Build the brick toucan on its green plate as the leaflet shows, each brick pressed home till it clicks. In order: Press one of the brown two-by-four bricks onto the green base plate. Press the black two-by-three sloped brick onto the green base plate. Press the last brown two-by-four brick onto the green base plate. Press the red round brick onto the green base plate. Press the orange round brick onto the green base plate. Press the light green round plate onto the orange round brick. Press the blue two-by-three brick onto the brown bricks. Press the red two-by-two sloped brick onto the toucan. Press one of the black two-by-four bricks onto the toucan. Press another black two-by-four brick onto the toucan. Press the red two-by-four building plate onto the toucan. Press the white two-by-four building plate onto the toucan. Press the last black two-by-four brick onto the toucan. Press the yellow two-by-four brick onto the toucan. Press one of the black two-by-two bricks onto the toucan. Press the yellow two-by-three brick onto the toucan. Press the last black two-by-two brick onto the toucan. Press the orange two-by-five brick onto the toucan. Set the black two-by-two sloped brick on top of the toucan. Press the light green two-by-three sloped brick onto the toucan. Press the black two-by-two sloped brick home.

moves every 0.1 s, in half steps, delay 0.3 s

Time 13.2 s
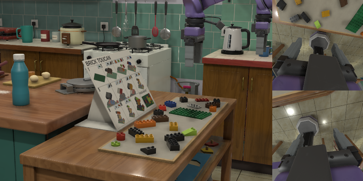C513 R635557704500600500540500592094e714518731 L552558623500600500540500592094e614483570

hold
B504500499
B515500496
B529500491
B542499487
B552499484
B558499483
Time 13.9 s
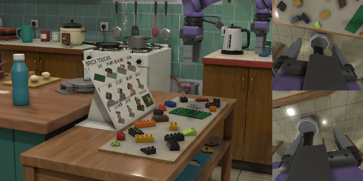C513 R631557708499600500541500591094e709518733 L546557628499600500542500591094e608483573

B560499483
B558499482
B552499485
B542499488
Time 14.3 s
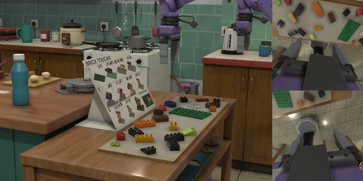C513 R614557721500600500546500589094e695518742 L526558645500600500546500589094e585483588

B530500492
B516500496
hold
hold
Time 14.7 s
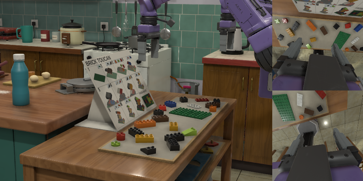C513 R601558733500600500549500587094e683518750 L510559661500600500549500587094e567483600

hold
hold
hold
hold
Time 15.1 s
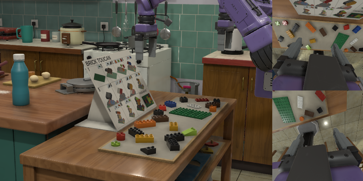C513 R602557732500600500549500587094e682518751 L511558660500600500549500587094e567483601

hold
hold
R491506489500502500486 L503506485500502500460
R477516481500506500500 L500518472500506500460
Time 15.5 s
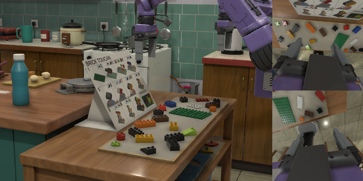C513 R602557732500600500549500587094e682518751 L510558661500600500549500587094e566483601

R457530465500512500500 L500534447500510500465
R442540448500518500500 L500548427500514500500
R424550431500524500500 L501560401500518500500
R409560418500526500500e392454488 L502570383500520500500
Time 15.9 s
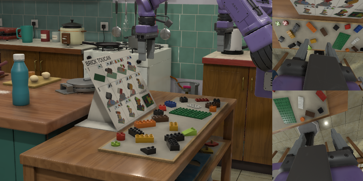C513 R599560730500600500552500585080e679516750 L511561657500600500552500586047e567482598

R400570410501528502500e373460480 L504580373500522500500
R396578407499530503500e364470472 L503588369500524500500
R396582407499530503500e359480463 L504594369500524500500
R396586407499532503500e357492455 L506596370499524498500
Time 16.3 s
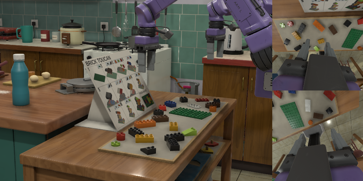C513 R585569718501600501563499577080e662508748 L511572639500600500560500580047e566480587

R398590406499532503500e356504446 L506596370499524498500
R397592404499530503500e359518438 L506596370500524500500
R395590405499530503500e364528428 L503594369500524500500
R395588405499530503500e371538419 L503592369498524501500
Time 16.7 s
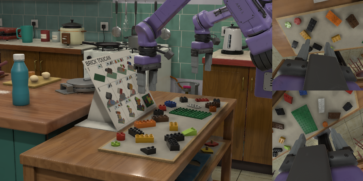C513 R568583703501600501576499565080e639505741 L511587617500600500571500570047e562481574

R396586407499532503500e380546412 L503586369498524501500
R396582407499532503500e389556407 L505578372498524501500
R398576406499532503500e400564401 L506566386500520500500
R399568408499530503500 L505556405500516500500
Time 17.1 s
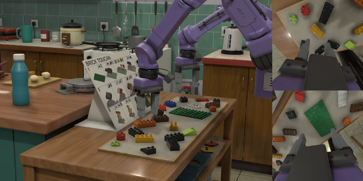C513 R549599686501600501587499549080e616510728 L512605593500600501581500558047e558486562

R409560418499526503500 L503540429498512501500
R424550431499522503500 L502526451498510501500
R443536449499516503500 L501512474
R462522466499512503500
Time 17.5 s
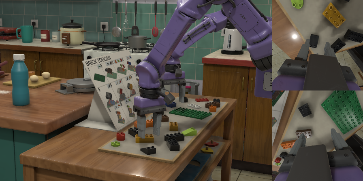C513 R535610672501600501594499535080e601521711 L513613578500600501586499551047e557491552

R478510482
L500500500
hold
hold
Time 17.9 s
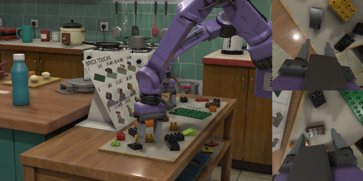C513 R527614665501600500596499527080e596528701 L513615575500600500587500549047e557492550

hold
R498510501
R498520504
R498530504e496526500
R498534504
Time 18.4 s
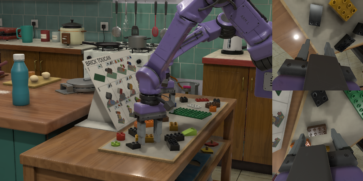C513 R526615665500600500596500527080e596528701 L513615575500600500587500549047e556492550

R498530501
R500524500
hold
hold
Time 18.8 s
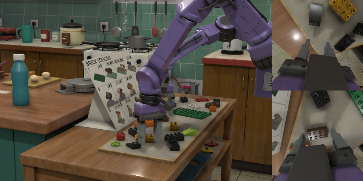C513 R526620666500600500596500527080e595532701 L513615575500600500587500549047e556492550

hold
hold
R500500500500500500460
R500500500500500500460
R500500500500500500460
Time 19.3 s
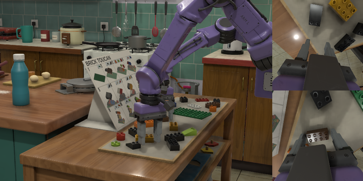C513 R526622666500600500596500527080e595533700 L513615575500600500587500549047e556492550

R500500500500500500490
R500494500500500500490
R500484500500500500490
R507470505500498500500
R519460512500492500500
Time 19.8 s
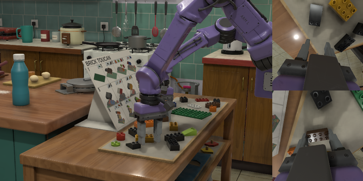C513 R526622666500600500596500527062e595533700 L513615575500600500587500549047e556492550

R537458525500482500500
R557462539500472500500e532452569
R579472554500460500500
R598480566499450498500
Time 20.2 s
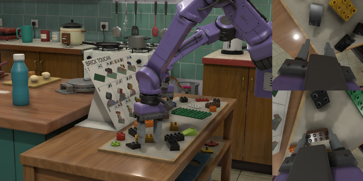C513 R528617667500600500596500530062e596528704 L513615575500600500587500549047e556492550

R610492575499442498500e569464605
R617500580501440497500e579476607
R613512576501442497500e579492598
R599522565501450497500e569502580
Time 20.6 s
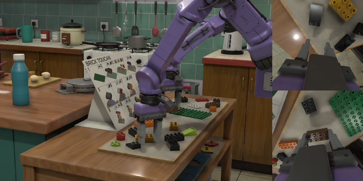C513 R543612677499600500584501554062e605519719 L513615575500600500587500549047e556492550

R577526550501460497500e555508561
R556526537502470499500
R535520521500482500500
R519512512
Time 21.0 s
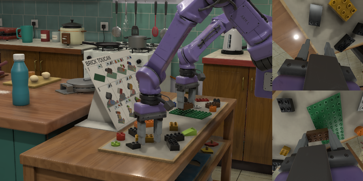C513 R558614687499600500566500575062e617519734 L513615575500600500587500549047e556492550

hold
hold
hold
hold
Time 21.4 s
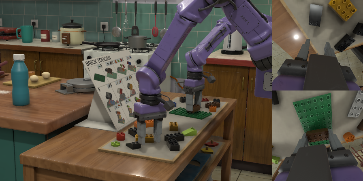C513 R564617691499600500558500582062e620520737 L513615575500600500587500549047e556492550

R500504500 L487498514
R500508500 L472498528500498500500
R500510500 L450498549
R498512501 L437502563500496500500
R498522501 L441506562500496500500
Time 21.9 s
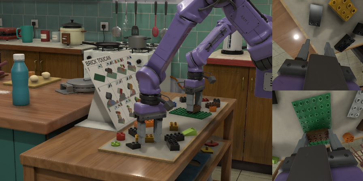C513 R564618691500600500558500581062e620520737 L512615576500600500587500549047e555493551

R500532500 L455512546
R500532500500498500500 L474522527
L485530513
R500514500 L492534507
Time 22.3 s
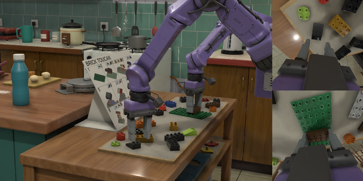C513 R564619691500600501558500581062e619520736 L502615585500600500586500551047e549497558

R500504500 L497532502
R500500500 L498522501
hold
hold
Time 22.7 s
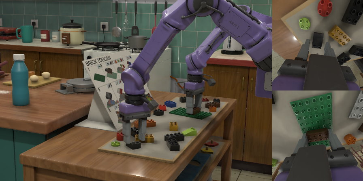C513 R564620691500600500558500582062e619521736 L500620588500600500586500551047e546501560

hold
R500498500500500500517 L500500500500500500460
R500494500e503504505 L500498500500500500460
R500476500 L500488500500500500468e505496488
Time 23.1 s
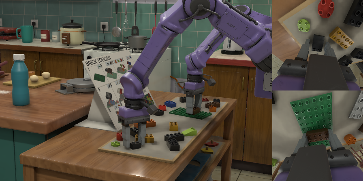C513 R564620691500600500557500582062e619521736 L500622588500600500586500551047e545501560

R501460502 L500474500
R505452504500502500500 L500458500
R509454508500504500500 L503448501
R516462516500506500500 L510448510500508500500
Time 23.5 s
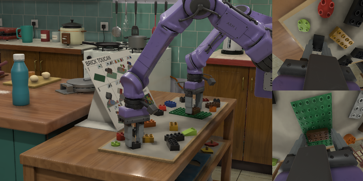C513 R564617691500600500558500582079e620520737 L500620588500600500586500551031e546500559

R521470525500508500500 L518452524500518500500
R526480533500512500500 L532460544500534500500
R532486539500514500500e545494527 L545466562499548498500
R535492542500514500500 L558472582499564498500
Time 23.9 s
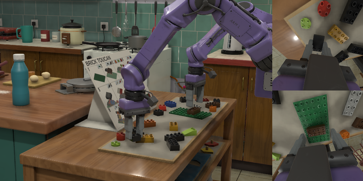C513 R566610694500600500560500580079e625515738 L501612589499600500588500548031e550496558

R536498544499514498500 L569476597500576500500
R536502544500516500500 L576482604500584500500
R536506544500516500500 L579486607500586500500e497496527
R536508544500516500500 L580492608500586500500
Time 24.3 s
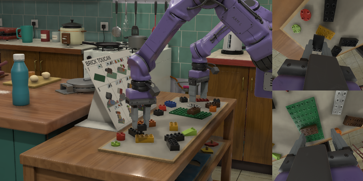C513 R570608699500600500565500576079e632514743 L508607599500600500597500523031e552492560

R536510544500514500500 L580494608502586499500
R536512544500514500500e544512521 L580498608502586499500
R536514544500516500500e543512519 L580500608502588499500
R536514544500516500500e545512518 L580502608502588499500
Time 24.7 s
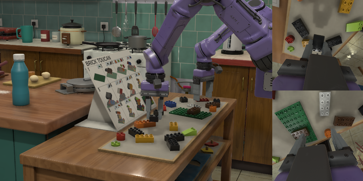C513 R576609707499600500572500569079e640514747 L521605617499600499596500474031e552491566

R536514544502516499500e547512517 L580504608502586499500
R535514542502516499500 L580506608502586499500
R535514542499514498500 L580508608502586499500
R531512538499512498500 L581510610502586499500
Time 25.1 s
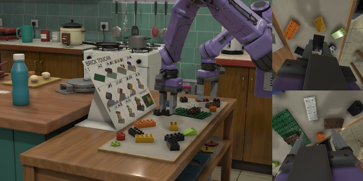C513 R582612714499600500578501563079e648516750 L534605635500600500571500430031e549493576

R526510533500510500500 L580512611502586499500
R520508523500508500500 L580512611502586499500e493544589
R513504515500506500500 L579514609502586499500e496550590
L579514609502586499500e501554591
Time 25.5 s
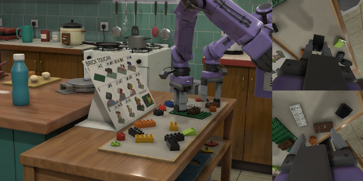C513 R588614721500600500583500556079e655518752 L549606655500600500523500403031e547498591

R503500505 L578516608502586499500e508556590
R501500502 L571516596503576501500e513554583
L560518581503564501500
L543518559503546501500
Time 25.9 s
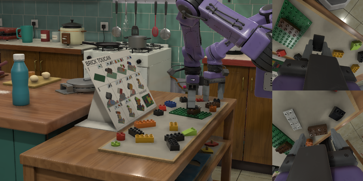C513 R590614723500600500584500554079e658519753 L561608671500600500480500402031e547506606

L528518541500532500500
L515514522500518500500
L508512509
hold
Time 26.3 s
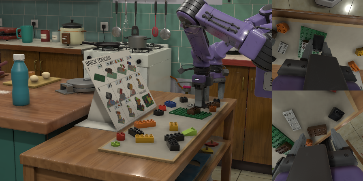C513 R590615724500600500584500554079e658519753 L570611684500600500447500415031e550513616

L500504500
hold
hold
R500510500 L498512501
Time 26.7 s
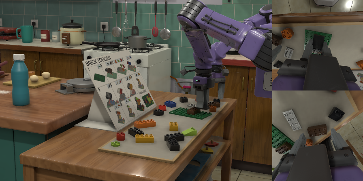C513 R590614723500600500584500554079e658519753 L572613686500600500442500418031e550515617

R500520500 L497522502
R500530500500502500500 L497528502
R498534501e485514502 L494526501
R500530500e488516502 L496520500
R499522498e492514502 L498518501
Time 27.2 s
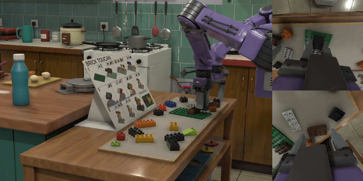C513 R590616724500600500584500554079e657520753 L571615686500600500442500418031e550516618

L500524500
R500506500 L500532500
L500528500
hold
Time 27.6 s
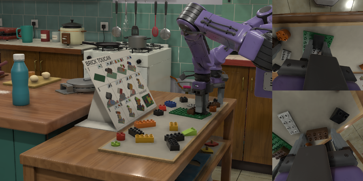C513 R590621723500600500585500553079e655522753 L571619686500600500442500418031e550518619

L500512500
L502502499
L502500499
hold
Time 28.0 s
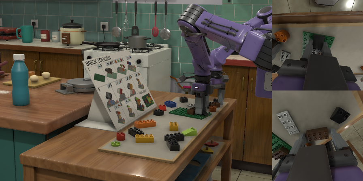C513 R590621723500600500585500553079e655522753 L571620686500600500442500418031e550519619

hold
hold
R500500500500500500460 L500498500500500500517
R500498500500500500460 L500494500
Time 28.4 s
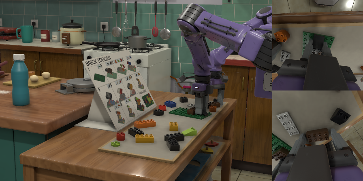C513 R590622724500600500585500553079e655522753 L571620686500600500442500418031e550518619

R500490500500500500460 L500486500
R499482498500500500490 L500478500
R497474495502498499490 L500470500
R492470491502496499490 L498464497
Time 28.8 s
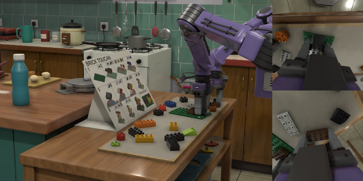C513 R590621724500600500585500553062e655522753 L571619686500600500442500418048e550518619

R485468486500494500500 L489466488500496500500
R477472481500492500500 L474470475500490500500e486480467
R470474476500490500500 L455476457500482500500e477480451
R463478471500488500500 L436480440500476500500e469478435
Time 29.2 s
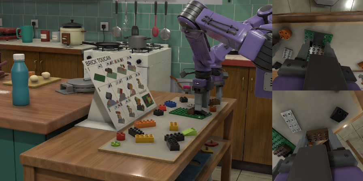C513 R589616722500600500584500555062e655519752 L570613685500600500443500418048e550515617

R460480466500486500500 L417488419500470500500
R457484465500486500500e456494488 L402492404500464500500
R460486466500486500500 L394496395499460498500
R460490466498486501500 L390498392499458498500
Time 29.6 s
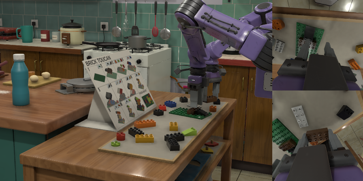C513 R583612717500600500580500561062e649516750 L559610675499600501455500411048e546511607

R461490467498486501500 L389502391499458498500e477494396
R461494467500486500500 L387506392498458501500e483500397
R458494467500486500500 L387508392498458501500e486506400
R458496467501486502500 L387508392498458501500e491510404
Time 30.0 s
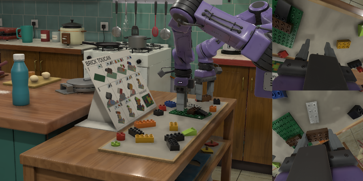C513 R577611713500600500575500566062e642516748 L543610660500600501475501403048e541508590

R458498467500486500500 L389510391498458501500
R461500467500486500500 L389510391498458501500
R460502466498486501500 L389510391500458500500
R460504466498486501500 L387510392500458500500
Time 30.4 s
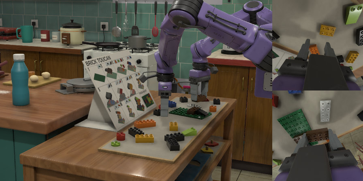C513 R570610707500600500569500572062e634516744 L524611642500600501499501400048e539509573

R460506466499486503500 L387510392500458500500e501526437
R461506467501488502500e459514477 L388510393498458501500e501530446
R465510471500488500500 L402510404498462501500
R470512476500490500500 L418508420498468501500
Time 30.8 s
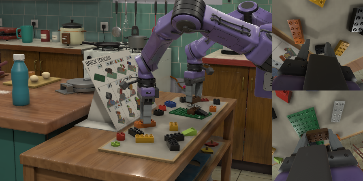C513 R563610701500600500563500577062e626516740 L506613624500600501523501403048e539513561

R478514482 L441504441498478501500
R485512490500496500500 L461502460498484501500
L478500478
R496504498 L490500490
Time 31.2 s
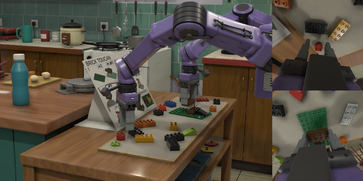C513 R557612697500600500559500581062e621519737 L491614610500600501542500409048e539517555

hold
hold
hold
R503512498 L501510502500502500500
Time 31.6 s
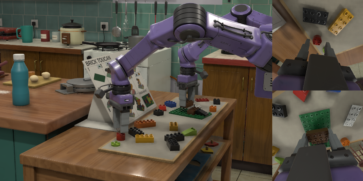C513 R556614696500600500558500582062e619520736 L488615607500600500545500411048e539517555

R505522497 L500520504500504500500
R505528497 L500530504
R503524498 L500532504
R502520499 L501530502
R502518499 L501522502
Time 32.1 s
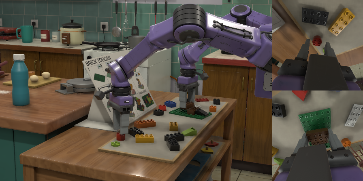C513 R557616696500600500558500582062e619521736 L488617607500600500544500410048e538518556

R501524502e498516504 L502514499
R501530502e495522503
R501530502 L500502500
R501528502500500500500
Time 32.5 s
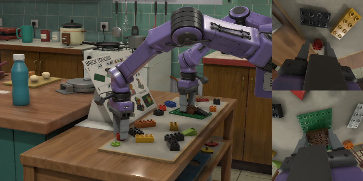C513 R557619696500600500558500582062e618522736 L488621607500600500543500410048e537520557

R501514502
R501504502
R501502502
hold
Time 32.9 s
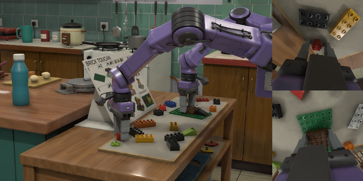C513 R557620696499600500558500582062e618523736 L489621607500600500543500410048e537520557

hold
hold
R500498500500500500513 L500500500500500500460
R500494500 L500498500500500500460
R500476500 L500488500500500500460
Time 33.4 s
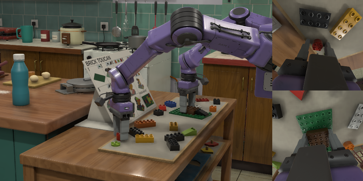C513 R557620696500600500558500582062e618523736 L488622607500600500544500410048e537520557

R500458500 L501472502500502500490
R505450501e517476506 L510456513500506500490
R512454505e522480510 L519444529500510500490
R523466508500498500500 L533446555500518500500
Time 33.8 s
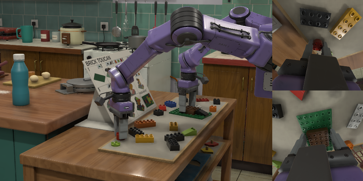C513 R557617696500600500558500582075e619521736 L488620607500600500543500410030e538519557

R530476513 L546450577500526500500e503476521
R538484515 L563460602500534500500
R547490517500498500500 L575468619500540500500
R551496517 L582478631500544500500
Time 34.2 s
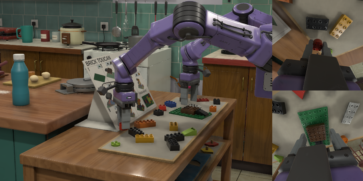C513 R561610697499600500557500582075e623518738 L494610617500600500533500406030e539515558

R554502518499496498500 L585484636500546500500
R554506518 L586492638502548499500e494496591
R552510519e542504525 L585496636502548499500e496504594
R552512519502498499500e542508525 L585502636502546499500e499512599
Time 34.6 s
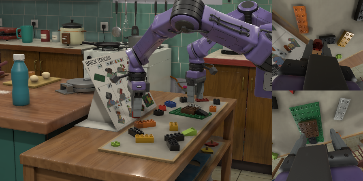C513 R569609700499600500556500583075e630516742 L507606638499600500508500400030e538511570

R552514519502496499500 L585506636502546499500e505518605
R554514518 L585512636500546500500e511524611
R552514519 L585516636500546500500e516534613
R546514515500498500500 L586520638502546499500e524540615
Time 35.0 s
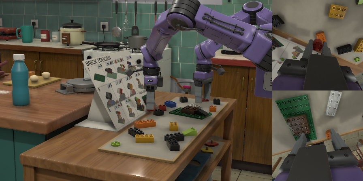C513 R577611703500600500555500584075e637516746 L519607658500600500485500401030e538512586

R540514514 L584524634502546499500e532544613
R528510509500498500500 L575528619503542501500e533548603
R520508507 L562532600503534501500
L544536574503526501500
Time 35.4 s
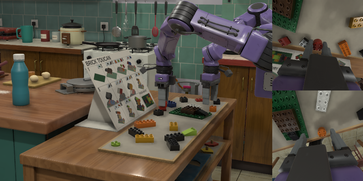C513 R585614705500600500554500584075e644518749 L533610680500600499459499409030e542518606

L529538550503516501500
L513528527501510502500
hold
L500506504500502500500
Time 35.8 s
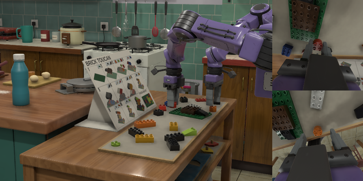C513 R587615706500600500553500585075e646519750 L543616695500600500444500417030e547526618

hold
L500500500
hold
R500504500500500500472 L499502498
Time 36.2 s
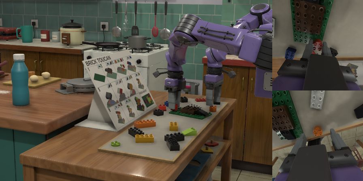C513 R587615706500600500553500585075e646519750 L543617696500600500442500418030e548527620

R502514499 L499506498
R503524501 L499508498
R500532500 L500510500
R500532500 L500516500
R500528500 L500528500
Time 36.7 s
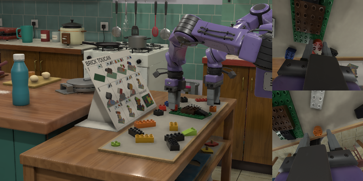C513 R587616706500600500553500585047e645519750 L543618696500600500442500418030e548528620

R502518499 L500530500
L500528500
L500518500500500500500
L499508498
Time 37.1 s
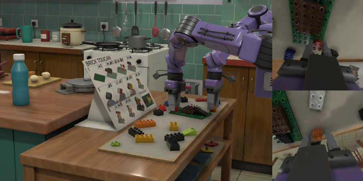C513 R588621706500600500553500585047e643521750 L543620696500600500443500418030e548529621

L499502498
L500500500
R498500501
hold
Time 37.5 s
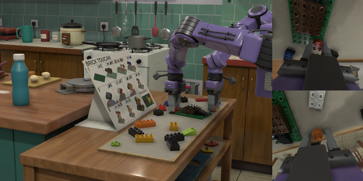C513 R588622706500600500553500585047e643521750 L543620696499600500443500418030e548529621

hold
R500500500500500500460 L499498498500500500518
R500498500500500500460 L499496498
R500494500500500500460 L499488498
R500486500500500500490 L500478500
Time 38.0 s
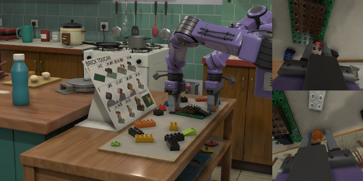C513 R587622707500600500553500585045e643521750 L543620696500600500443500418042e548529621

R496482500500500500490 L500468500
R490478499500500500490 L499462498
R481478499 L494464485500494500500
R473478501500502500500 L485468469500488500500
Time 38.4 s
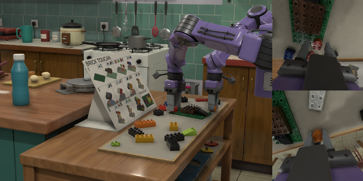C513 R587620707500600500553500585030e644520750 L543617696499600500443500418048e548527620

R464478502e484496493 L468474444500480500500e475470448
R458478503500502500500 L454480420499474498500
R453478502500502500500 L439486394499464498500
R453480502 L429492375499458498500
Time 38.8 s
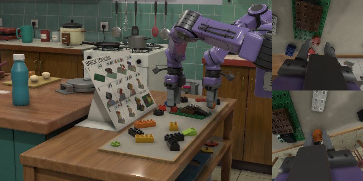C513 R583616707500600500554500584030e642519749 L541612692499600500447500415048e546522615

R453480502500502500500 L424496364500454500500
R454482503 L424500359500452500500e473472384
R454484503500502500500 L423502357500452500500
R454486503e472504488 L423506357499450498500
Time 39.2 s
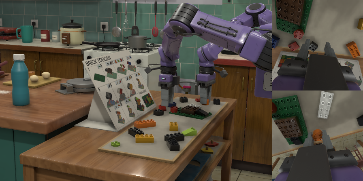C513 R576613707500600500555500584030e638518747 L531610676500600500464500407048e540515599

R451490503501502502500e472506488 L420508357499452498500
R452492504 L421508358499450498500
R452494504501502502500 L421510358497452499500
R454498503500502500500 L421510358498452501500
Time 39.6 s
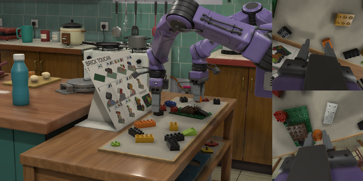C513 R568610708500600500556500583030e633518745 L517610650500600501495501400048e537512580

R454502503 L420512357498452501500e511512406
R454506503500502500500 L420512357498450501500e513518410
R458512503 L420512357499450498500
R464518502 L422510360499452498500
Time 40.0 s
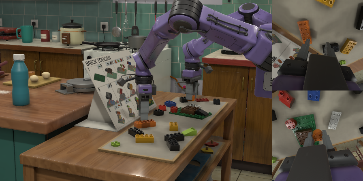C513 R560610709500600500556500583030e628519742 L503612626500600501522501403048e538513564

R475526500500502500500 L431508376498458501500
R485532502 L443508397498464501500
R492530502 L457504425498474501500
R497526502 L470504448498482501500
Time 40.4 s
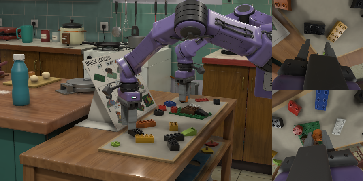C513 R553613709500600500557499582030e623521739 L491614603500600501548501412048e541516551

Re499512503 L483502470
hold
L500500496500498500500
hold
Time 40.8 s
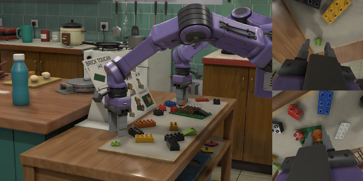C513 R552617709500600500557499582030e621524739 L485614593500600500559500419048e542518547

hold
hold
R500504500 L500510500
R499508503 L501522502
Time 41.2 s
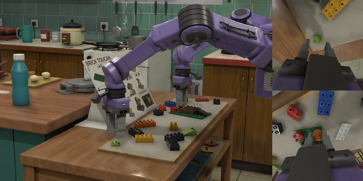C513 R552617709500600500557500582030e621524739 L485615592500600500560500420048e542518547

R499510503 L501534502
R498512501 L498540501
R500522500 L498536501
R500532500 L498528501e493516504
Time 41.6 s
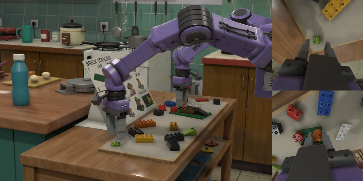C513 R552618709500600500557500582030e621525739 L485618592500600500560500420048e541519548

R502530499
R502522499 L500508500
R502512499
R502502499
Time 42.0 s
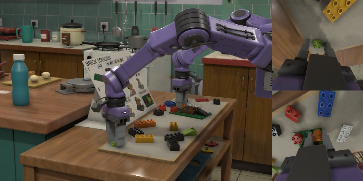C513 R552620709500600501558500582030e620526738 L485622592500600500560500420048e540521549

R502500499
hold
hold
hold
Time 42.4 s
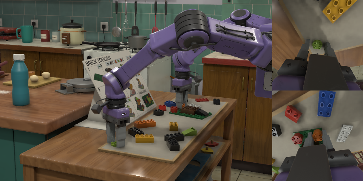C513 R552620709500600501558500582030e620525738 L484623592500600500560500420048e540522549

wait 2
R500498500500500500518 L500500500500500500460
R500494500 L500500500500500500460
R500476500e507496505 L500500500500500500460
R501458502 L500498500500500500490
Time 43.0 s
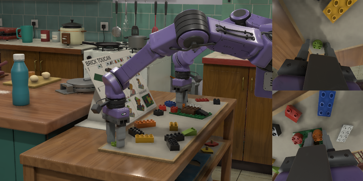C513 R552620709500600500558500582048e620525738 L484623592500600500560500420031e540522549

R501450506 L500490500500500500490
R503452514500502500500 L501478502500498500490
R505462525500504500500 L510466513500494500500
R506468535500506500500 L518456527500488500500
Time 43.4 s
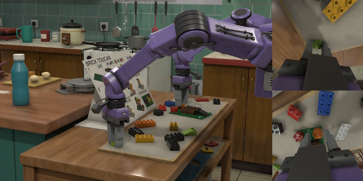C513 R552614710500600501558500582048e622523739 L484622592500600500560500420031e540521549

R511478547499508498500 L530454552500478500500
R511484556500510500500 L542458573500466500500
R511490560500512500500e530504520 L556464597499456498500e500452553
R512494562500512500500 L567470614499448498500e499450570
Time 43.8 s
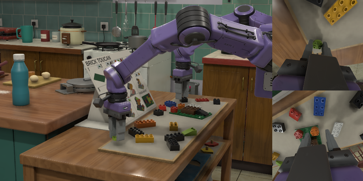C513 R553608715500600500560500580048e625520741 L487615598500600501566501425031e541517549

R512498562500512500500 L573476624499442498500e500450585
R512502562500510500500 L576480629500440500500e504450599
R512506562500510500500 L576484629500440500500e508456606
R512508562500510500500 L576488629502440499500
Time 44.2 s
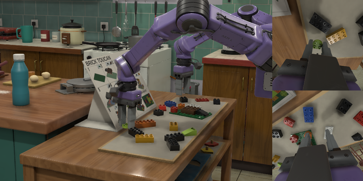C513 R555608726500600500566500575048e630521744 L498610616500600500585500448031e541509560

R511510560500510500500 L576492629502440499500
R512510562500512500500 L576496629502440499500
R512510562500512500500 L576496629502440499500
R512510562500512500500 L576498629502440499500
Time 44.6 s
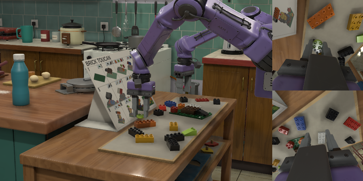C513 R557609736500600500570500571048e634522747 L511608638500600500598500480031e543502578

R512510562500510500500 L576500629500440500500e539498613
R511510560500510500500 L576504629500440500500
R510510554500510500500e512516509 L576506629500440500500
R507508544e508514507 L576508629502440499500
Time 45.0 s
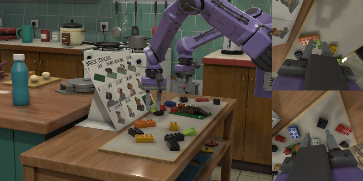C513 R559611746500600500575500567048e637524748 L523608659500600500599500515031e549499598

R506506531502506499500e507512505 L576508629503440501500
R506504522e504506502 L578510628503440501500e554540594
R502502512 L579510630503440501500e537556580
L577512627502440499500e523572568
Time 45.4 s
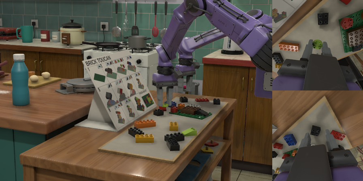C513 R561612754500600500577500563048e638526750 L535609681500600499588500548031e557502617

L567512614502446499500e514576557
L554514594502456499500e512574546
L537514569501468502500e508564534
L524514546501478502500e504552523
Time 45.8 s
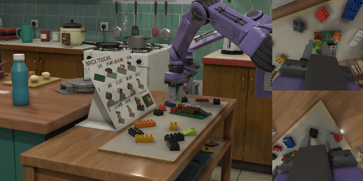C513 R561612755500600500578500563048e638526750 L548611701500600500568500573031e563513629

L513510527501486502500
hold
hold
hold
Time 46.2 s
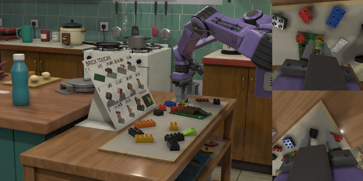C513 R561612755500600500578500563048e638526750 L552613709500600500559500581031e564522634

hold
L501504497
L501508497e489512497
L501510497
L499514498
L497522499e486524496
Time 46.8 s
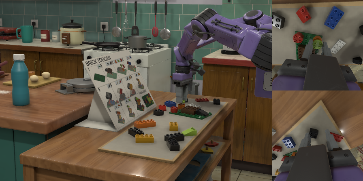C513 R561612755500600500578499563048e638526750 L552614709499600500558500582031e564523634

L500530500e485534497
L500530500
L500524500
L500512500
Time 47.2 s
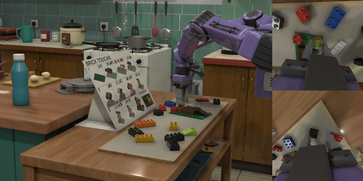C513 R561612755500600500578500563048e638526750 L552616709499600500558500582031e562526633

L500502500
L500500500
hold
hold
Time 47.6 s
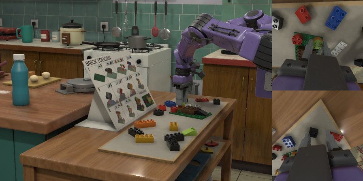C513 R561612754500600501578500563048e638526750 L552616709499600500558500582031e561527633

hold
R498500497 L502498499499500498517
R495500491 L500494500
R491500484 L500480500
R486500480 L498468497
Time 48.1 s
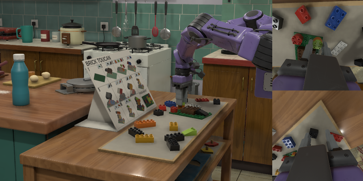C513 R561612755500600500578499563048e638526750 L552616709499600500558500582031e561527633

R482502473 L492462486500502500500
R480502470 L485466469500504500500
R478502466 L471474445500508500500
R476502466 L457480421500512500500
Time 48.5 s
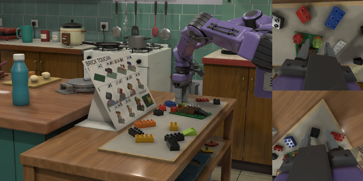C513 R559612752500600500578500563048e636526749 L552613709500600500558500582048e560524632

R476502466 L440488396500516500500e440452415
R475502464e478504490 L432494377500518500500e435456399
R476502463 L426500367500520500500e436464389
R476504463 L424504364499520498500e443474385
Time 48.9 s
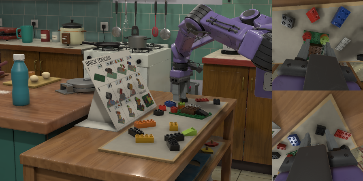C513 R555613747501600500578499563048e632525746 L547609700500600500562500579048e554516623

R476504466 L423508362499520498500e451480383
R477504467 L424510359499520498500e458488381
R476502466 L424512359498520501500e464496380
R477502465 L424514359498520501500
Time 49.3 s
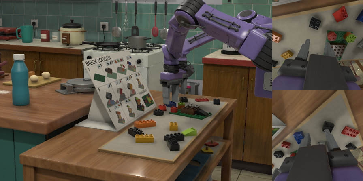C513 R551613741501600500578499563048e628526744 L535609678500600501570500571048e544511604

R477502465 L422516360498520501500
R477502465 L422516360497520499500e484516383
R476502466 L423516362497520499500e491522383
R476502466 L424514364500520500500e497526386
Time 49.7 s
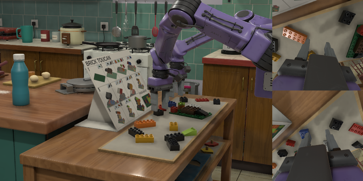C513 R547614735501600500578499563048e624526742 L520611652500600501579500562048e539510584

R480502470 L434514376500518500500e503524401
R483502475 L444510398500516500500e505522421
R487500482 L459508424e506516446
R491500489 L473506449498508501500e505510465
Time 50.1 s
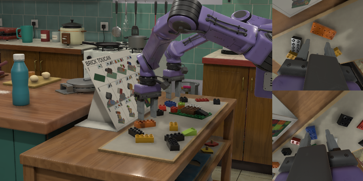C513 R544614730501600500578499563048e620527739 L509613632500600501585500553048e538514565

L486504471e502508483
L493500488498502501500e500504493
hold
hold
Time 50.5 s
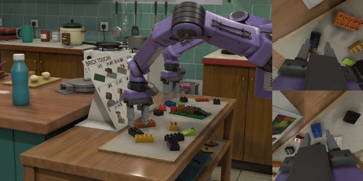C513 R541614727500600500578499563048e618527737 L502615619500600501588500547048e539516557

hold
R500512500
R499522498
R499532498
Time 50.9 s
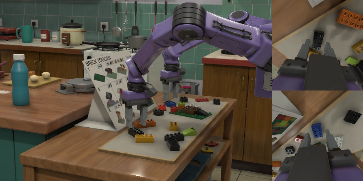C513 R541614727500600500578500563048e618527737 L502614619500600500588500547048e539517557

R500534500
R500530500
R500522500
R502514499
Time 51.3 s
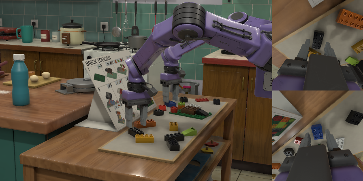C513 R541619726500600500578499563048e617529737 L502614619500600500588500547048e539517557

hold
hold
hold
R500500500500502500460
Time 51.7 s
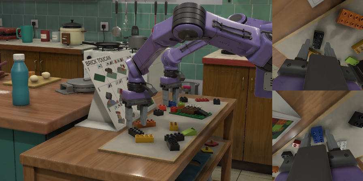C513 R541622726500600500578499563048e616530736 L502614619500600500588500547048e539517557

R500500500500502500460
R500500500500500500461
hold
R500496500
R500480500
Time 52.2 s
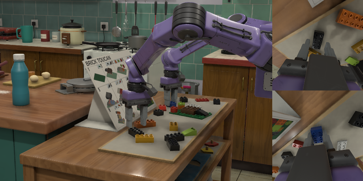C513 R541622726500600500578499562030e616530736 L502614619500600500588500547048e539517557

R502460499e513482506
R508438486498498501500e519468510
R518428471500494500500e527456510
R529434446500486500500e527450507
R542450425500480500500e524454505
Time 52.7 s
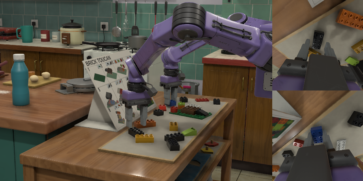C513 R541618726500600500578500563030e618528737 L502615619500600500588500547048e539517557

R555472399500474500500e520462502
R565488384499472498500e512468498
R565504387499472498500e503478494
R556514401499476498500e494486490
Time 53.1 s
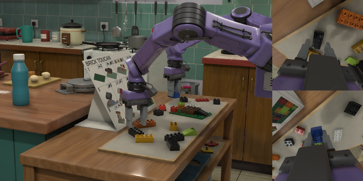C513 R548607715499600500571500570030e622520738 L502614619500600500588500547048e539517557

R541522426499482498500e491496492
R529524449499488498500
R516524472
R509522488500496500500
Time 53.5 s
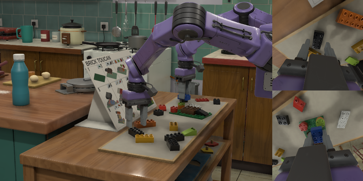C513 R557609698500600500560500580030e622517737 L502614619500600500588500547048e539517557

hold
hold
R500502500
hold
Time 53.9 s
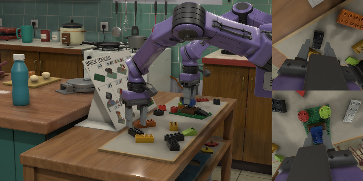C513 R559612694500600500558500581030e620518736 L502614619500600500588500547048e538517557

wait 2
R500504500
R500508500
R500510500
R500512500
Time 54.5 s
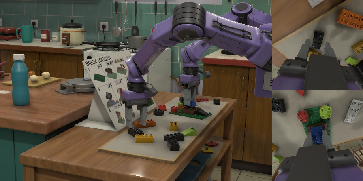C513 R559613694500600500558500582030e620518736 L502614619500600500588500547048e538517557

R500522500
R500532500
R500530500
hold
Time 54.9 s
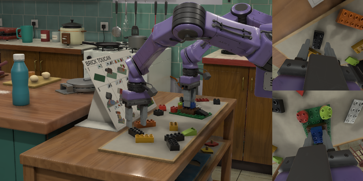C513 R559615694500600501558500582030e619519736 L502614619500600500588500547048e538517557

R500514500
R502504499e506506506
R502502499e506504506
hold
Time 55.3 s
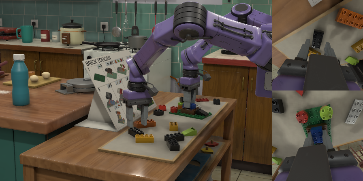C513 R559615694500600501558500582030e619519735 L502614619500600500588500547048e538517557

hold
hold
hold
R500500500500500500510
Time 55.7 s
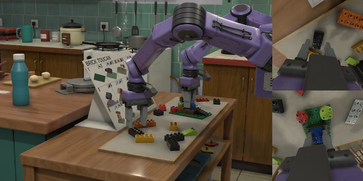C513 R559615694500600501558500582030e619520736 L502614619500600500588500547048e539517557

R500496500500500500507
R500488500
R500478500
R500468500
R500464500498502501500
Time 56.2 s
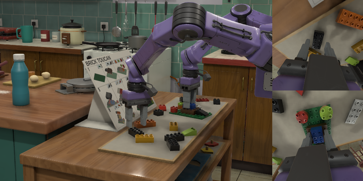C513 R559615694500600501558500582037e619519736 L502614619500600500588500547048e539517557

R491466505500508500500
R483472510500516500500
R464482518500530500500
R449490524500544500500e483504487
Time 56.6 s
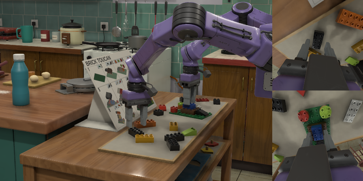C513 R559610694500600500558500581037e621516736 L502614619500600500588500547048e539517557

R436500532499558498500
R423508539500568500500
R416518543500574500500
R414526542501574502500e453532462
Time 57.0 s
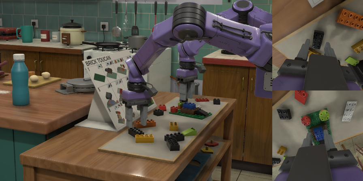C513 R553607697500600500572500569037e618516734 L502614619500600500588500547048e539517557

R423530539501566502500
R436530532501556502500
R454524524501542502500
R468518516499530503500
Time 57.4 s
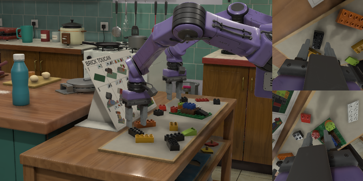C513 R539610704501600500594499535037e611520727 L502614619500600500588500547048e539517557

R482510508
hold
R498502501500502500500
hold
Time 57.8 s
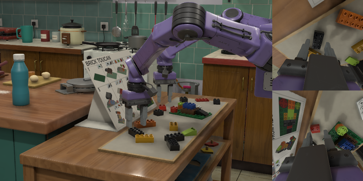C513 R532614708500600500599500511037e607525724 L502614619500600500588500547048e539517557

hold
R500500500
R500506500500500500510
R498514501
R498524501
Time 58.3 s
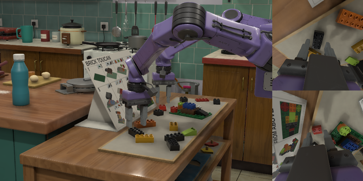C513 R531614708500600500600500509037e606525723 L502614619500600500588500547048e539517557

R498532501
R500532500
R502528499
R500518500
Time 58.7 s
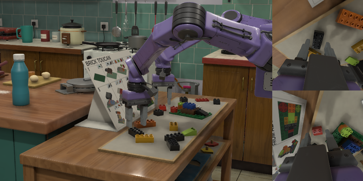C513 R531618709500600500600500509047e605527723 L502614619500600500588500547048e539517557

hold
hold
hold
hold
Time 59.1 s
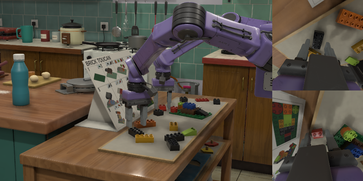C513 R531621709500600500600500509047e605529722 L502614619500600500588500547048e539517557

R500500500500500500460
R500500500500500500460
R500500500500500500469
hold
R502492499e504502507
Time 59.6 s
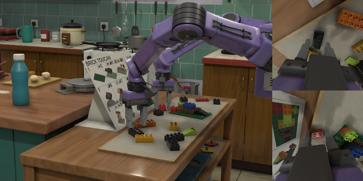C513 R531622709500600500600500509030e605529722 L502614619500600500588500547048e539517557

R502476499
R508458498500496500500
R517440493500488500500
R536432482500476500500
R556432468500464500500
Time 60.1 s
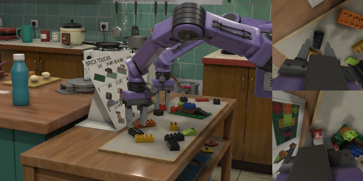C513 R531619708500600500600500510030e606528723 L502615619500600500588500547048e539517557

R576444459500450500500e550442536
R595458448500438500500e555452540
R608474443501428497500e556464542
R614488437501424497500e553472536
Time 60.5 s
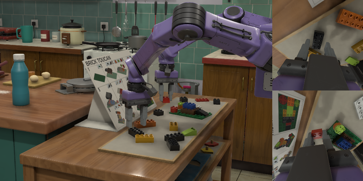C513 R537609705499600500597501523030e612518727 L502614619500600500588500547048e539517557

R609500440501426497500e543484531
R596510445499436498500e534490524
R575514457499450498500e523500519 L500500500
R555518471499464498500
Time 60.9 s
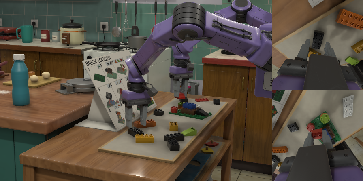C513 R556605695499600501577500564030e621512734 L502614619500600500588500547048e539517557

R534516483500478500500
R518514492500488500500
R507510496
hold
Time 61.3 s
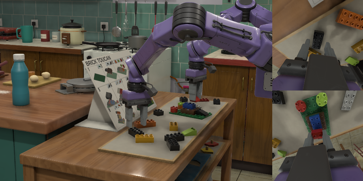C513 R566607689500600500561500579030e624512736 L502614619500600500588500547048e539517557

hold
hold
hold
R500512500 L500510500
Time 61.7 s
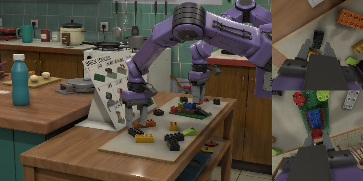C513 R568609688500600500558500582030e623513736 L502615619500600500588500547048e539517557

R498524501 L500520500
R497530502 L500530500
R497526502 L500532500
R497520502 L500528500
R501518502 L500522500
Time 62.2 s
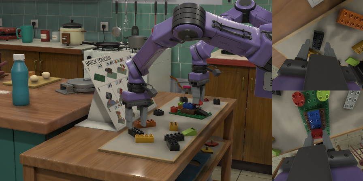C513 R568611688500600500558500582030e622514736 L502616619500600500588500547048e538518558

R501524502 L500514500
R502532499e489524501
R500530500e492522502
R500524500
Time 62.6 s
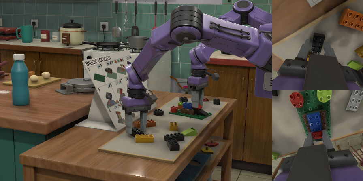C513 R567614689500600500558500582030e621516736 L502621619500600500588500547048e537519559

R500514500
R500504500
R500502500
hold
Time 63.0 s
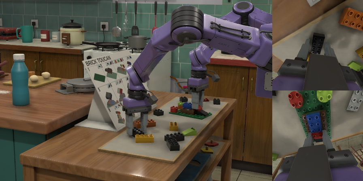C513 R567615689500600500558500582030e621517736 L502621619500600500588500547048e537519559

hold
hold
hold
R500500500500500500540 L500500500500500500460
R500496500500500500540 L500498500500500500460
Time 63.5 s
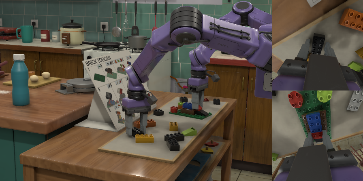C513 R567615689500600500558500582030e621517736 L502622619500600500588500547048e537520559

R500478500500500500528 L500490500500500500469
R501460502 L501480502
R505456513500504500500 L509466511500504500500
R508462530500510500500e533484518 L519458526500510500500
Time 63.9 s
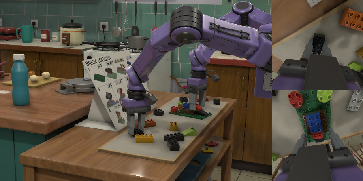C513 R567614689500600500558500582079e621516736 L502621619500600500588500547031e537519559

R513474555500520500500e544490528 L534456547500520500500
R517484578500526500500e555496535 L548458567500528500500e500480528
R525494603500534500500e568500542 L564462588500536500500e496482546
R530504621500542500500e576506544 L576468604500542500500e496484562
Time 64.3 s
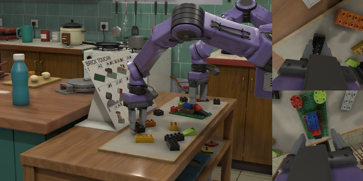C513 R568608694500600500563500577079e626513738 L505614624500600500591500541031e538516559

R531510632500546500500e579512542 L583472614500548500500e496484578
R532514636500548500500e577518539 L587476616500550500500e499488586
R533518638500548500500e573520534 L588480618500550500500e502492589
R533520638502548499500e567522529 L585484617500548500500e504498592
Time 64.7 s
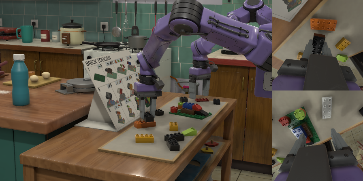C513 R573608714500600500580501561079e638513745 L517609641500600500598500518031e537513569

R532522636502548499500e560524524 L585486617501548497500e507504597
R532522633502546499500e553526520 L585488617502548499500e513508599
R529520619500540500500 L585492617502548499500e516514601
R525518601500534500500 L585496617502548499500e522520603
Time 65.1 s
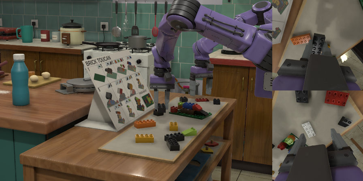C513 R578611737500600500593500536079e650517751 L531606660500600499599500490031e538512584

R518514575500526500500 L585498617502548499500e527526604
R511508551502518499500 L586500614502548499500e532530601
R506504527 L576504601502544499500e534532591
L565508585500536500500e532532576
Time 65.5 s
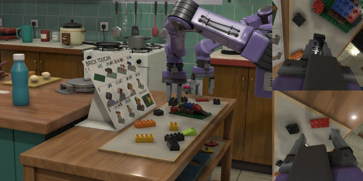C513 R582614753500600499598500518079e657521753 L546605680500600499593500463031e541515602

L546512564501526502500
R500500500 L531512542503518501500
L516510523
hold
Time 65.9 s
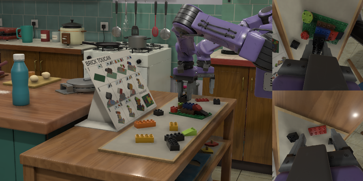C513 R582614756500600500599500515079e657521753 L556607694500600499583500445031e547520616

L502502503500502500500
L500500500
hold
hold
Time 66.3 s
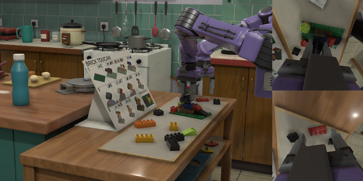C513 R582615756500600500599500515079e657521753 L557608696500600500582500442031e548522618

L499504498
L499508498
L499510498
L500512500
L500522500
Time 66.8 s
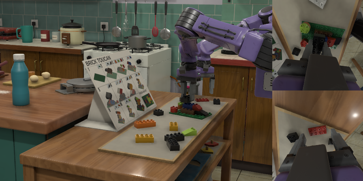C513 R582615756500600500599500515079e657521753 L557608696500600500581500442031e548522618

L500532500
L499530498
L499522498
L499512498
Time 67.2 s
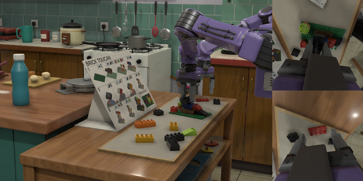C513 R583614755500600500599500515079e657521753 L557610696500600500581500442031e548523619

L499504498
L499500498
hold
hold
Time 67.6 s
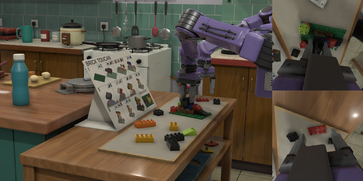C513 R583614755500600500599500515079e657521753 L557610696500600500582500442031e548523619

hold
L500498500500500500540
L500496500500500500540
L500488500500500500531
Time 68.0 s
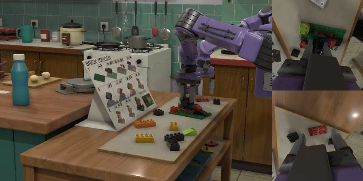C513 R582614756500600500599500515079e657521753 L557610696500600500581500442033e548522619

L501478497
L497470483500494500500e492482482
L492466466500488500500
L485472437500478500500
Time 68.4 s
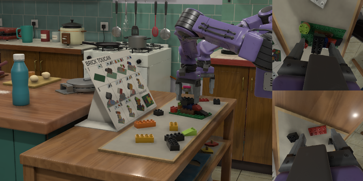C513 R582615756500600500599500515079e657521753 L557609696500600500581500442079e548521619

L477480412500470500500
L472492382500460500500e470452404
L467500362499452498500e470456386
L466508347499446498500e474460374
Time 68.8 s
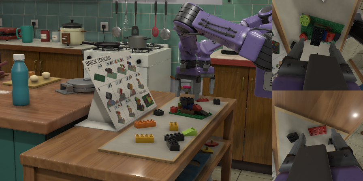C513 R582615756500600500599500515079e657521753 L555604685500600501588501453079e545515611

L464514341499444498500e482466372
L464520341499444498500e490472370
L464524341499444498500e498480368
L464528341497444499500e504488366
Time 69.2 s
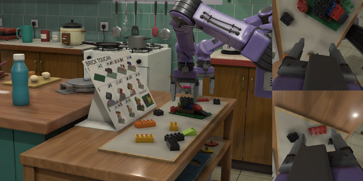C513 R582615756500600500599500515079e657521753 L549605664500600501597501477079e541508591

L464528341497444499500e512498364
L463528339497444499500e522506361
L464528343498446501500e530514359
L469526361498452501500e535522372
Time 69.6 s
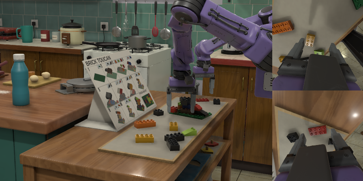C513 R582615756500600500599500515079e657521753 L543609638500600501600500509079e541506568

L475524383500460500500
L483518413497470499500
L487512441497478499500
L493506467
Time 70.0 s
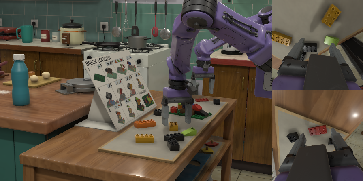C513 R582614755500600500599500515079e657521753 L537613614500600501593500537079e546509546

L496504484
hold
hold
hold
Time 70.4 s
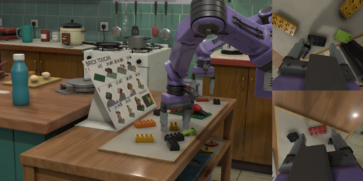C513 R582614756500600500599500515079e657521753 L536614607500600500589500545079e549511539

hold
L500508500
L499520498
L499530498
L501534497
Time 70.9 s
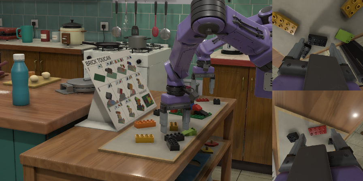C513 R582614756500600500599500515079e657521753 L536615606500600500589500546079e549511540

L500528500
L500522500
hold
L500506500
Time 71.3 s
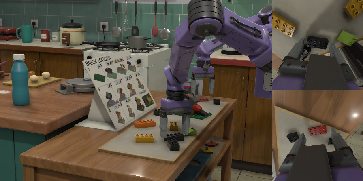C513 R582615756500600500599500515079e657521753 L536620606500600500589500545079e547512542

hold
hold
hold
L500500500500500500460
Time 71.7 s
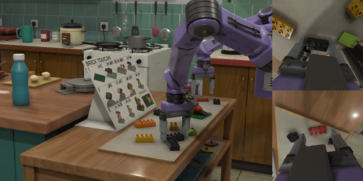C513 R582615756500600500599500515079e657521753 L536622606500600500589500546079e546513543

L500500500500500500460
L500500500500500500460
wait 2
L500500500500500500460
L500500500500500500490
L500500500500500500490
L500488500500500500490e505502488
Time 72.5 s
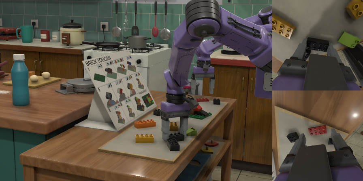C513 R582615756500600500599500515079e657521753 L536622606500600500589500546063e546513543

L500468500
L504452507500498500500
L509448520500496500500
L516452544500492500500
L525456571500490500500
L530460598500484500500e480456594
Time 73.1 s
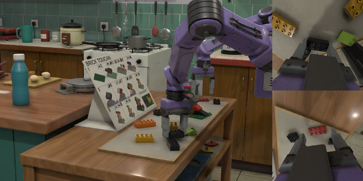C513 R582614755500600500599500515079e657521753 L536616607500600500589500546063e548511541

L540466622500480500500e477458621
L547472639502478499500e481462640
L552476648502476499500e490468648
L554478651502476499500e500476650
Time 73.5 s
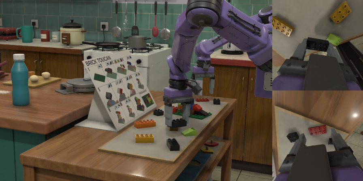C513 R582614756500600500599500515079e657521753 L540609618499600499585501552063e546503555

L555482653502476499500e510486646
L555484653503476498500e519496641
L552488652503476498500e525504636
L552490652503476498500e531512632
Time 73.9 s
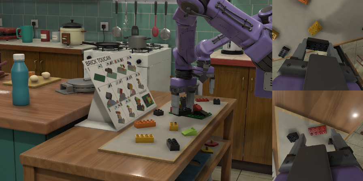C513 R582615756500600500599500515079e657521753 L548605642499600499578501563063e545498580

L552492652503476501500e538522628
L549494642503478501500
L544496625503480501500
L532498597502484499500
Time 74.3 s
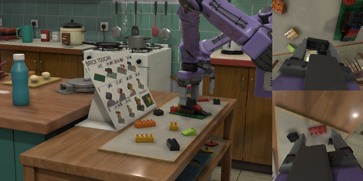C513 R582614756500600500599500515079e657521753 L556603667500600499568501573063e550499603

L523502568502488499500
L513504543
L506506522503496501500
L500506509
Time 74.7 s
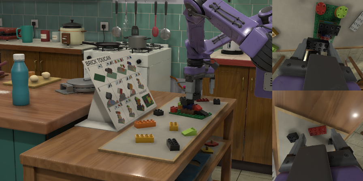C513 R582615756500600500599500515079e657521753 L563603687500600499560501580063e557504617

hold
hold
hold
R500512500 L497512499
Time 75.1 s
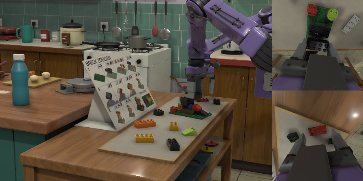C513 R582615756500600500599500515079e657521753 L564604691500600500558500581063e558505619

R500524500 L497524499e492518507
R500536500 L497530499
R498538501 L497528499
R497534499 L498520501
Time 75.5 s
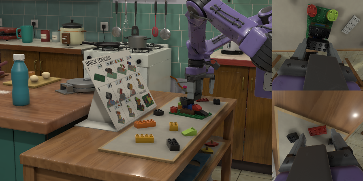C513 R582616756500600500599500515079e657522753 L564605691500600500558500582063e557506620

R500526500 L500518500
R502516499 L500524500
R502508499 L499530498
L500528500
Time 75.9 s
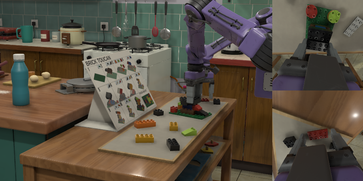C513 R582622756500600500599500515079e654524753 L564609691500600500558500582063e557508621

hold
L499514498
L499504498
L499502498
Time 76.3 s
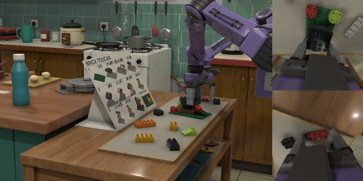C513 R583623755500600500599500515079e654524753 L564610691500600500558500582063e557509622

hold
L500500500
hold
hold
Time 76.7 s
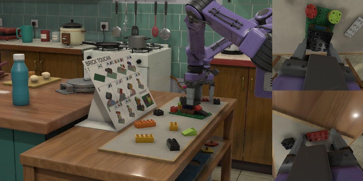C513 R582623756500600500599500515079e654524753 L564610691500600500558500582063e557509621

R500500500500500500460 L500498500500500500513
R500500500500500500460 L500496500
R500500500500500500460 L500488500
R500498500500500500490 L499478498
R500492500500500500490 L499468498
R499484498500500500490 L500464496
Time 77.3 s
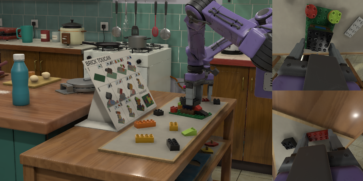C513 R582623756500600500599500515063e654524753 L564610691500600500558500582076e557508621

R497476490500498500500 L497466486500504500500e492482477
R492470482500494500500 L492472470500508500500
R487466468500488500500 L484480444500512500500
R479462455500482500500e493486495 L476488422500518500500
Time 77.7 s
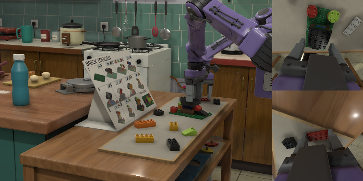C513 R582621756500600500599500515063e654523753 L564605691500600500558500582076e557505619

R474460439500476500500 L467496394499524498500
R470460427500472500500 L464502376499528498500e457480396
R466460420500470500500 L459508364498530501500e457486384
R465462419500470500500 L459512360498532501500
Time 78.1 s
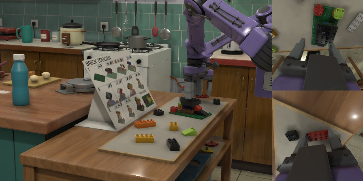C513 R579615749500600500597500524063e653520752 L560602679500600501566500576076e553501609

R465462419500468500500 L458516358498532501500
R465464419499468498500 L458520358497532499500e474506370
R465468419500468500500 L461522359499532498500e480516364
R467472418500470500500 L460524357498532501500e489524359
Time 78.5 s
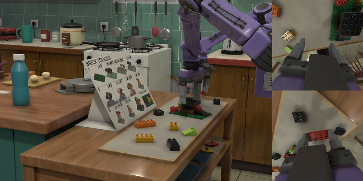C513 R574609737500600501592500539063e648516750 L554603659500600501576500565076e546499589

R467478418498470501500 L460526357498532501500e498530356
R467482418498468501500e453494478 L458526358498532501500e510538352
R466488420498468501500e449498476 L458524358498532501500e523548346
R466494420500468500500e446500473 L458524358497532499500e540560344
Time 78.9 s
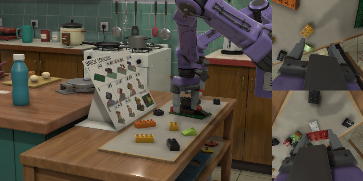C513 R568604722500600501583500556063e640513746 L546607633500600501588500547076e544502565

R466498420500470500500e444502470 L460524357497532499500e557574341
R466500420500470500500e444504467 L461524359497532499500
R468504428500472500500e451506470 L468522375498530501500e575574377
R475508440500476500500 L475520399497526499500e560508436
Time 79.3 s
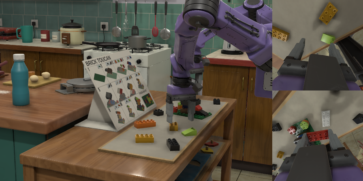C513 R563602711500600500572500569063e631512741 L540610613500600501595500533076e549511539

R482510457498482501500 L482514428497518499500e535446494
R488512475 L484508447496512500500e520416523
R492510486498494501500 L488502467e510436526
hold
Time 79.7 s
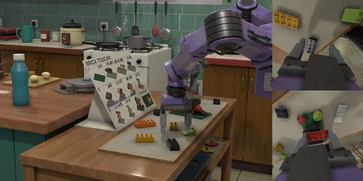C513 R558603699500600501561499579063e623514737 L535614593500600501599499516076e560517524

hold
hold
hold
hold
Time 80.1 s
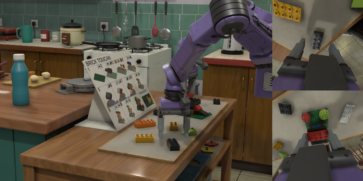C513 R556604696500600500558500582063e622515736 L533615588500600500599500513076e561509527

hold
R501504502
R501508502
R501510502
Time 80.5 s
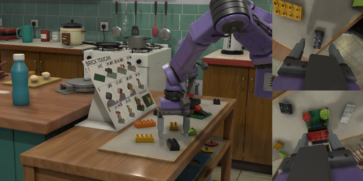C513 R556604696500600500558500582063e622515736 L533615588500600500599500513076e561509527

R500514500
R500522500
R500532500
R500530500
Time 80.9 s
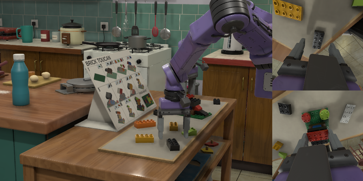C513 R557606696500600500558500582063e622515736 L533615588500600500599500513076e561509527

hold
R500514500
R502504499
R502502499
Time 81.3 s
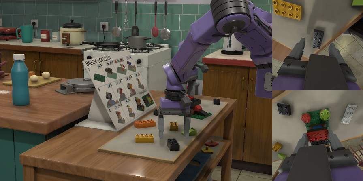C513 R556607696499600501558500582063e621516735 L533614588500600500599500513076e561509527

hold
hold
hold
R500500500500500500517
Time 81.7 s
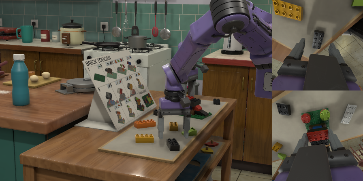C513 R557607696500600500558500582063e621515735 L533615588500600500599500513076e561509527

R500496500
R500482500
R501468502500498500500
R504460507500490500500e517490509
R508460514500480500500
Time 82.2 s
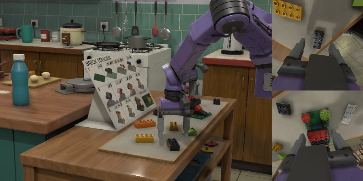C513 R557607696500600500558500582080e621515735 L533615588500600500599500513076e561509527

R513464527500466500500
R518468540500450500500
R524474553500434500500e548516539
R529482562500422500500e553526544
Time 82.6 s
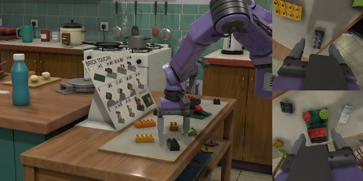C513 R558600698500600500550500587080e625513737 L533615588500600500599500513076e561509527

R531496567500414500500e554538545
R532508569502410499500e553538541
R532524569502410499500e552546539
R531540567502412499500e547550533
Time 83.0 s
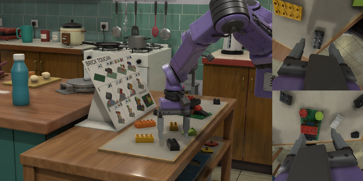C513 R561596706499600500517500599080e633516744 L533615588500600500599500513076e561509527

R529564562500420500500e536554528
R523582552500432500500e526556522
R517580538500450500500e515550514
R513564527502466499500e507536508
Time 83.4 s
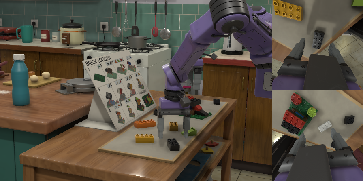C513 R567602719500600500461500592080e642524750 L533615588500600500599500513076e561509527

R508540514e502522503 L500500500
hold
R501506502500498500500
hold
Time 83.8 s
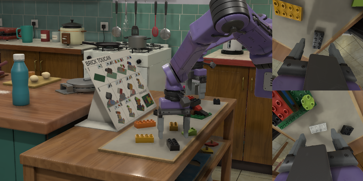C513 R569613724500600500441500581080e644531752 L533615588500600500599500513076e561509527

hold
hold
R499512498
R499524498
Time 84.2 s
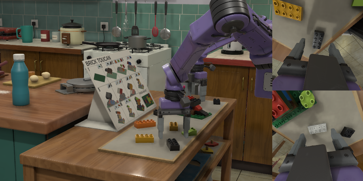C513 R569615724500600500440500580080e644532752 L533614588500600500599500513076e561509527

R499536498
R500540500
R500534500
R500528500
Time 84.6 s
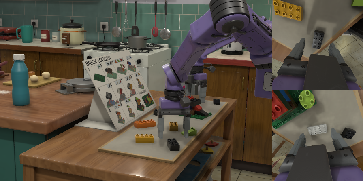C513 R569618724500600500440500580080e643533752 L533614588500600500599500513076e561509527

hold
hold
hold
hold
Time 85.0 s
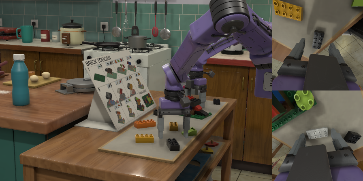C513 R569623724500600500440500580080e641535752 L533614588500600500599500513076e561509527

R500500500500500500460
R500500500500500500460
R500500500500500500460
R500500500500500500490
R500500500500500500490
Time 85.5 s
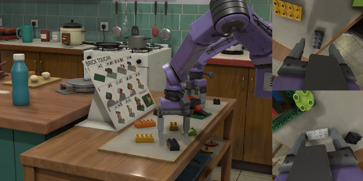C513 R569623724500600500440500580063e641535752 L533614588500600500599500513076e561509527

R500500500500500500490
R500490500
R500474500
R500452496500504500500e514486504
R500430488500510500500
R499416478500522500500
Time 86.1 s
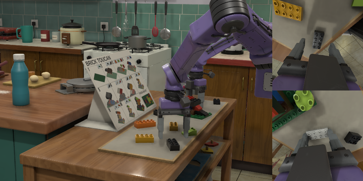C513 R569622724500600500440500580063e641534752 L533614588500600500599500513076e561509527

R496408468500534500500
R495414455500548500500
R493428444500560500500
R493448435500568500500e474454478
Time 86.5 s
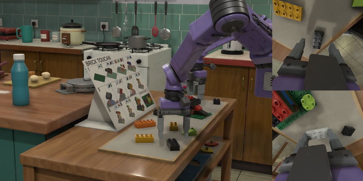C513 R569607720500600500451500587063e643528752 L533614588500600500599500513076e561509528

R491464432499574498500e467460475
R493480431499576498500e464464472
R491492432500576500500e460466470
R491502432500574500500
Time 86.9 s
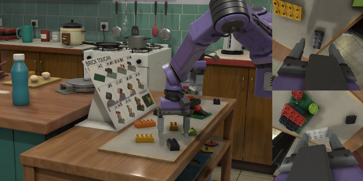C513 R567598710500600500488500599063e639520748 L533614588500600500599500513076e561509528

R490510430498574501500
R493516435498570501500
R493520444498562501500e461482467
R496520456500548500500e466492473
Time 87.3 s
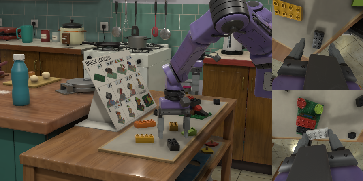C513 R566598700500600501526499597063e632514743 L533614588500600500599500513076e561509528

R496520468500534500500e473500481
R498518480500522500500e483500487
R499514489
hold
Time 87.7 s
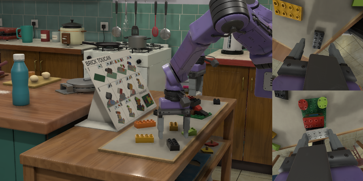C513 R565602691500600500555499583063e626512738 L533615588500600500599500513076e561509528

hold
hold
R499508503 L500510500500500500472e494498506
R499514503 L500520500e486498512
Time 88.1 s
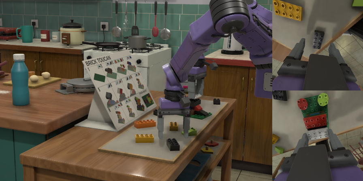C513 R565603690500600500558500582063e625512737 L533614588500600500599500513076e561509527

R498516504 L500530500e480496518
R497516502 L500532500e479502519
R498524501 L502530499
R500532500 L500522500
R502530499 L500514500
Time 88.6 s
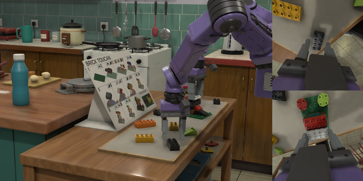C513 R564606691500600500558500582063e624513737 L533619588500600500599500513048e558508530

L498508501
R502514499
R502504499
R502502499
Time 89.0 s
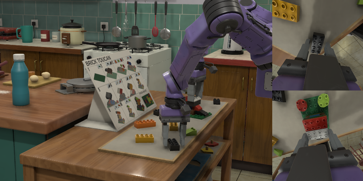C513 R564607691499600501558500582063e623514736 L533621588500600500599500513048e556510531

hold
hold
hold
R502500499499500498513 L500500500500500500460
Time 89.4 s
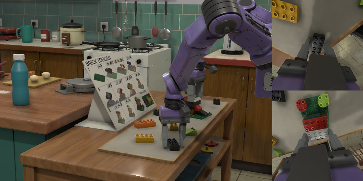C513 R564607691499600501558500582063e623513736 L533622588500600500599500513048e557510531

R502496499 L500498500500500500460
R500482500 L500490500500500500460
R499468503e512490505 L501480502500500500490
R500464509500498500500 L505468513500502500490
R501466518500494500500 L511460531500506500490
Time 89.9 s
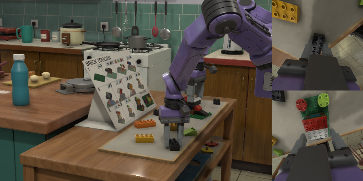C513 R564606691500600500558500582076e623513736 L533621588500600500599500513031e557509531

R497472532500488500500 L517454557500512500500e493482520
R496478546500482500500 L522454579500516500500
R495484560500476500500 L530458605500522500500
R494490570500470500500 L535462623500526500500
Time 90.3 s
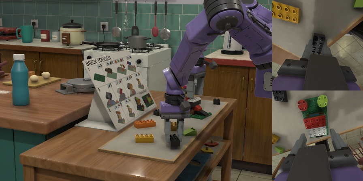C513 R564601692500600500556500583076e626511738 L534616591500600500599500511031e558506533

R494496577500468500500e534526531 L542464637502528499500e454470609
R493502580500468500500e531532531 L545468643502530499500e459474618
R493506580500468500500 L546470644503530498500e466480623
R493510580500468500500 L545472643503530498500e475484625
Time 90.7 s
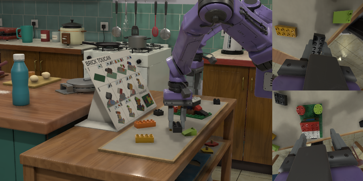C513 R563598704500600500542500591076e632513742 L539608610499600499600501497031e551501547

R495516579500466500500 L545474643503528498500e482490626
R493522580500468500500 L545478643502528499500e488498624
R493528580500468500500 L546480644502530499500e494506623
R493532580500468500500 L544482645502530499500e500512622
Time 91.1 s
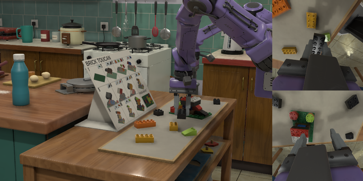C513 R562599715500600500526500596076e636519747 L545604631500600499598500482031e546497568

R493536580501468502500 L543486644503530501500e506518619
R495540579503468501500 L543488644503530501500
R495540579503468501500 L542492642503530501500
R494538577500468500500 L541494640502528499500
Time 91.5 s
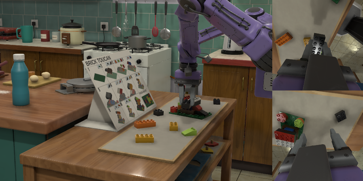C513 R561605730500600499505501600076e639525749 L554600657500600499593500464031e546499589

R494534570500470500500 L536500624502524499500e522544598
R496530558500476500500 L531504607502522499500
R497522543501482502500 L521508578503516501500
R497514527501488502500 L514510552503512501500
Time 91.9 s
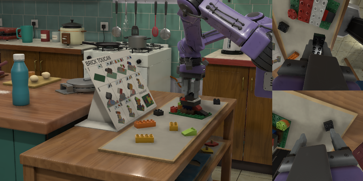C513 R560611743500600500487500599076e639530751 L561599680500600499586499449031e550504608

R499508514 L507508528
L502506512
R499500503
hold
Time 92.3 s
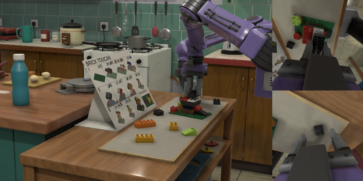C513 R559614749500600500479500598076e639532751 L564601691500600500582500442031e552509616

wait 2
L497504499
L497506499
L499510498
L499512498
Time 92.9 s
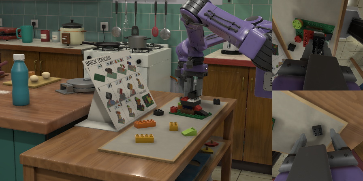C513 R559615749500600500478500598076e639533751 L564601691500600500582500442031e552510617

L500522500
L500530500
L500532500
L500530500
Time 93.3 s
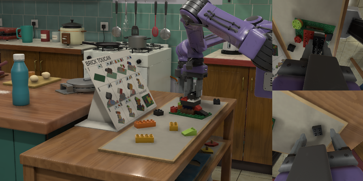C513 R559614749500600500478500598076e639532751 L564603691500600500582500442031e552510617

L500512500
L500502500
L500500500
hold
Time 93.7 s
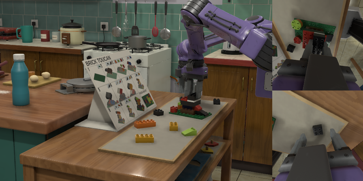C513 R560614749499600500478500598076e639533751 L564604691499600500582501442031e552511617

hold
hold
L500498500500500500540
L500496500500500500540
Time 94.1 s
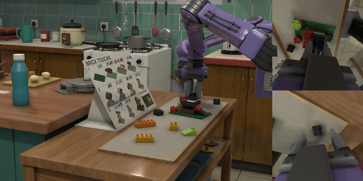C513 R559614749500600500478500598076e639533751 L564604691500600500582500442031e552510617

L500492500500500500540
L498490497500498500513
L492488486500496500500
L483490470500494500500e483492470
L468494447500488500500
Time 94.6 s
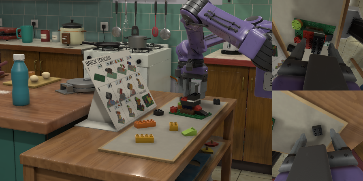C513 R559614749500600500478500598076e639533751 L564603691500600500582500442080e552510617

L454498423500484500500
L437504398500478500500
L427508380500474500500
L421514370499472498500e466482388
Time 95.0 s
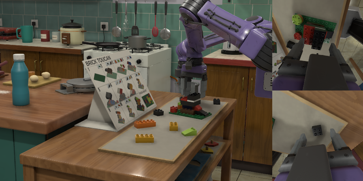C513 R559615749500600500478500598076e639533751 L559602684500600500585500447080e549507610

L418516365499470498500e469490382
L417520363499470498500e475498380
L417524363498470501500e484502383
L417526363498470501500e489508384
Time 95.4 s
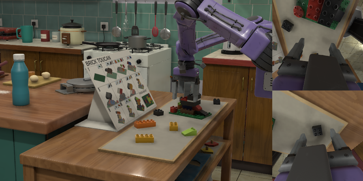C513 R559614749500600500478500598076e639532751 L548603666500600501591501459080e544503592

L417526363498470501500e495512386
L417526363497470499500e500518387
L415526364497470499500e506522390
L415526364498470501500e513526394
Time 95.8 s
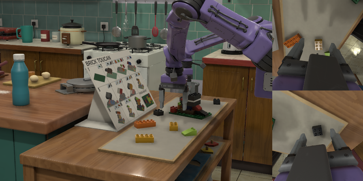C513 R559614749500600500478500598076e639533751 L533607641500600501597500477080e541504572

L418524365498470501500e518528398
L426522379498472501500e518528414
L439518397498478501500e517526433
L452514424498484501500e513520454
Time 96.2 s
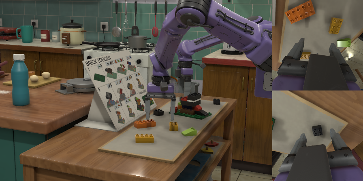C513 R559615749500600500478500598076e639533751 L520611622500600501600500492080e543509554

L468508447498488501500
L481504471
hold
hold
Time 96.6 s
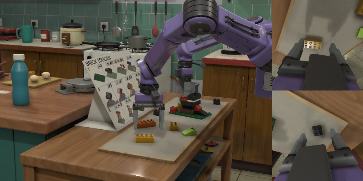C513 R559614749500600500478500598076e639532751 L510614604500600501600500505080e546512544

hold
hold
L497510499
L497520499
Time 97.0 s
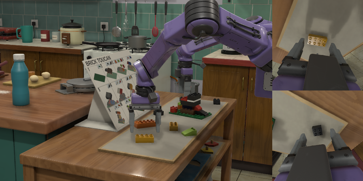C513 R559614749500600500478500598076e639532751 L509614603500600500600500507080e546513543

L497530499
L498534501
L500530500
L500524500
hold
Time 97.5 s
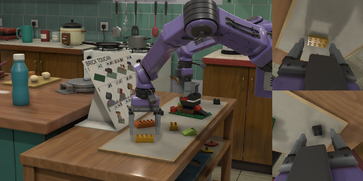C513 R559614749500600500478500598076e639532751 L509618603500600500600500507080e544514545

L500506500
hold
hold
L502500499500500500460
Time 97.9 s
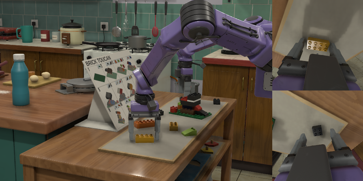C513 R559614749500600500478500598076e639532751 L509622603500600500600500507080e543515546

L502500499500500500460
L500500500500500500460
L500500500500500500490
L500498500500500500490
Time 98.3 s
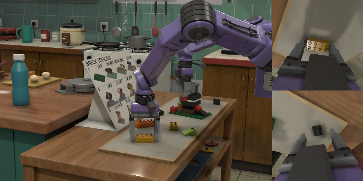C513 R559614749500600500478500598076e639532751 L509622603500600500600500507063e543515546

L500488500500500500490
L502476503
L508462514500496500500e509486495
L518452531500492500500
L530446557500486500500
L541446580500478500500
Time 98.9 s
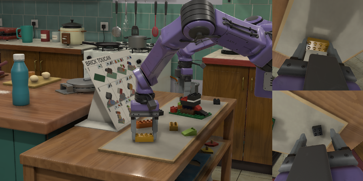C513 R559615749500600500478500598076e639532751 L509619603500600500600500507063e544514546

L554448607499472498500e496448578
L564450625499466498500e497446599
L571452637502464499500e503448614
L574456642502462499500e509452621
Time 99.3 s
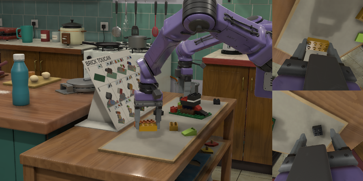C513 R559614749500600500478500598076e639532751 L514611613499600500599501516063e544506553

L575460644502460499500e516458625
L576462645502460499500e521466626
L576466645502460499500e530474626
L576470645502462499500e536482624
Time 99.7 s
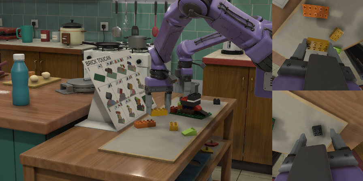C513 R559615749500600500478500598076e639533751 L527602638500600499592501539063e545498573

L575474644502462499500e541492624
L575478644502462499500e546500621
L575484644502460499500e551510621
L574490642502460499500e553520617
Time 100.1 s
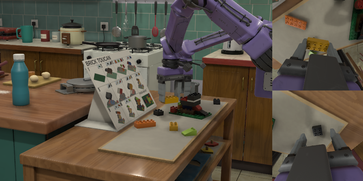C513 R559615749500600500478500598076e639533751 L539597662500600499581501559063e551494594

L566496628503466501500e550528603
L555500609503472501500
L541508580503480501500
L526510554503486501500
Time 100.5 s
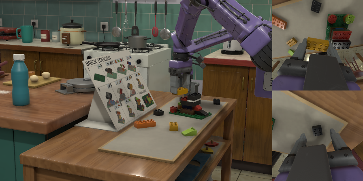C513 R559614749500600500478500598076e639532751 L551595685500600499566501575063e560497614

L514512529502492499500
L505510513
L500506504
hold
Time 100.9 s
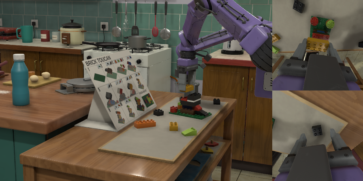C513 R559615749500600500478500598076e639533751 L557596695500600500559500581063e564501622

hold
hold
R499510498500500500472 L502514499
R499520498 L501526497
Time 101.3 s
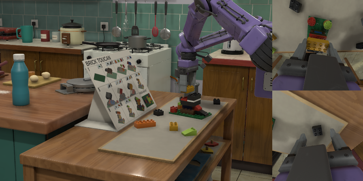C513 R559614749500600500478500598076e639533751 L557597696500600500558500581063e564502623

R499530498 L501530497
R500534500 L501526497
R502530499500498500500 L502520499
R501522497e496516500 L502518499
R499514498 L502524499
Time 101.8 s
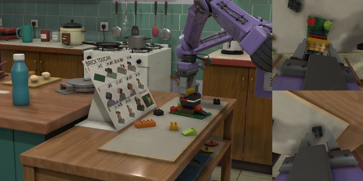C513 R559618749500600500478500598048e638534751 L557601696500600500558500581063e564503624

L500530500
R500502500 L500530500
hold
L500514500
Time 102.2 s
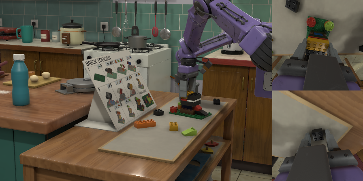C513 R559621749500600500478500597048e637536751 L557603696500600500558500581063e564504625

L500504500
L500502500
hold
hold
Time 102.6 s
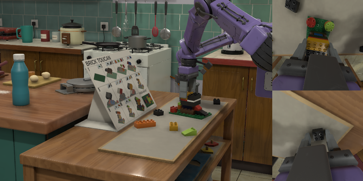C513 R559621749499600500478500597048e638536751 L557604696500600500558500581063e564505625

hold
R498500501500500500460 L500500500500500500513
R498498501500500500460 L500496500
R500490500500500500460 L500486500
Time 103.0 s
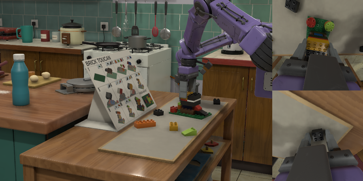C513 R559622749500600500478500597048e638536751 L557604696500600500558500581064e564504625

R501478497500500500490 L500476500
R502460487500496500490 L502466499
R503446473500492500490 L501460497e497484483
R504434454500484500500 L496462484500506500500
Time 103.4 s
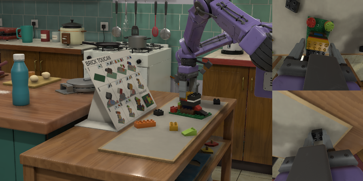C513 R559620749500600500478500597030e638535751 L557602696500600500558500581076e565503625

R506426434500476500500 L488468468500516500500
R507420411499468498500e505466497 L481478442500528500500
R508420394501462497500 L472488419500540500500
R510426384501458497500 L464502392500552500500
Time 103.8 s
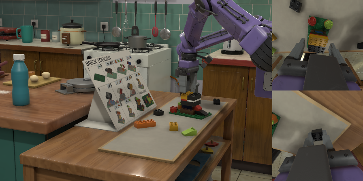C513 R560609741499600500468500595030e640530751 L556596693500600500562500578076e564500621

R509436379500456500500 L457516372500562500500e442484395
R509450379500456500500 L455534360499568498500e437498386
R509466379500456500500 L453548357499570498500e436512384
R510484381499458498500 L452560355497572499500e441522384
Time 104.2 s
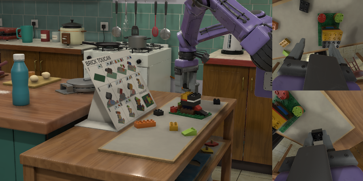C513 R561597722499600500447499585030e639524750 L550597675500600501583500557076e557495608

R510496384499458498500 L454566358498570501500e447532387
R509506396499462498500 L460566373498562501500
R508510413500468500500 L467562394500552500500
R507514436498476501500 L476548422500538500500
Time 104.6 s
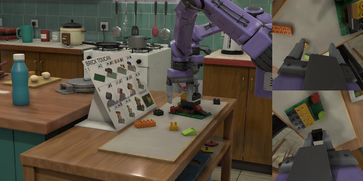C513 R563594705500600501430500571030e634521746 L543605654500600500597500524076e547498588

R506516458498484501500 L485534446498526501500
R503512477 L492518470498516501500
R501508490
hold
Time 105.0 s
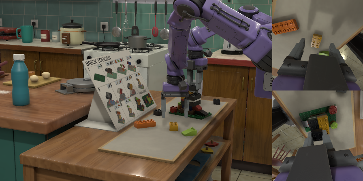C513 R564596693500600500419500559030e628521743 L538613639500600501600500498076e542503576

hold
hold
hold
R500502500 L500510500500500500472
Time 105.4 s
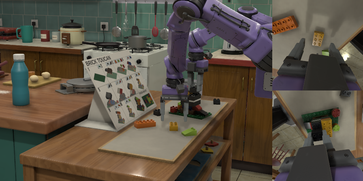C513 R564597691500600500419500558030e627521742 L538614638500600500600500495076e542503575

R500506500e499510503 L500520500
R500508500 L500530500
R498512501 L500534500
R500522500 L498530501
R500532500 L500524500e491516508
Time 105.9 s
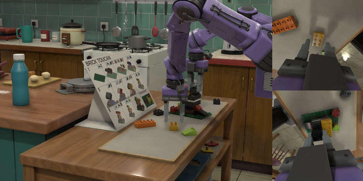C513 R564597691500600500419500558030e627522743 L538616638500600500600500495048e541505576

R502530499
R500522500
R500512500
R502504499
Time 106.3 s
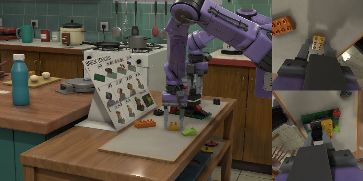C513 R564599691499600500419499558030e626523743 L538621637500600500600500495048e540507578

R502500499
hold
hold
hold
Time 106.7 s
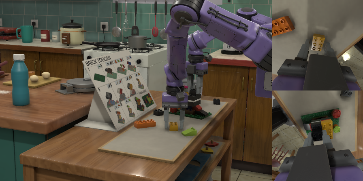C513 R564599691499600500419499558030e627523743 L538622638500600500600500495048e540507578

R500498500500500500517 L500500500500500500460
R500494500 L500498500500500500460
R500476500 L500492500500500500467
R501460502e506486499 L501480502500498500500
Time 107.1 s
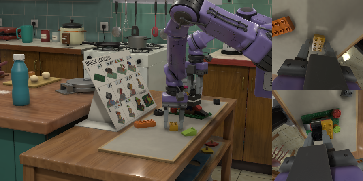C513 R564599691500600500419500558047e627522743 L538622638500600500600500495033e540507578

R505454504e513484502 L504464511500494500500
R512458509500502500500 L510450526500486500500
R522470515499506498500 L516438548500478500500
R530480524500510500500 L523428568500468500500
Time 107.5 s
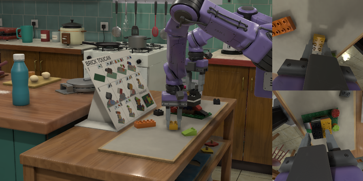C513 R564594691499600500419499558047e628520743 L538619638500600500600500496031e540506577

R541492532499514498500 L529422592500456500500e532460560
R547500538500516500500 L535420606500448500500
R552506539500516500500 L539422616499444498500
R554512538500516500500e559512526 L541424620499442498500
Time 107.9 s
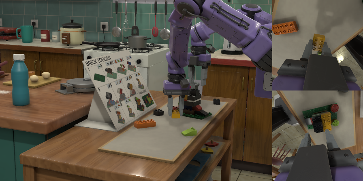C513 R569590695500600500422500563047e634518745 L541606650499600500599500517031e545499583

R555514540500516500500e561518525 L540432622502442499500
R553518541500516500500 L540444622502442499500
R553520541499516498500 L540460622502442499500
R552522539499518498500 L538476619500442500500e550514596
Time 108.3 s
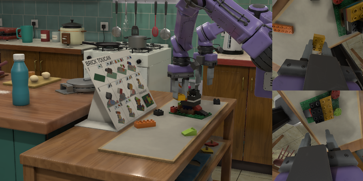C513 R578592702499600500428500570047e644519750 L548594670500600499588500548031e553494598

R552522539502518499500 L535492606501448502500e545524587
R552522539502516499500 L530504589503456501500
R548520535502514499500 L522512566503468501500
R539516528500512500500 L514514545502478499500
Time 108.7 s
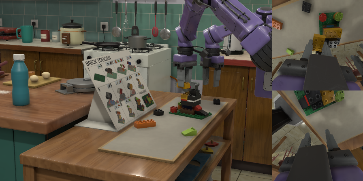C513 R586595708500600500435500576047e655522753 L553590687500600499570501571031e561495614

R530512520500510500500 L507514524
R519508512 L500512509
R511504507 L498508501
hold
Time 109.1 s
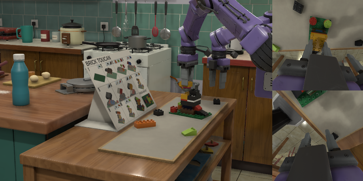C513 R593598713499600500441500581047e664526755 L556592696500600500559500581031e565499622

hold
R500500500
hold
hold
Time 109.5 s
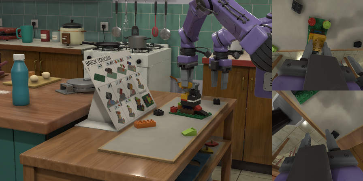C513 R594599714500600500442500581047e666527755 L556593697500600500558500581031e565500622

L501512497
L502522496
L504528495
L505524497
L503520498
L502516499
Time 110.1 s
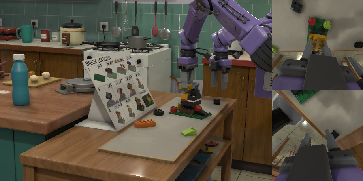C513 R594599714500600500442500581047e666527755 L557596696500600500558500581031e565501623

L500524500
L500532500
L500530500
L500524500
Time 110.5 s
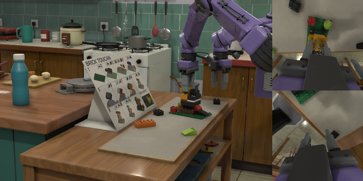C513 R594598714500600500442500581047e666527755 L557599696500600500558500581031e565502624

L500514500500500500500
L499504498
L500502500
hold
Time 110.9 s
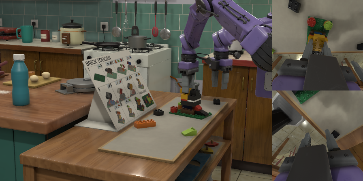C513 R594598714499600500442499581047e666526755 L557599696500600500558500581031e565502624

hold
hold
hold
R500498500 L500500500500500500517
R500494500 L500496500
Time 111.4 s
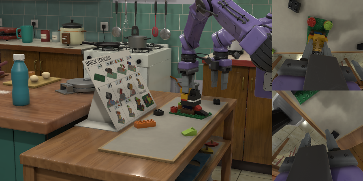C513 R594599714500600500442500581047e666527755 L557599696500600500558500581031e565502624

R500490500 L500488500
R497486499 L499478498
R488482495 L499468498
R476478491 L498462497500498500500
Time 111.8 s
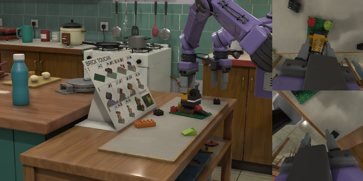C513 R594598714500600500442500581047e666526755 L557599696500600500558500581048e565502624

R459478484 L490464490500494500500
R441476478e434478489 L481470479500486500500e492482477
R423476470e414474482 L465480463500476500500
R408478465e401474476 L450490445499466498500
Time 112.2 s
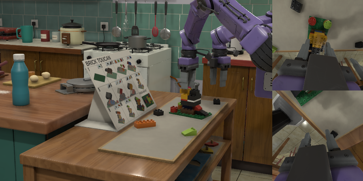C513 R591595713500600500442500581047e662524754 L557593696500600500557500582048e566499622

R399480461e394476468 L432502426500456500500
R396484458e396480463 L422512411500448500500
R394488459e397488457 L415530403500442500500
R394490459e402494453 L414542402500440500500
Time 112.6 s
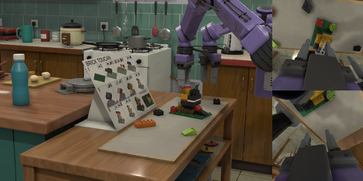C513 R577591708500600500442500581047e647519751 L549591688500600500542500591048e563495616

R395498461e404502449 L413556400500440500500
R395504461e405508443 L411564401500440500500
R395514461e409518441 L411568401498440501500
R395524461e410526436 L415570403498440501500
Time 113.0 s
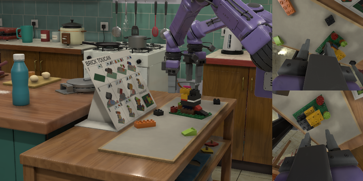C513 R560589702500600500442500581047e630518743 L535597672500600501510499600048e559493608

R395538461e413538432 L424564412500446500500
R398550462e417546428 L438558427500454500500
R408566467e425556430 L453544446500468500500
R422580473e437560435 L468530463498478501500
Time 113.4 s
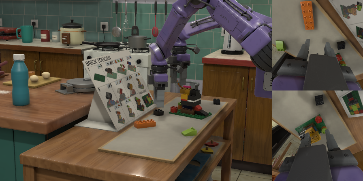C513 R540593694501600500442500581047e615521733 L520610654500600500473500596048e554496604

R443588482e451564447 L482514480
R463586487e466558460
R481570495e480546477 L499502498500498500500
R490550499
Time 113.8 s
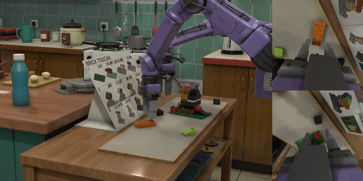C513 R528604690501600500442500581047e604531721 L514614648500600500461500592048e550499602

R498530501
hold
hold
R501500502500502500500
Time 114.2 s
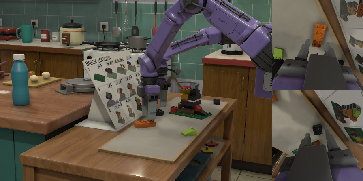C513 R526614689500600500442500581047e601537718 L514615648500600500460500592048e550500602

R500500500
hold
hold
R500510500
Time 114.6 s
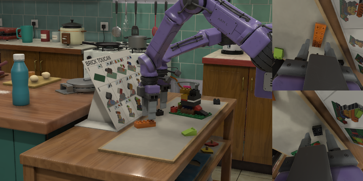C513 R526615689500600500442500582047e601537718 L514615648500600500460500592048e550500602

R499520498
R499530498
R499532498
R500530500
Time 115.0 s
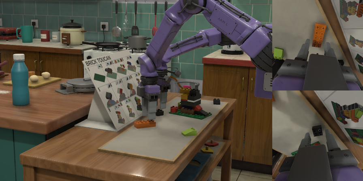C513 R526616689500600500442500582047e601538718 L514615648500600500460500592048e550500602

R500524500
hold
hold
hold
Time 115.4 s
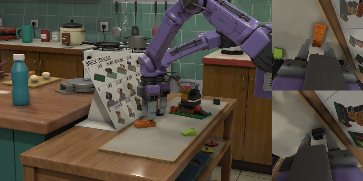C513 R525621689500600500442500582047e600540717 L514615648500600500460500592048e550500602

hold
R500500500500500500460
R500500500500500500460
R500500500500500500460
R500500500500500500490
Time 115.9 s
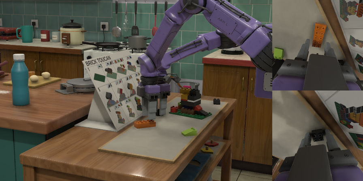C513 R525622689500600500442500582033e600541717 L514615648500600500460500592048e550500602

R500490500500500500490
R500472500500500500490
R500446500e505474509
R500420500e509460511
R509402500500498500500e513452518
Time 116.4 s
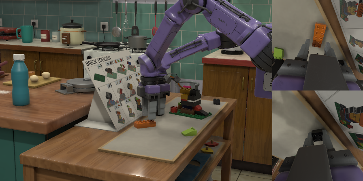C513 R525620689500600500442500582030e600540717 L514615648500600500460500592048e550500602

R524388502500494500500
R550388503499488498500
R578394504499480498500
R610414506499472498500e571438572
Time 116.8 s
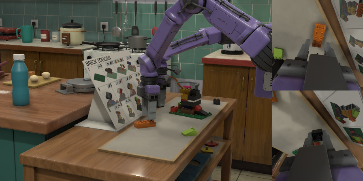C513 R527606689499600500441499581030e603532720 L514615648500600500460500592048e550499602

R636442508501466497500e590454585
R641470509501466497500e592472581
R631494508501468497500e585486569 L500498500
R605510507499474498500e565498550
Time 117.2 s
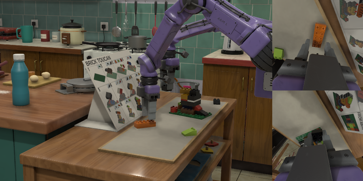C513 R539592690499600500433499574030e614521731 L514615648500600500460500592048e550500602

R576518505499480498500e548504535
R549516502e529508523
R525510500501494497500
hold
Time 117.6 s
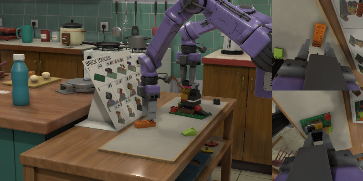C513 R559590691499600500421499561030e626519741 L514614648500600500460500592048e550499602

hold
hold
R502504499 L502510499
R503508501 L502520499
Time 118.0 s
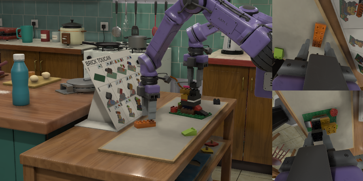C513 R564592691500600500419500558030e628520743 L514614648500600500460500592048e550499602

R503512501 L500530500
R500514500 L500534500
R500522500 L500530500
R499530498 L500524500
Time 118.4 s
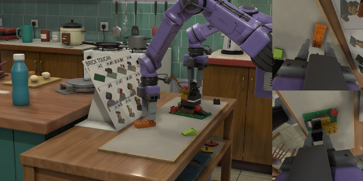C513 R564592691500600500419500558030e628520743 L514616648500600500460500592048e549501603

R500532500
R500530500499500498500
R500522500
R500512500
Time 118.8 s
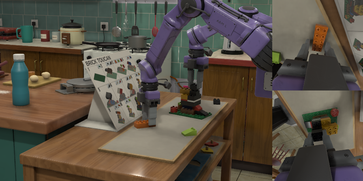C513 R564593691499600500419499558030e628521743 L515621648500600500460500592048e548503605

R500510500
R500508500
hold
hold
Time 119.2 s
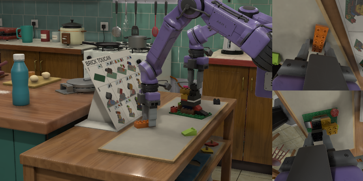C513 R564593691499600500419499558030e628521743 L514622648500600500460500592048e548504605

hold
R500502500
R500498500
R500494500
R500492500
hold
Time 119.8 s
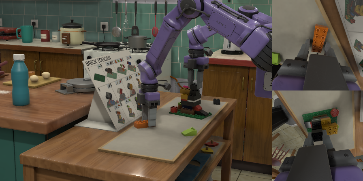C513 R564593691500600500419500558030e628520743 L514622648500600500460500592048e548504604

L502500499
hold
hold
hold
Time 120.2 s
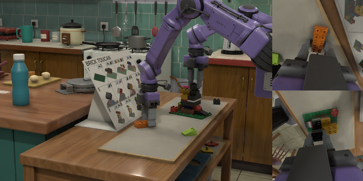C513 R564592691500600500419500558030e628520743 L514622648500600500460500592048e548504604

hold
R499502498
R499506498
R498512501
R500524500e495518503
R500534500e496522505
R500532500e495520503
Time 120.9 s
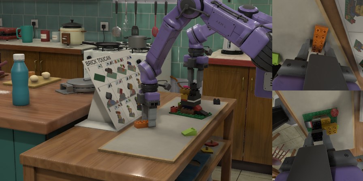C513 R564593691500600500419500558030e628520742 L514622648500600500460500592048e548504605

R500524500e497514502
R500514500
R500504500
R500500500
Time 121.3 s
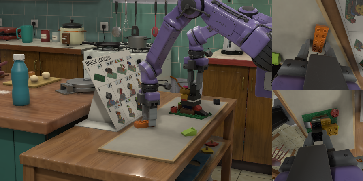C513 R564594691499600501419499558030e627521743 L515621648500600500460500592048e548504605

hold
hold
hold
hold
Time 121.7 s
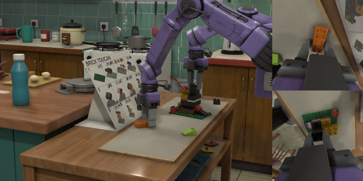C513 R564594691500600500419500558030e627521743 L514622648500600500460500592048e548504605

R500498500500500500517 L500500500500500500460
R500494500 L500498500500500500460
R500478500 L500490500500500500464
R501462502 L501478502
R509458511500496500500 L509460511500506500500
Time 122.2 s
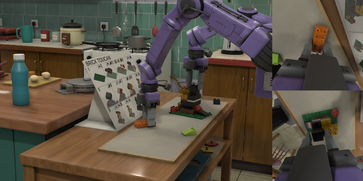C513 R564594691500600500419500558047e627521743 L514621648500600500460500592031e548503605

R519466526500492500500e532494516 L519444521500514500500
R535486549500484500500e552508530 L534430540500524500500
R550504571500480500500e569524541 L549420557500534500500
R563526595500472500500e593540550 L564414576500544500500
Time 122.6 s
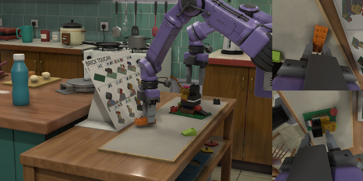C513 R565588693500600500417500556047e630518743 L516615650500600500464500593031e550500604

R574544610500468500500e613552553 L576410588500552500500
R582562619499464498500e624562547 L582412596500558500500
R586574622502462499500e623564533 L585414601500560500500
R587582623502462499500e626566523 L585424601500562500500
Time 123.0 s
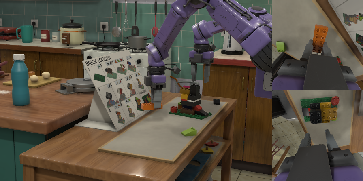C513 R575592709499600500409499542047e644524751 L526600663500600500489500599031e556494604

R585582620502462499500 L585436601499562498500
R576578609502466499500 L584452599499560498500
R563570591502472499500 L583470598500558500500e520526551
R548554567502480499500 L576486588500552500500
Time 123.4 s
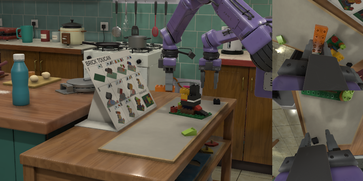C513 R589605729500600500402500521047e665535756 L540588680500600500525500597031e562491609

R530536545500486500500 L563498574502546499500
R517518525 L547508554502534499500
L532512535502522499500
L515512519500512500500
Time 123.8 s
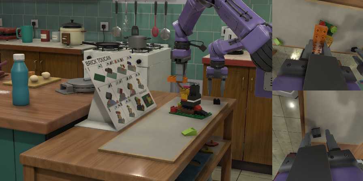C513 R597614740500600500400500510047e677540755 L552585694500600499552501586031e565495618

L507510508
hold
L500504500
hold
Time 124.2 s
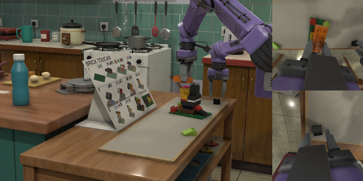C513 R598615741500600500400500509047e678540755 L555587697500600500558500581031e566498621

hold
hold
R501510497 L502512499
R501520497 L502524499
R501530497 L502530496
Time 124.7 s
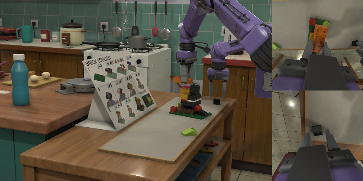C513 R598615741500600500400500509047e678540755 L555588697500600500558500581031e566499622

R500532500 L501526497
R500530500 L501520497
R500522500 L502516499
R500514500 L502524499
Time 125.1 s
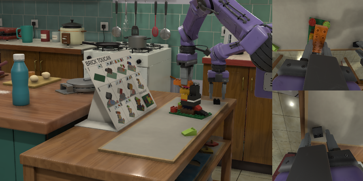C513 R598619741500600500400500509047e677541755 L556592697500600499558501581031e566500623

L502532499
L500530500
L500526500
L500514500
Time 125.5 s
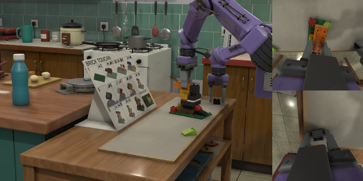C513 R598621741500600500400500509047e677541755 L556594697499600500558500581031e566501623

L500504500
L500502500
hold
hold
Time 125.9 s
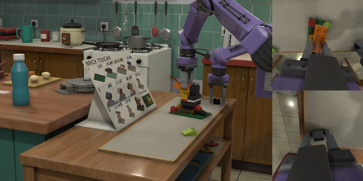C513 R598622741500600500400500509047e677541755 L556594697500600500558500581031e566501623

hold
R500500500500500500460 L500500500500500500517
R500498500500500500460 L500496500
R500492500500500500460 L500488500
R499484498500498500490 L500478500
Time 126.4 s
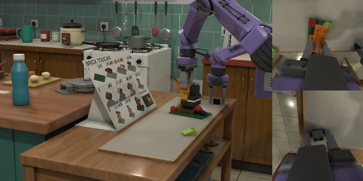C513 R598622741500600500400500509042e677541755 L556594697500600500558500581045e566501623

R495472491502494499490 L502468499
R490462483502490499490 L501462497e497486486
R479452468500482500500 L499464487500496500500
R471444457500476500500 L498470471500490500500
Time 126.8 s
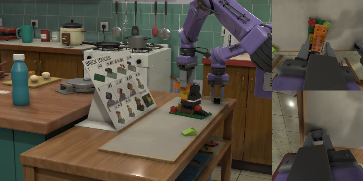C513 R597619740500600500400500507030e677541755 L556591697500600500558500581048e566499623

R460436442500466500500 L495480447500482500500
R454432432500460500500 L495488427500474500500
R451430427500456500500 L495502402500466500500
R449430423500454500500e427472498 L494514384500460500500
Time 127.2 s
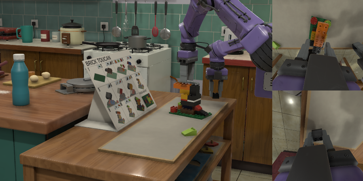C513 R593611734500600500400500495030e673538756 L556586693500600500554500584048e566495618

R447430424500454500500 L495528374499456498500
R447432424500454500500 L496540371499454498500
R447436424500456500500 L495552370499454498500e507470443
R449442423499456498500 L493562371500454500500e505476453
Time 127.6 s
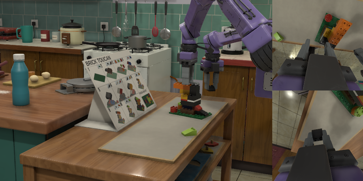C513 R585599722500600501405500470030e661533756 L554588676499600500535500594048e567486607

R449450423499454498500 L493568371500454500500e504484463
R447458424498454501500 L495570370500454500500
R447472424498454501500 L495570370500454500500
R448482426498456501500e422496468 L495568374497454499500
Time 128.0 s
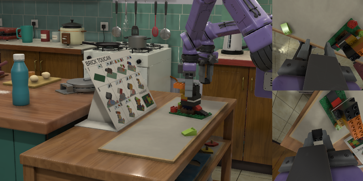C513 R576589709501600501416501446030e647527753 L553598654500600501509499600048e568481599

R455494434498460501500 L496560387497458499500
R461504444500466500500 L497552405498466501500
R472510459501476502500 L497538430500476500500
R481512471501484502500 L498526453500484500500
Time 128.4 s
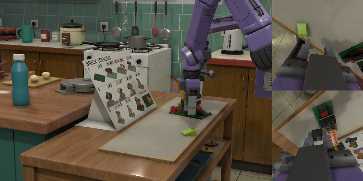C513 R567585696501600500434500425030e634525748 L552610631500600500480500598048e569480597

L499514473500490500500
R496506493498496501500
R499502498
hold
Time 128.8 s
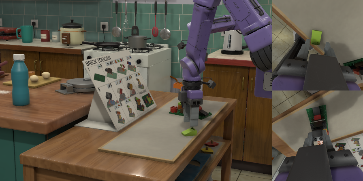C513 R564587691500600501441501419030e628526745 L552614624500600501471500596048e567481597

hold
hold
R500502500 L500508500
R500506500 L500520500
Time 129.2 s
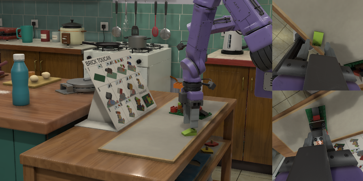C513 R564587691500600500442500419030e628526745 L552615623500600500471500596048e567481597

R500510500 L500530500
R500514500 L500532500
R500522500 L502528499
R502530499 L500522500
R502532499 L500514500
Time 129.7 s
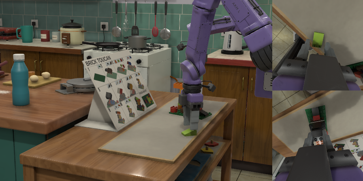C513 R564588691500600500442500419030e628527745 L552618623500600500471500596048e565484601

hold
R500522500
R498512501e502512503
R498510501
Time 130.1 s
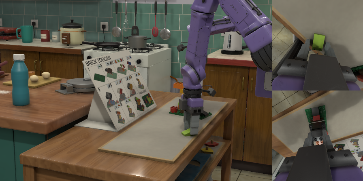C513 R564589691499600500442500419030e628527745 L552621623500600500471500596048e564486603

hold
hold
hold
hold
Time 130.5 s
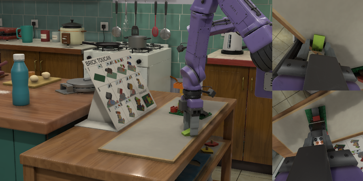C513 R564589691500600500442500419030e628528745 L552622623500600500471500596048e564486603

R500502500500500500530 L498500501500500500460
R500496500 L500500500500500500460
R500478500 L500492500500500500460
R501458502 L501480502500500500490
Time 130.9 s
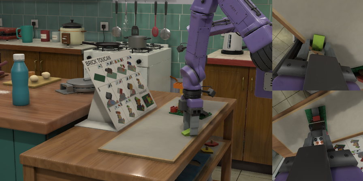C513 R564589691500600500442500419032e628528745 L552621623500600500471500596042e564486603

R504450507 L501462513500504500490
R507452512 L501448527500510500490
R513462523 L503434549500518500500e522472462
R519470533 L504424571500526500500e520474463
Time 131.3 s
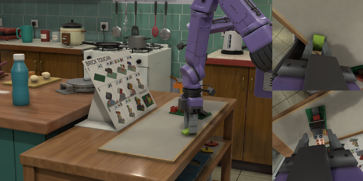C513 R564583692500600500442500419060e629525745 L552618624500600500472500596031e566484601

R525478543 L506416596500534500500e515482470
R530484552 L507410613500540500500e509490483
R533490557 L509408624500544500500e502498496
R534496559 L509408629500546500500e496504509
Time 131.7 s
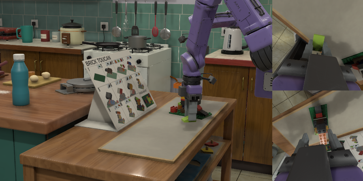C513 R566579696500600500442500419060e634523747 L552607634500600500484500599031e570479595

R534500559 L509414629500548500500
R533504557 L509420629500548500500
R533506557e552520519 L509430629500546500500
R534508559 L509440629502546499500
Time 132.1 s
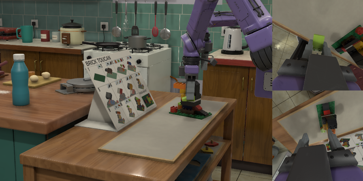C513 R572577706500600500442499419060e643524751 L554592655500600500510500600031e570479596

R534508559 L509458629502546499500
R534510559 L510476626502546499500
R533510557 L509492612500540500500
R533510557 L507504593500534500500
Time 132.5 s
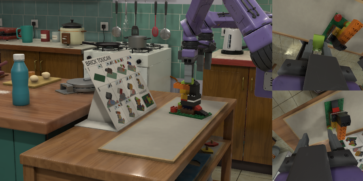C513 R578579717500600500442499419060e652527754 L555581679500600500539500592031e568484605

R529508550 L505512569503524501500e492546551
R524506542 L503516546503516501500
R517506530 L501516527503510501500
R511504519 L499512510
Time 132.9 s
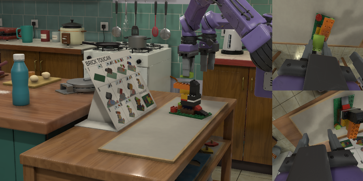C513 R583580725500600500442499419060e661529755 L556581693500600499555501584031e567493617

R509502511 L499508503500502500500
hold
R501500502
hold
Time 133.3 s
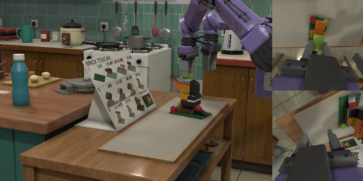C513 R585581729500600500442500419060e665531756 L556583697500600500558500581031e566496619

hold
hold
L501510497
L501522497
L501528497
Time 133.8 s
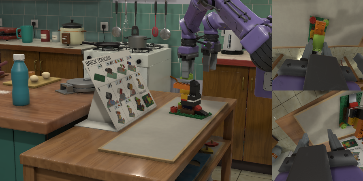C513 R585581729500600500442500419060e665531756 L556583697500600500558500581031e566496620

L502526499
L502520499
L502516499
L501524497
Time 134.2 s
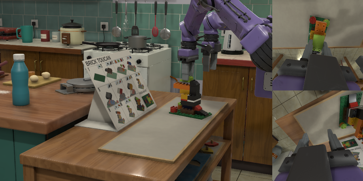C513 R585581729500600500442500419060e665531756 L557587696500600500558500581031e566497620

L499532498
L500530500
L500524500
L500514500
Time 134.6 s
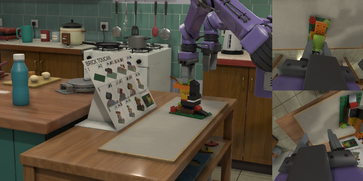C513 R585581729500600500442500419060e665531756 L557589696500600501558500581031e566498621

L500504500
L499502498
hold
hold
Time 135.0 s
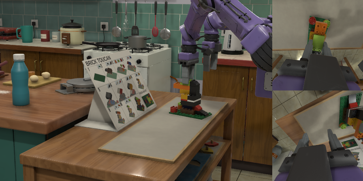C513 R585581729500600500442500419060e665531756 L557589696500600500558500581031e566498621

hold
L500500500500500500513
L500494500
L500480500
L505468497
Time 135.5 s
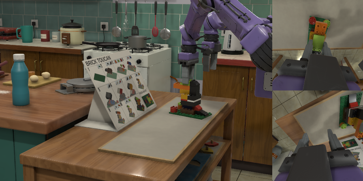C513 R585581729500600500442500419060e665531756 L557590696500600500558500581044e566498621

L524462482
L544464468e513462470
L542476469
hold
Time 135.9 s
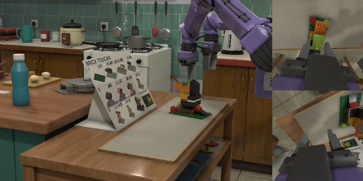C513 R585581729500600500442500419060e665531756 L557586696500600500558500581044e567495620

hold
L502500499
hold
hold
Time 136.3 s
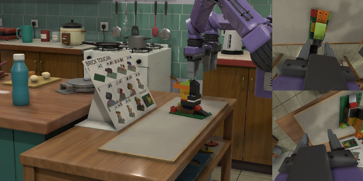C513 R585581729500600500442500419060e665531756 L563583692500600501558500581044e569491616

L500498500500500500460
L500498500500500500460
L500500500500500500465
R500500500
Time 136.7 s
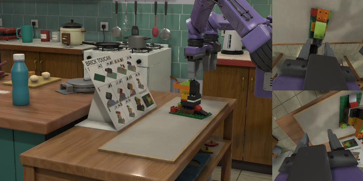C513 R585581729500600500442500419060e665531756 L563583692500600500558500581044e568491616

hold
hold
L500504500
L500510500
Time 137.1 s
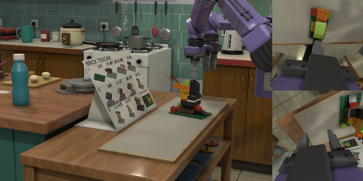C513 R585581729500600500442500419060e665531756 L563582692500600500558500581000e569491616

L500524500
L500540500
L500542500
L502530499
L501518497
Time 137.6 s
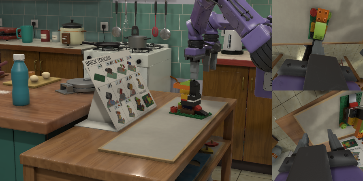C513 R585581729500600500442500419060e665531756 L563586692500600500558500581000e568492617

L501496497
L501486497
L502484499
hold
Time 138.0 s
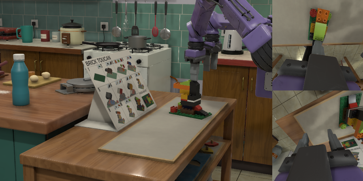C513 R585581729500600500442500419060e665531756 L563586692499600501558500581000e569492617

hold
hold
L498500501
hold
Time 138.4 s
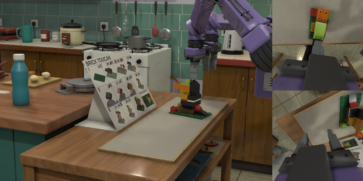C513 R585581729500600500442500419060e665531756 L563584692500600500558500581000e569491617

hold
L501498497500500500540
L500492496500500500540
L493480488500500500540
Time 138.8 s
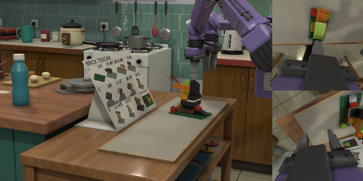C513 R585581729500600500442500419060e665531756 L563584692500600500558500581000e569491617

L486462476500500500530
L475440457
L467424438e486462427
L461414428
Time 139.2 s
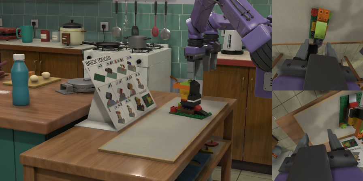C513 R585581730500600500442500419060e665531756 L562581690500600500558500581070e569490614

L459416429
L467430443
L476450458
L487472477
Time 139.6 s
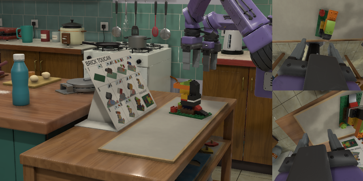C513 R585581729500600500442500419060e665531756 L556568680500600501558499581070e567483602

L494488490
L498496497
hold
hold
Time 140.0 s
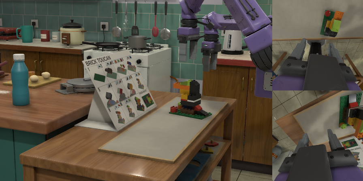C513 R585581729500600500442500419060e665531756 L553561675500600500558500581070e567481596

hold
hold
hold
hold
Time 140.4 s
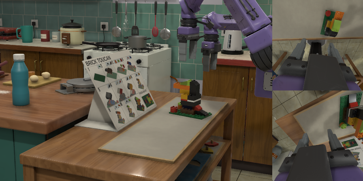C513 R585581729500600500442500419060e665531756 L553561674500600500558500581070e567481595

hold
hold
hold
hold
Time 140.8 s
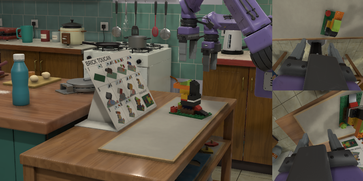C513 R585581729500600500442500419060e665531756 L553561674500600500558500581070e567481595

done
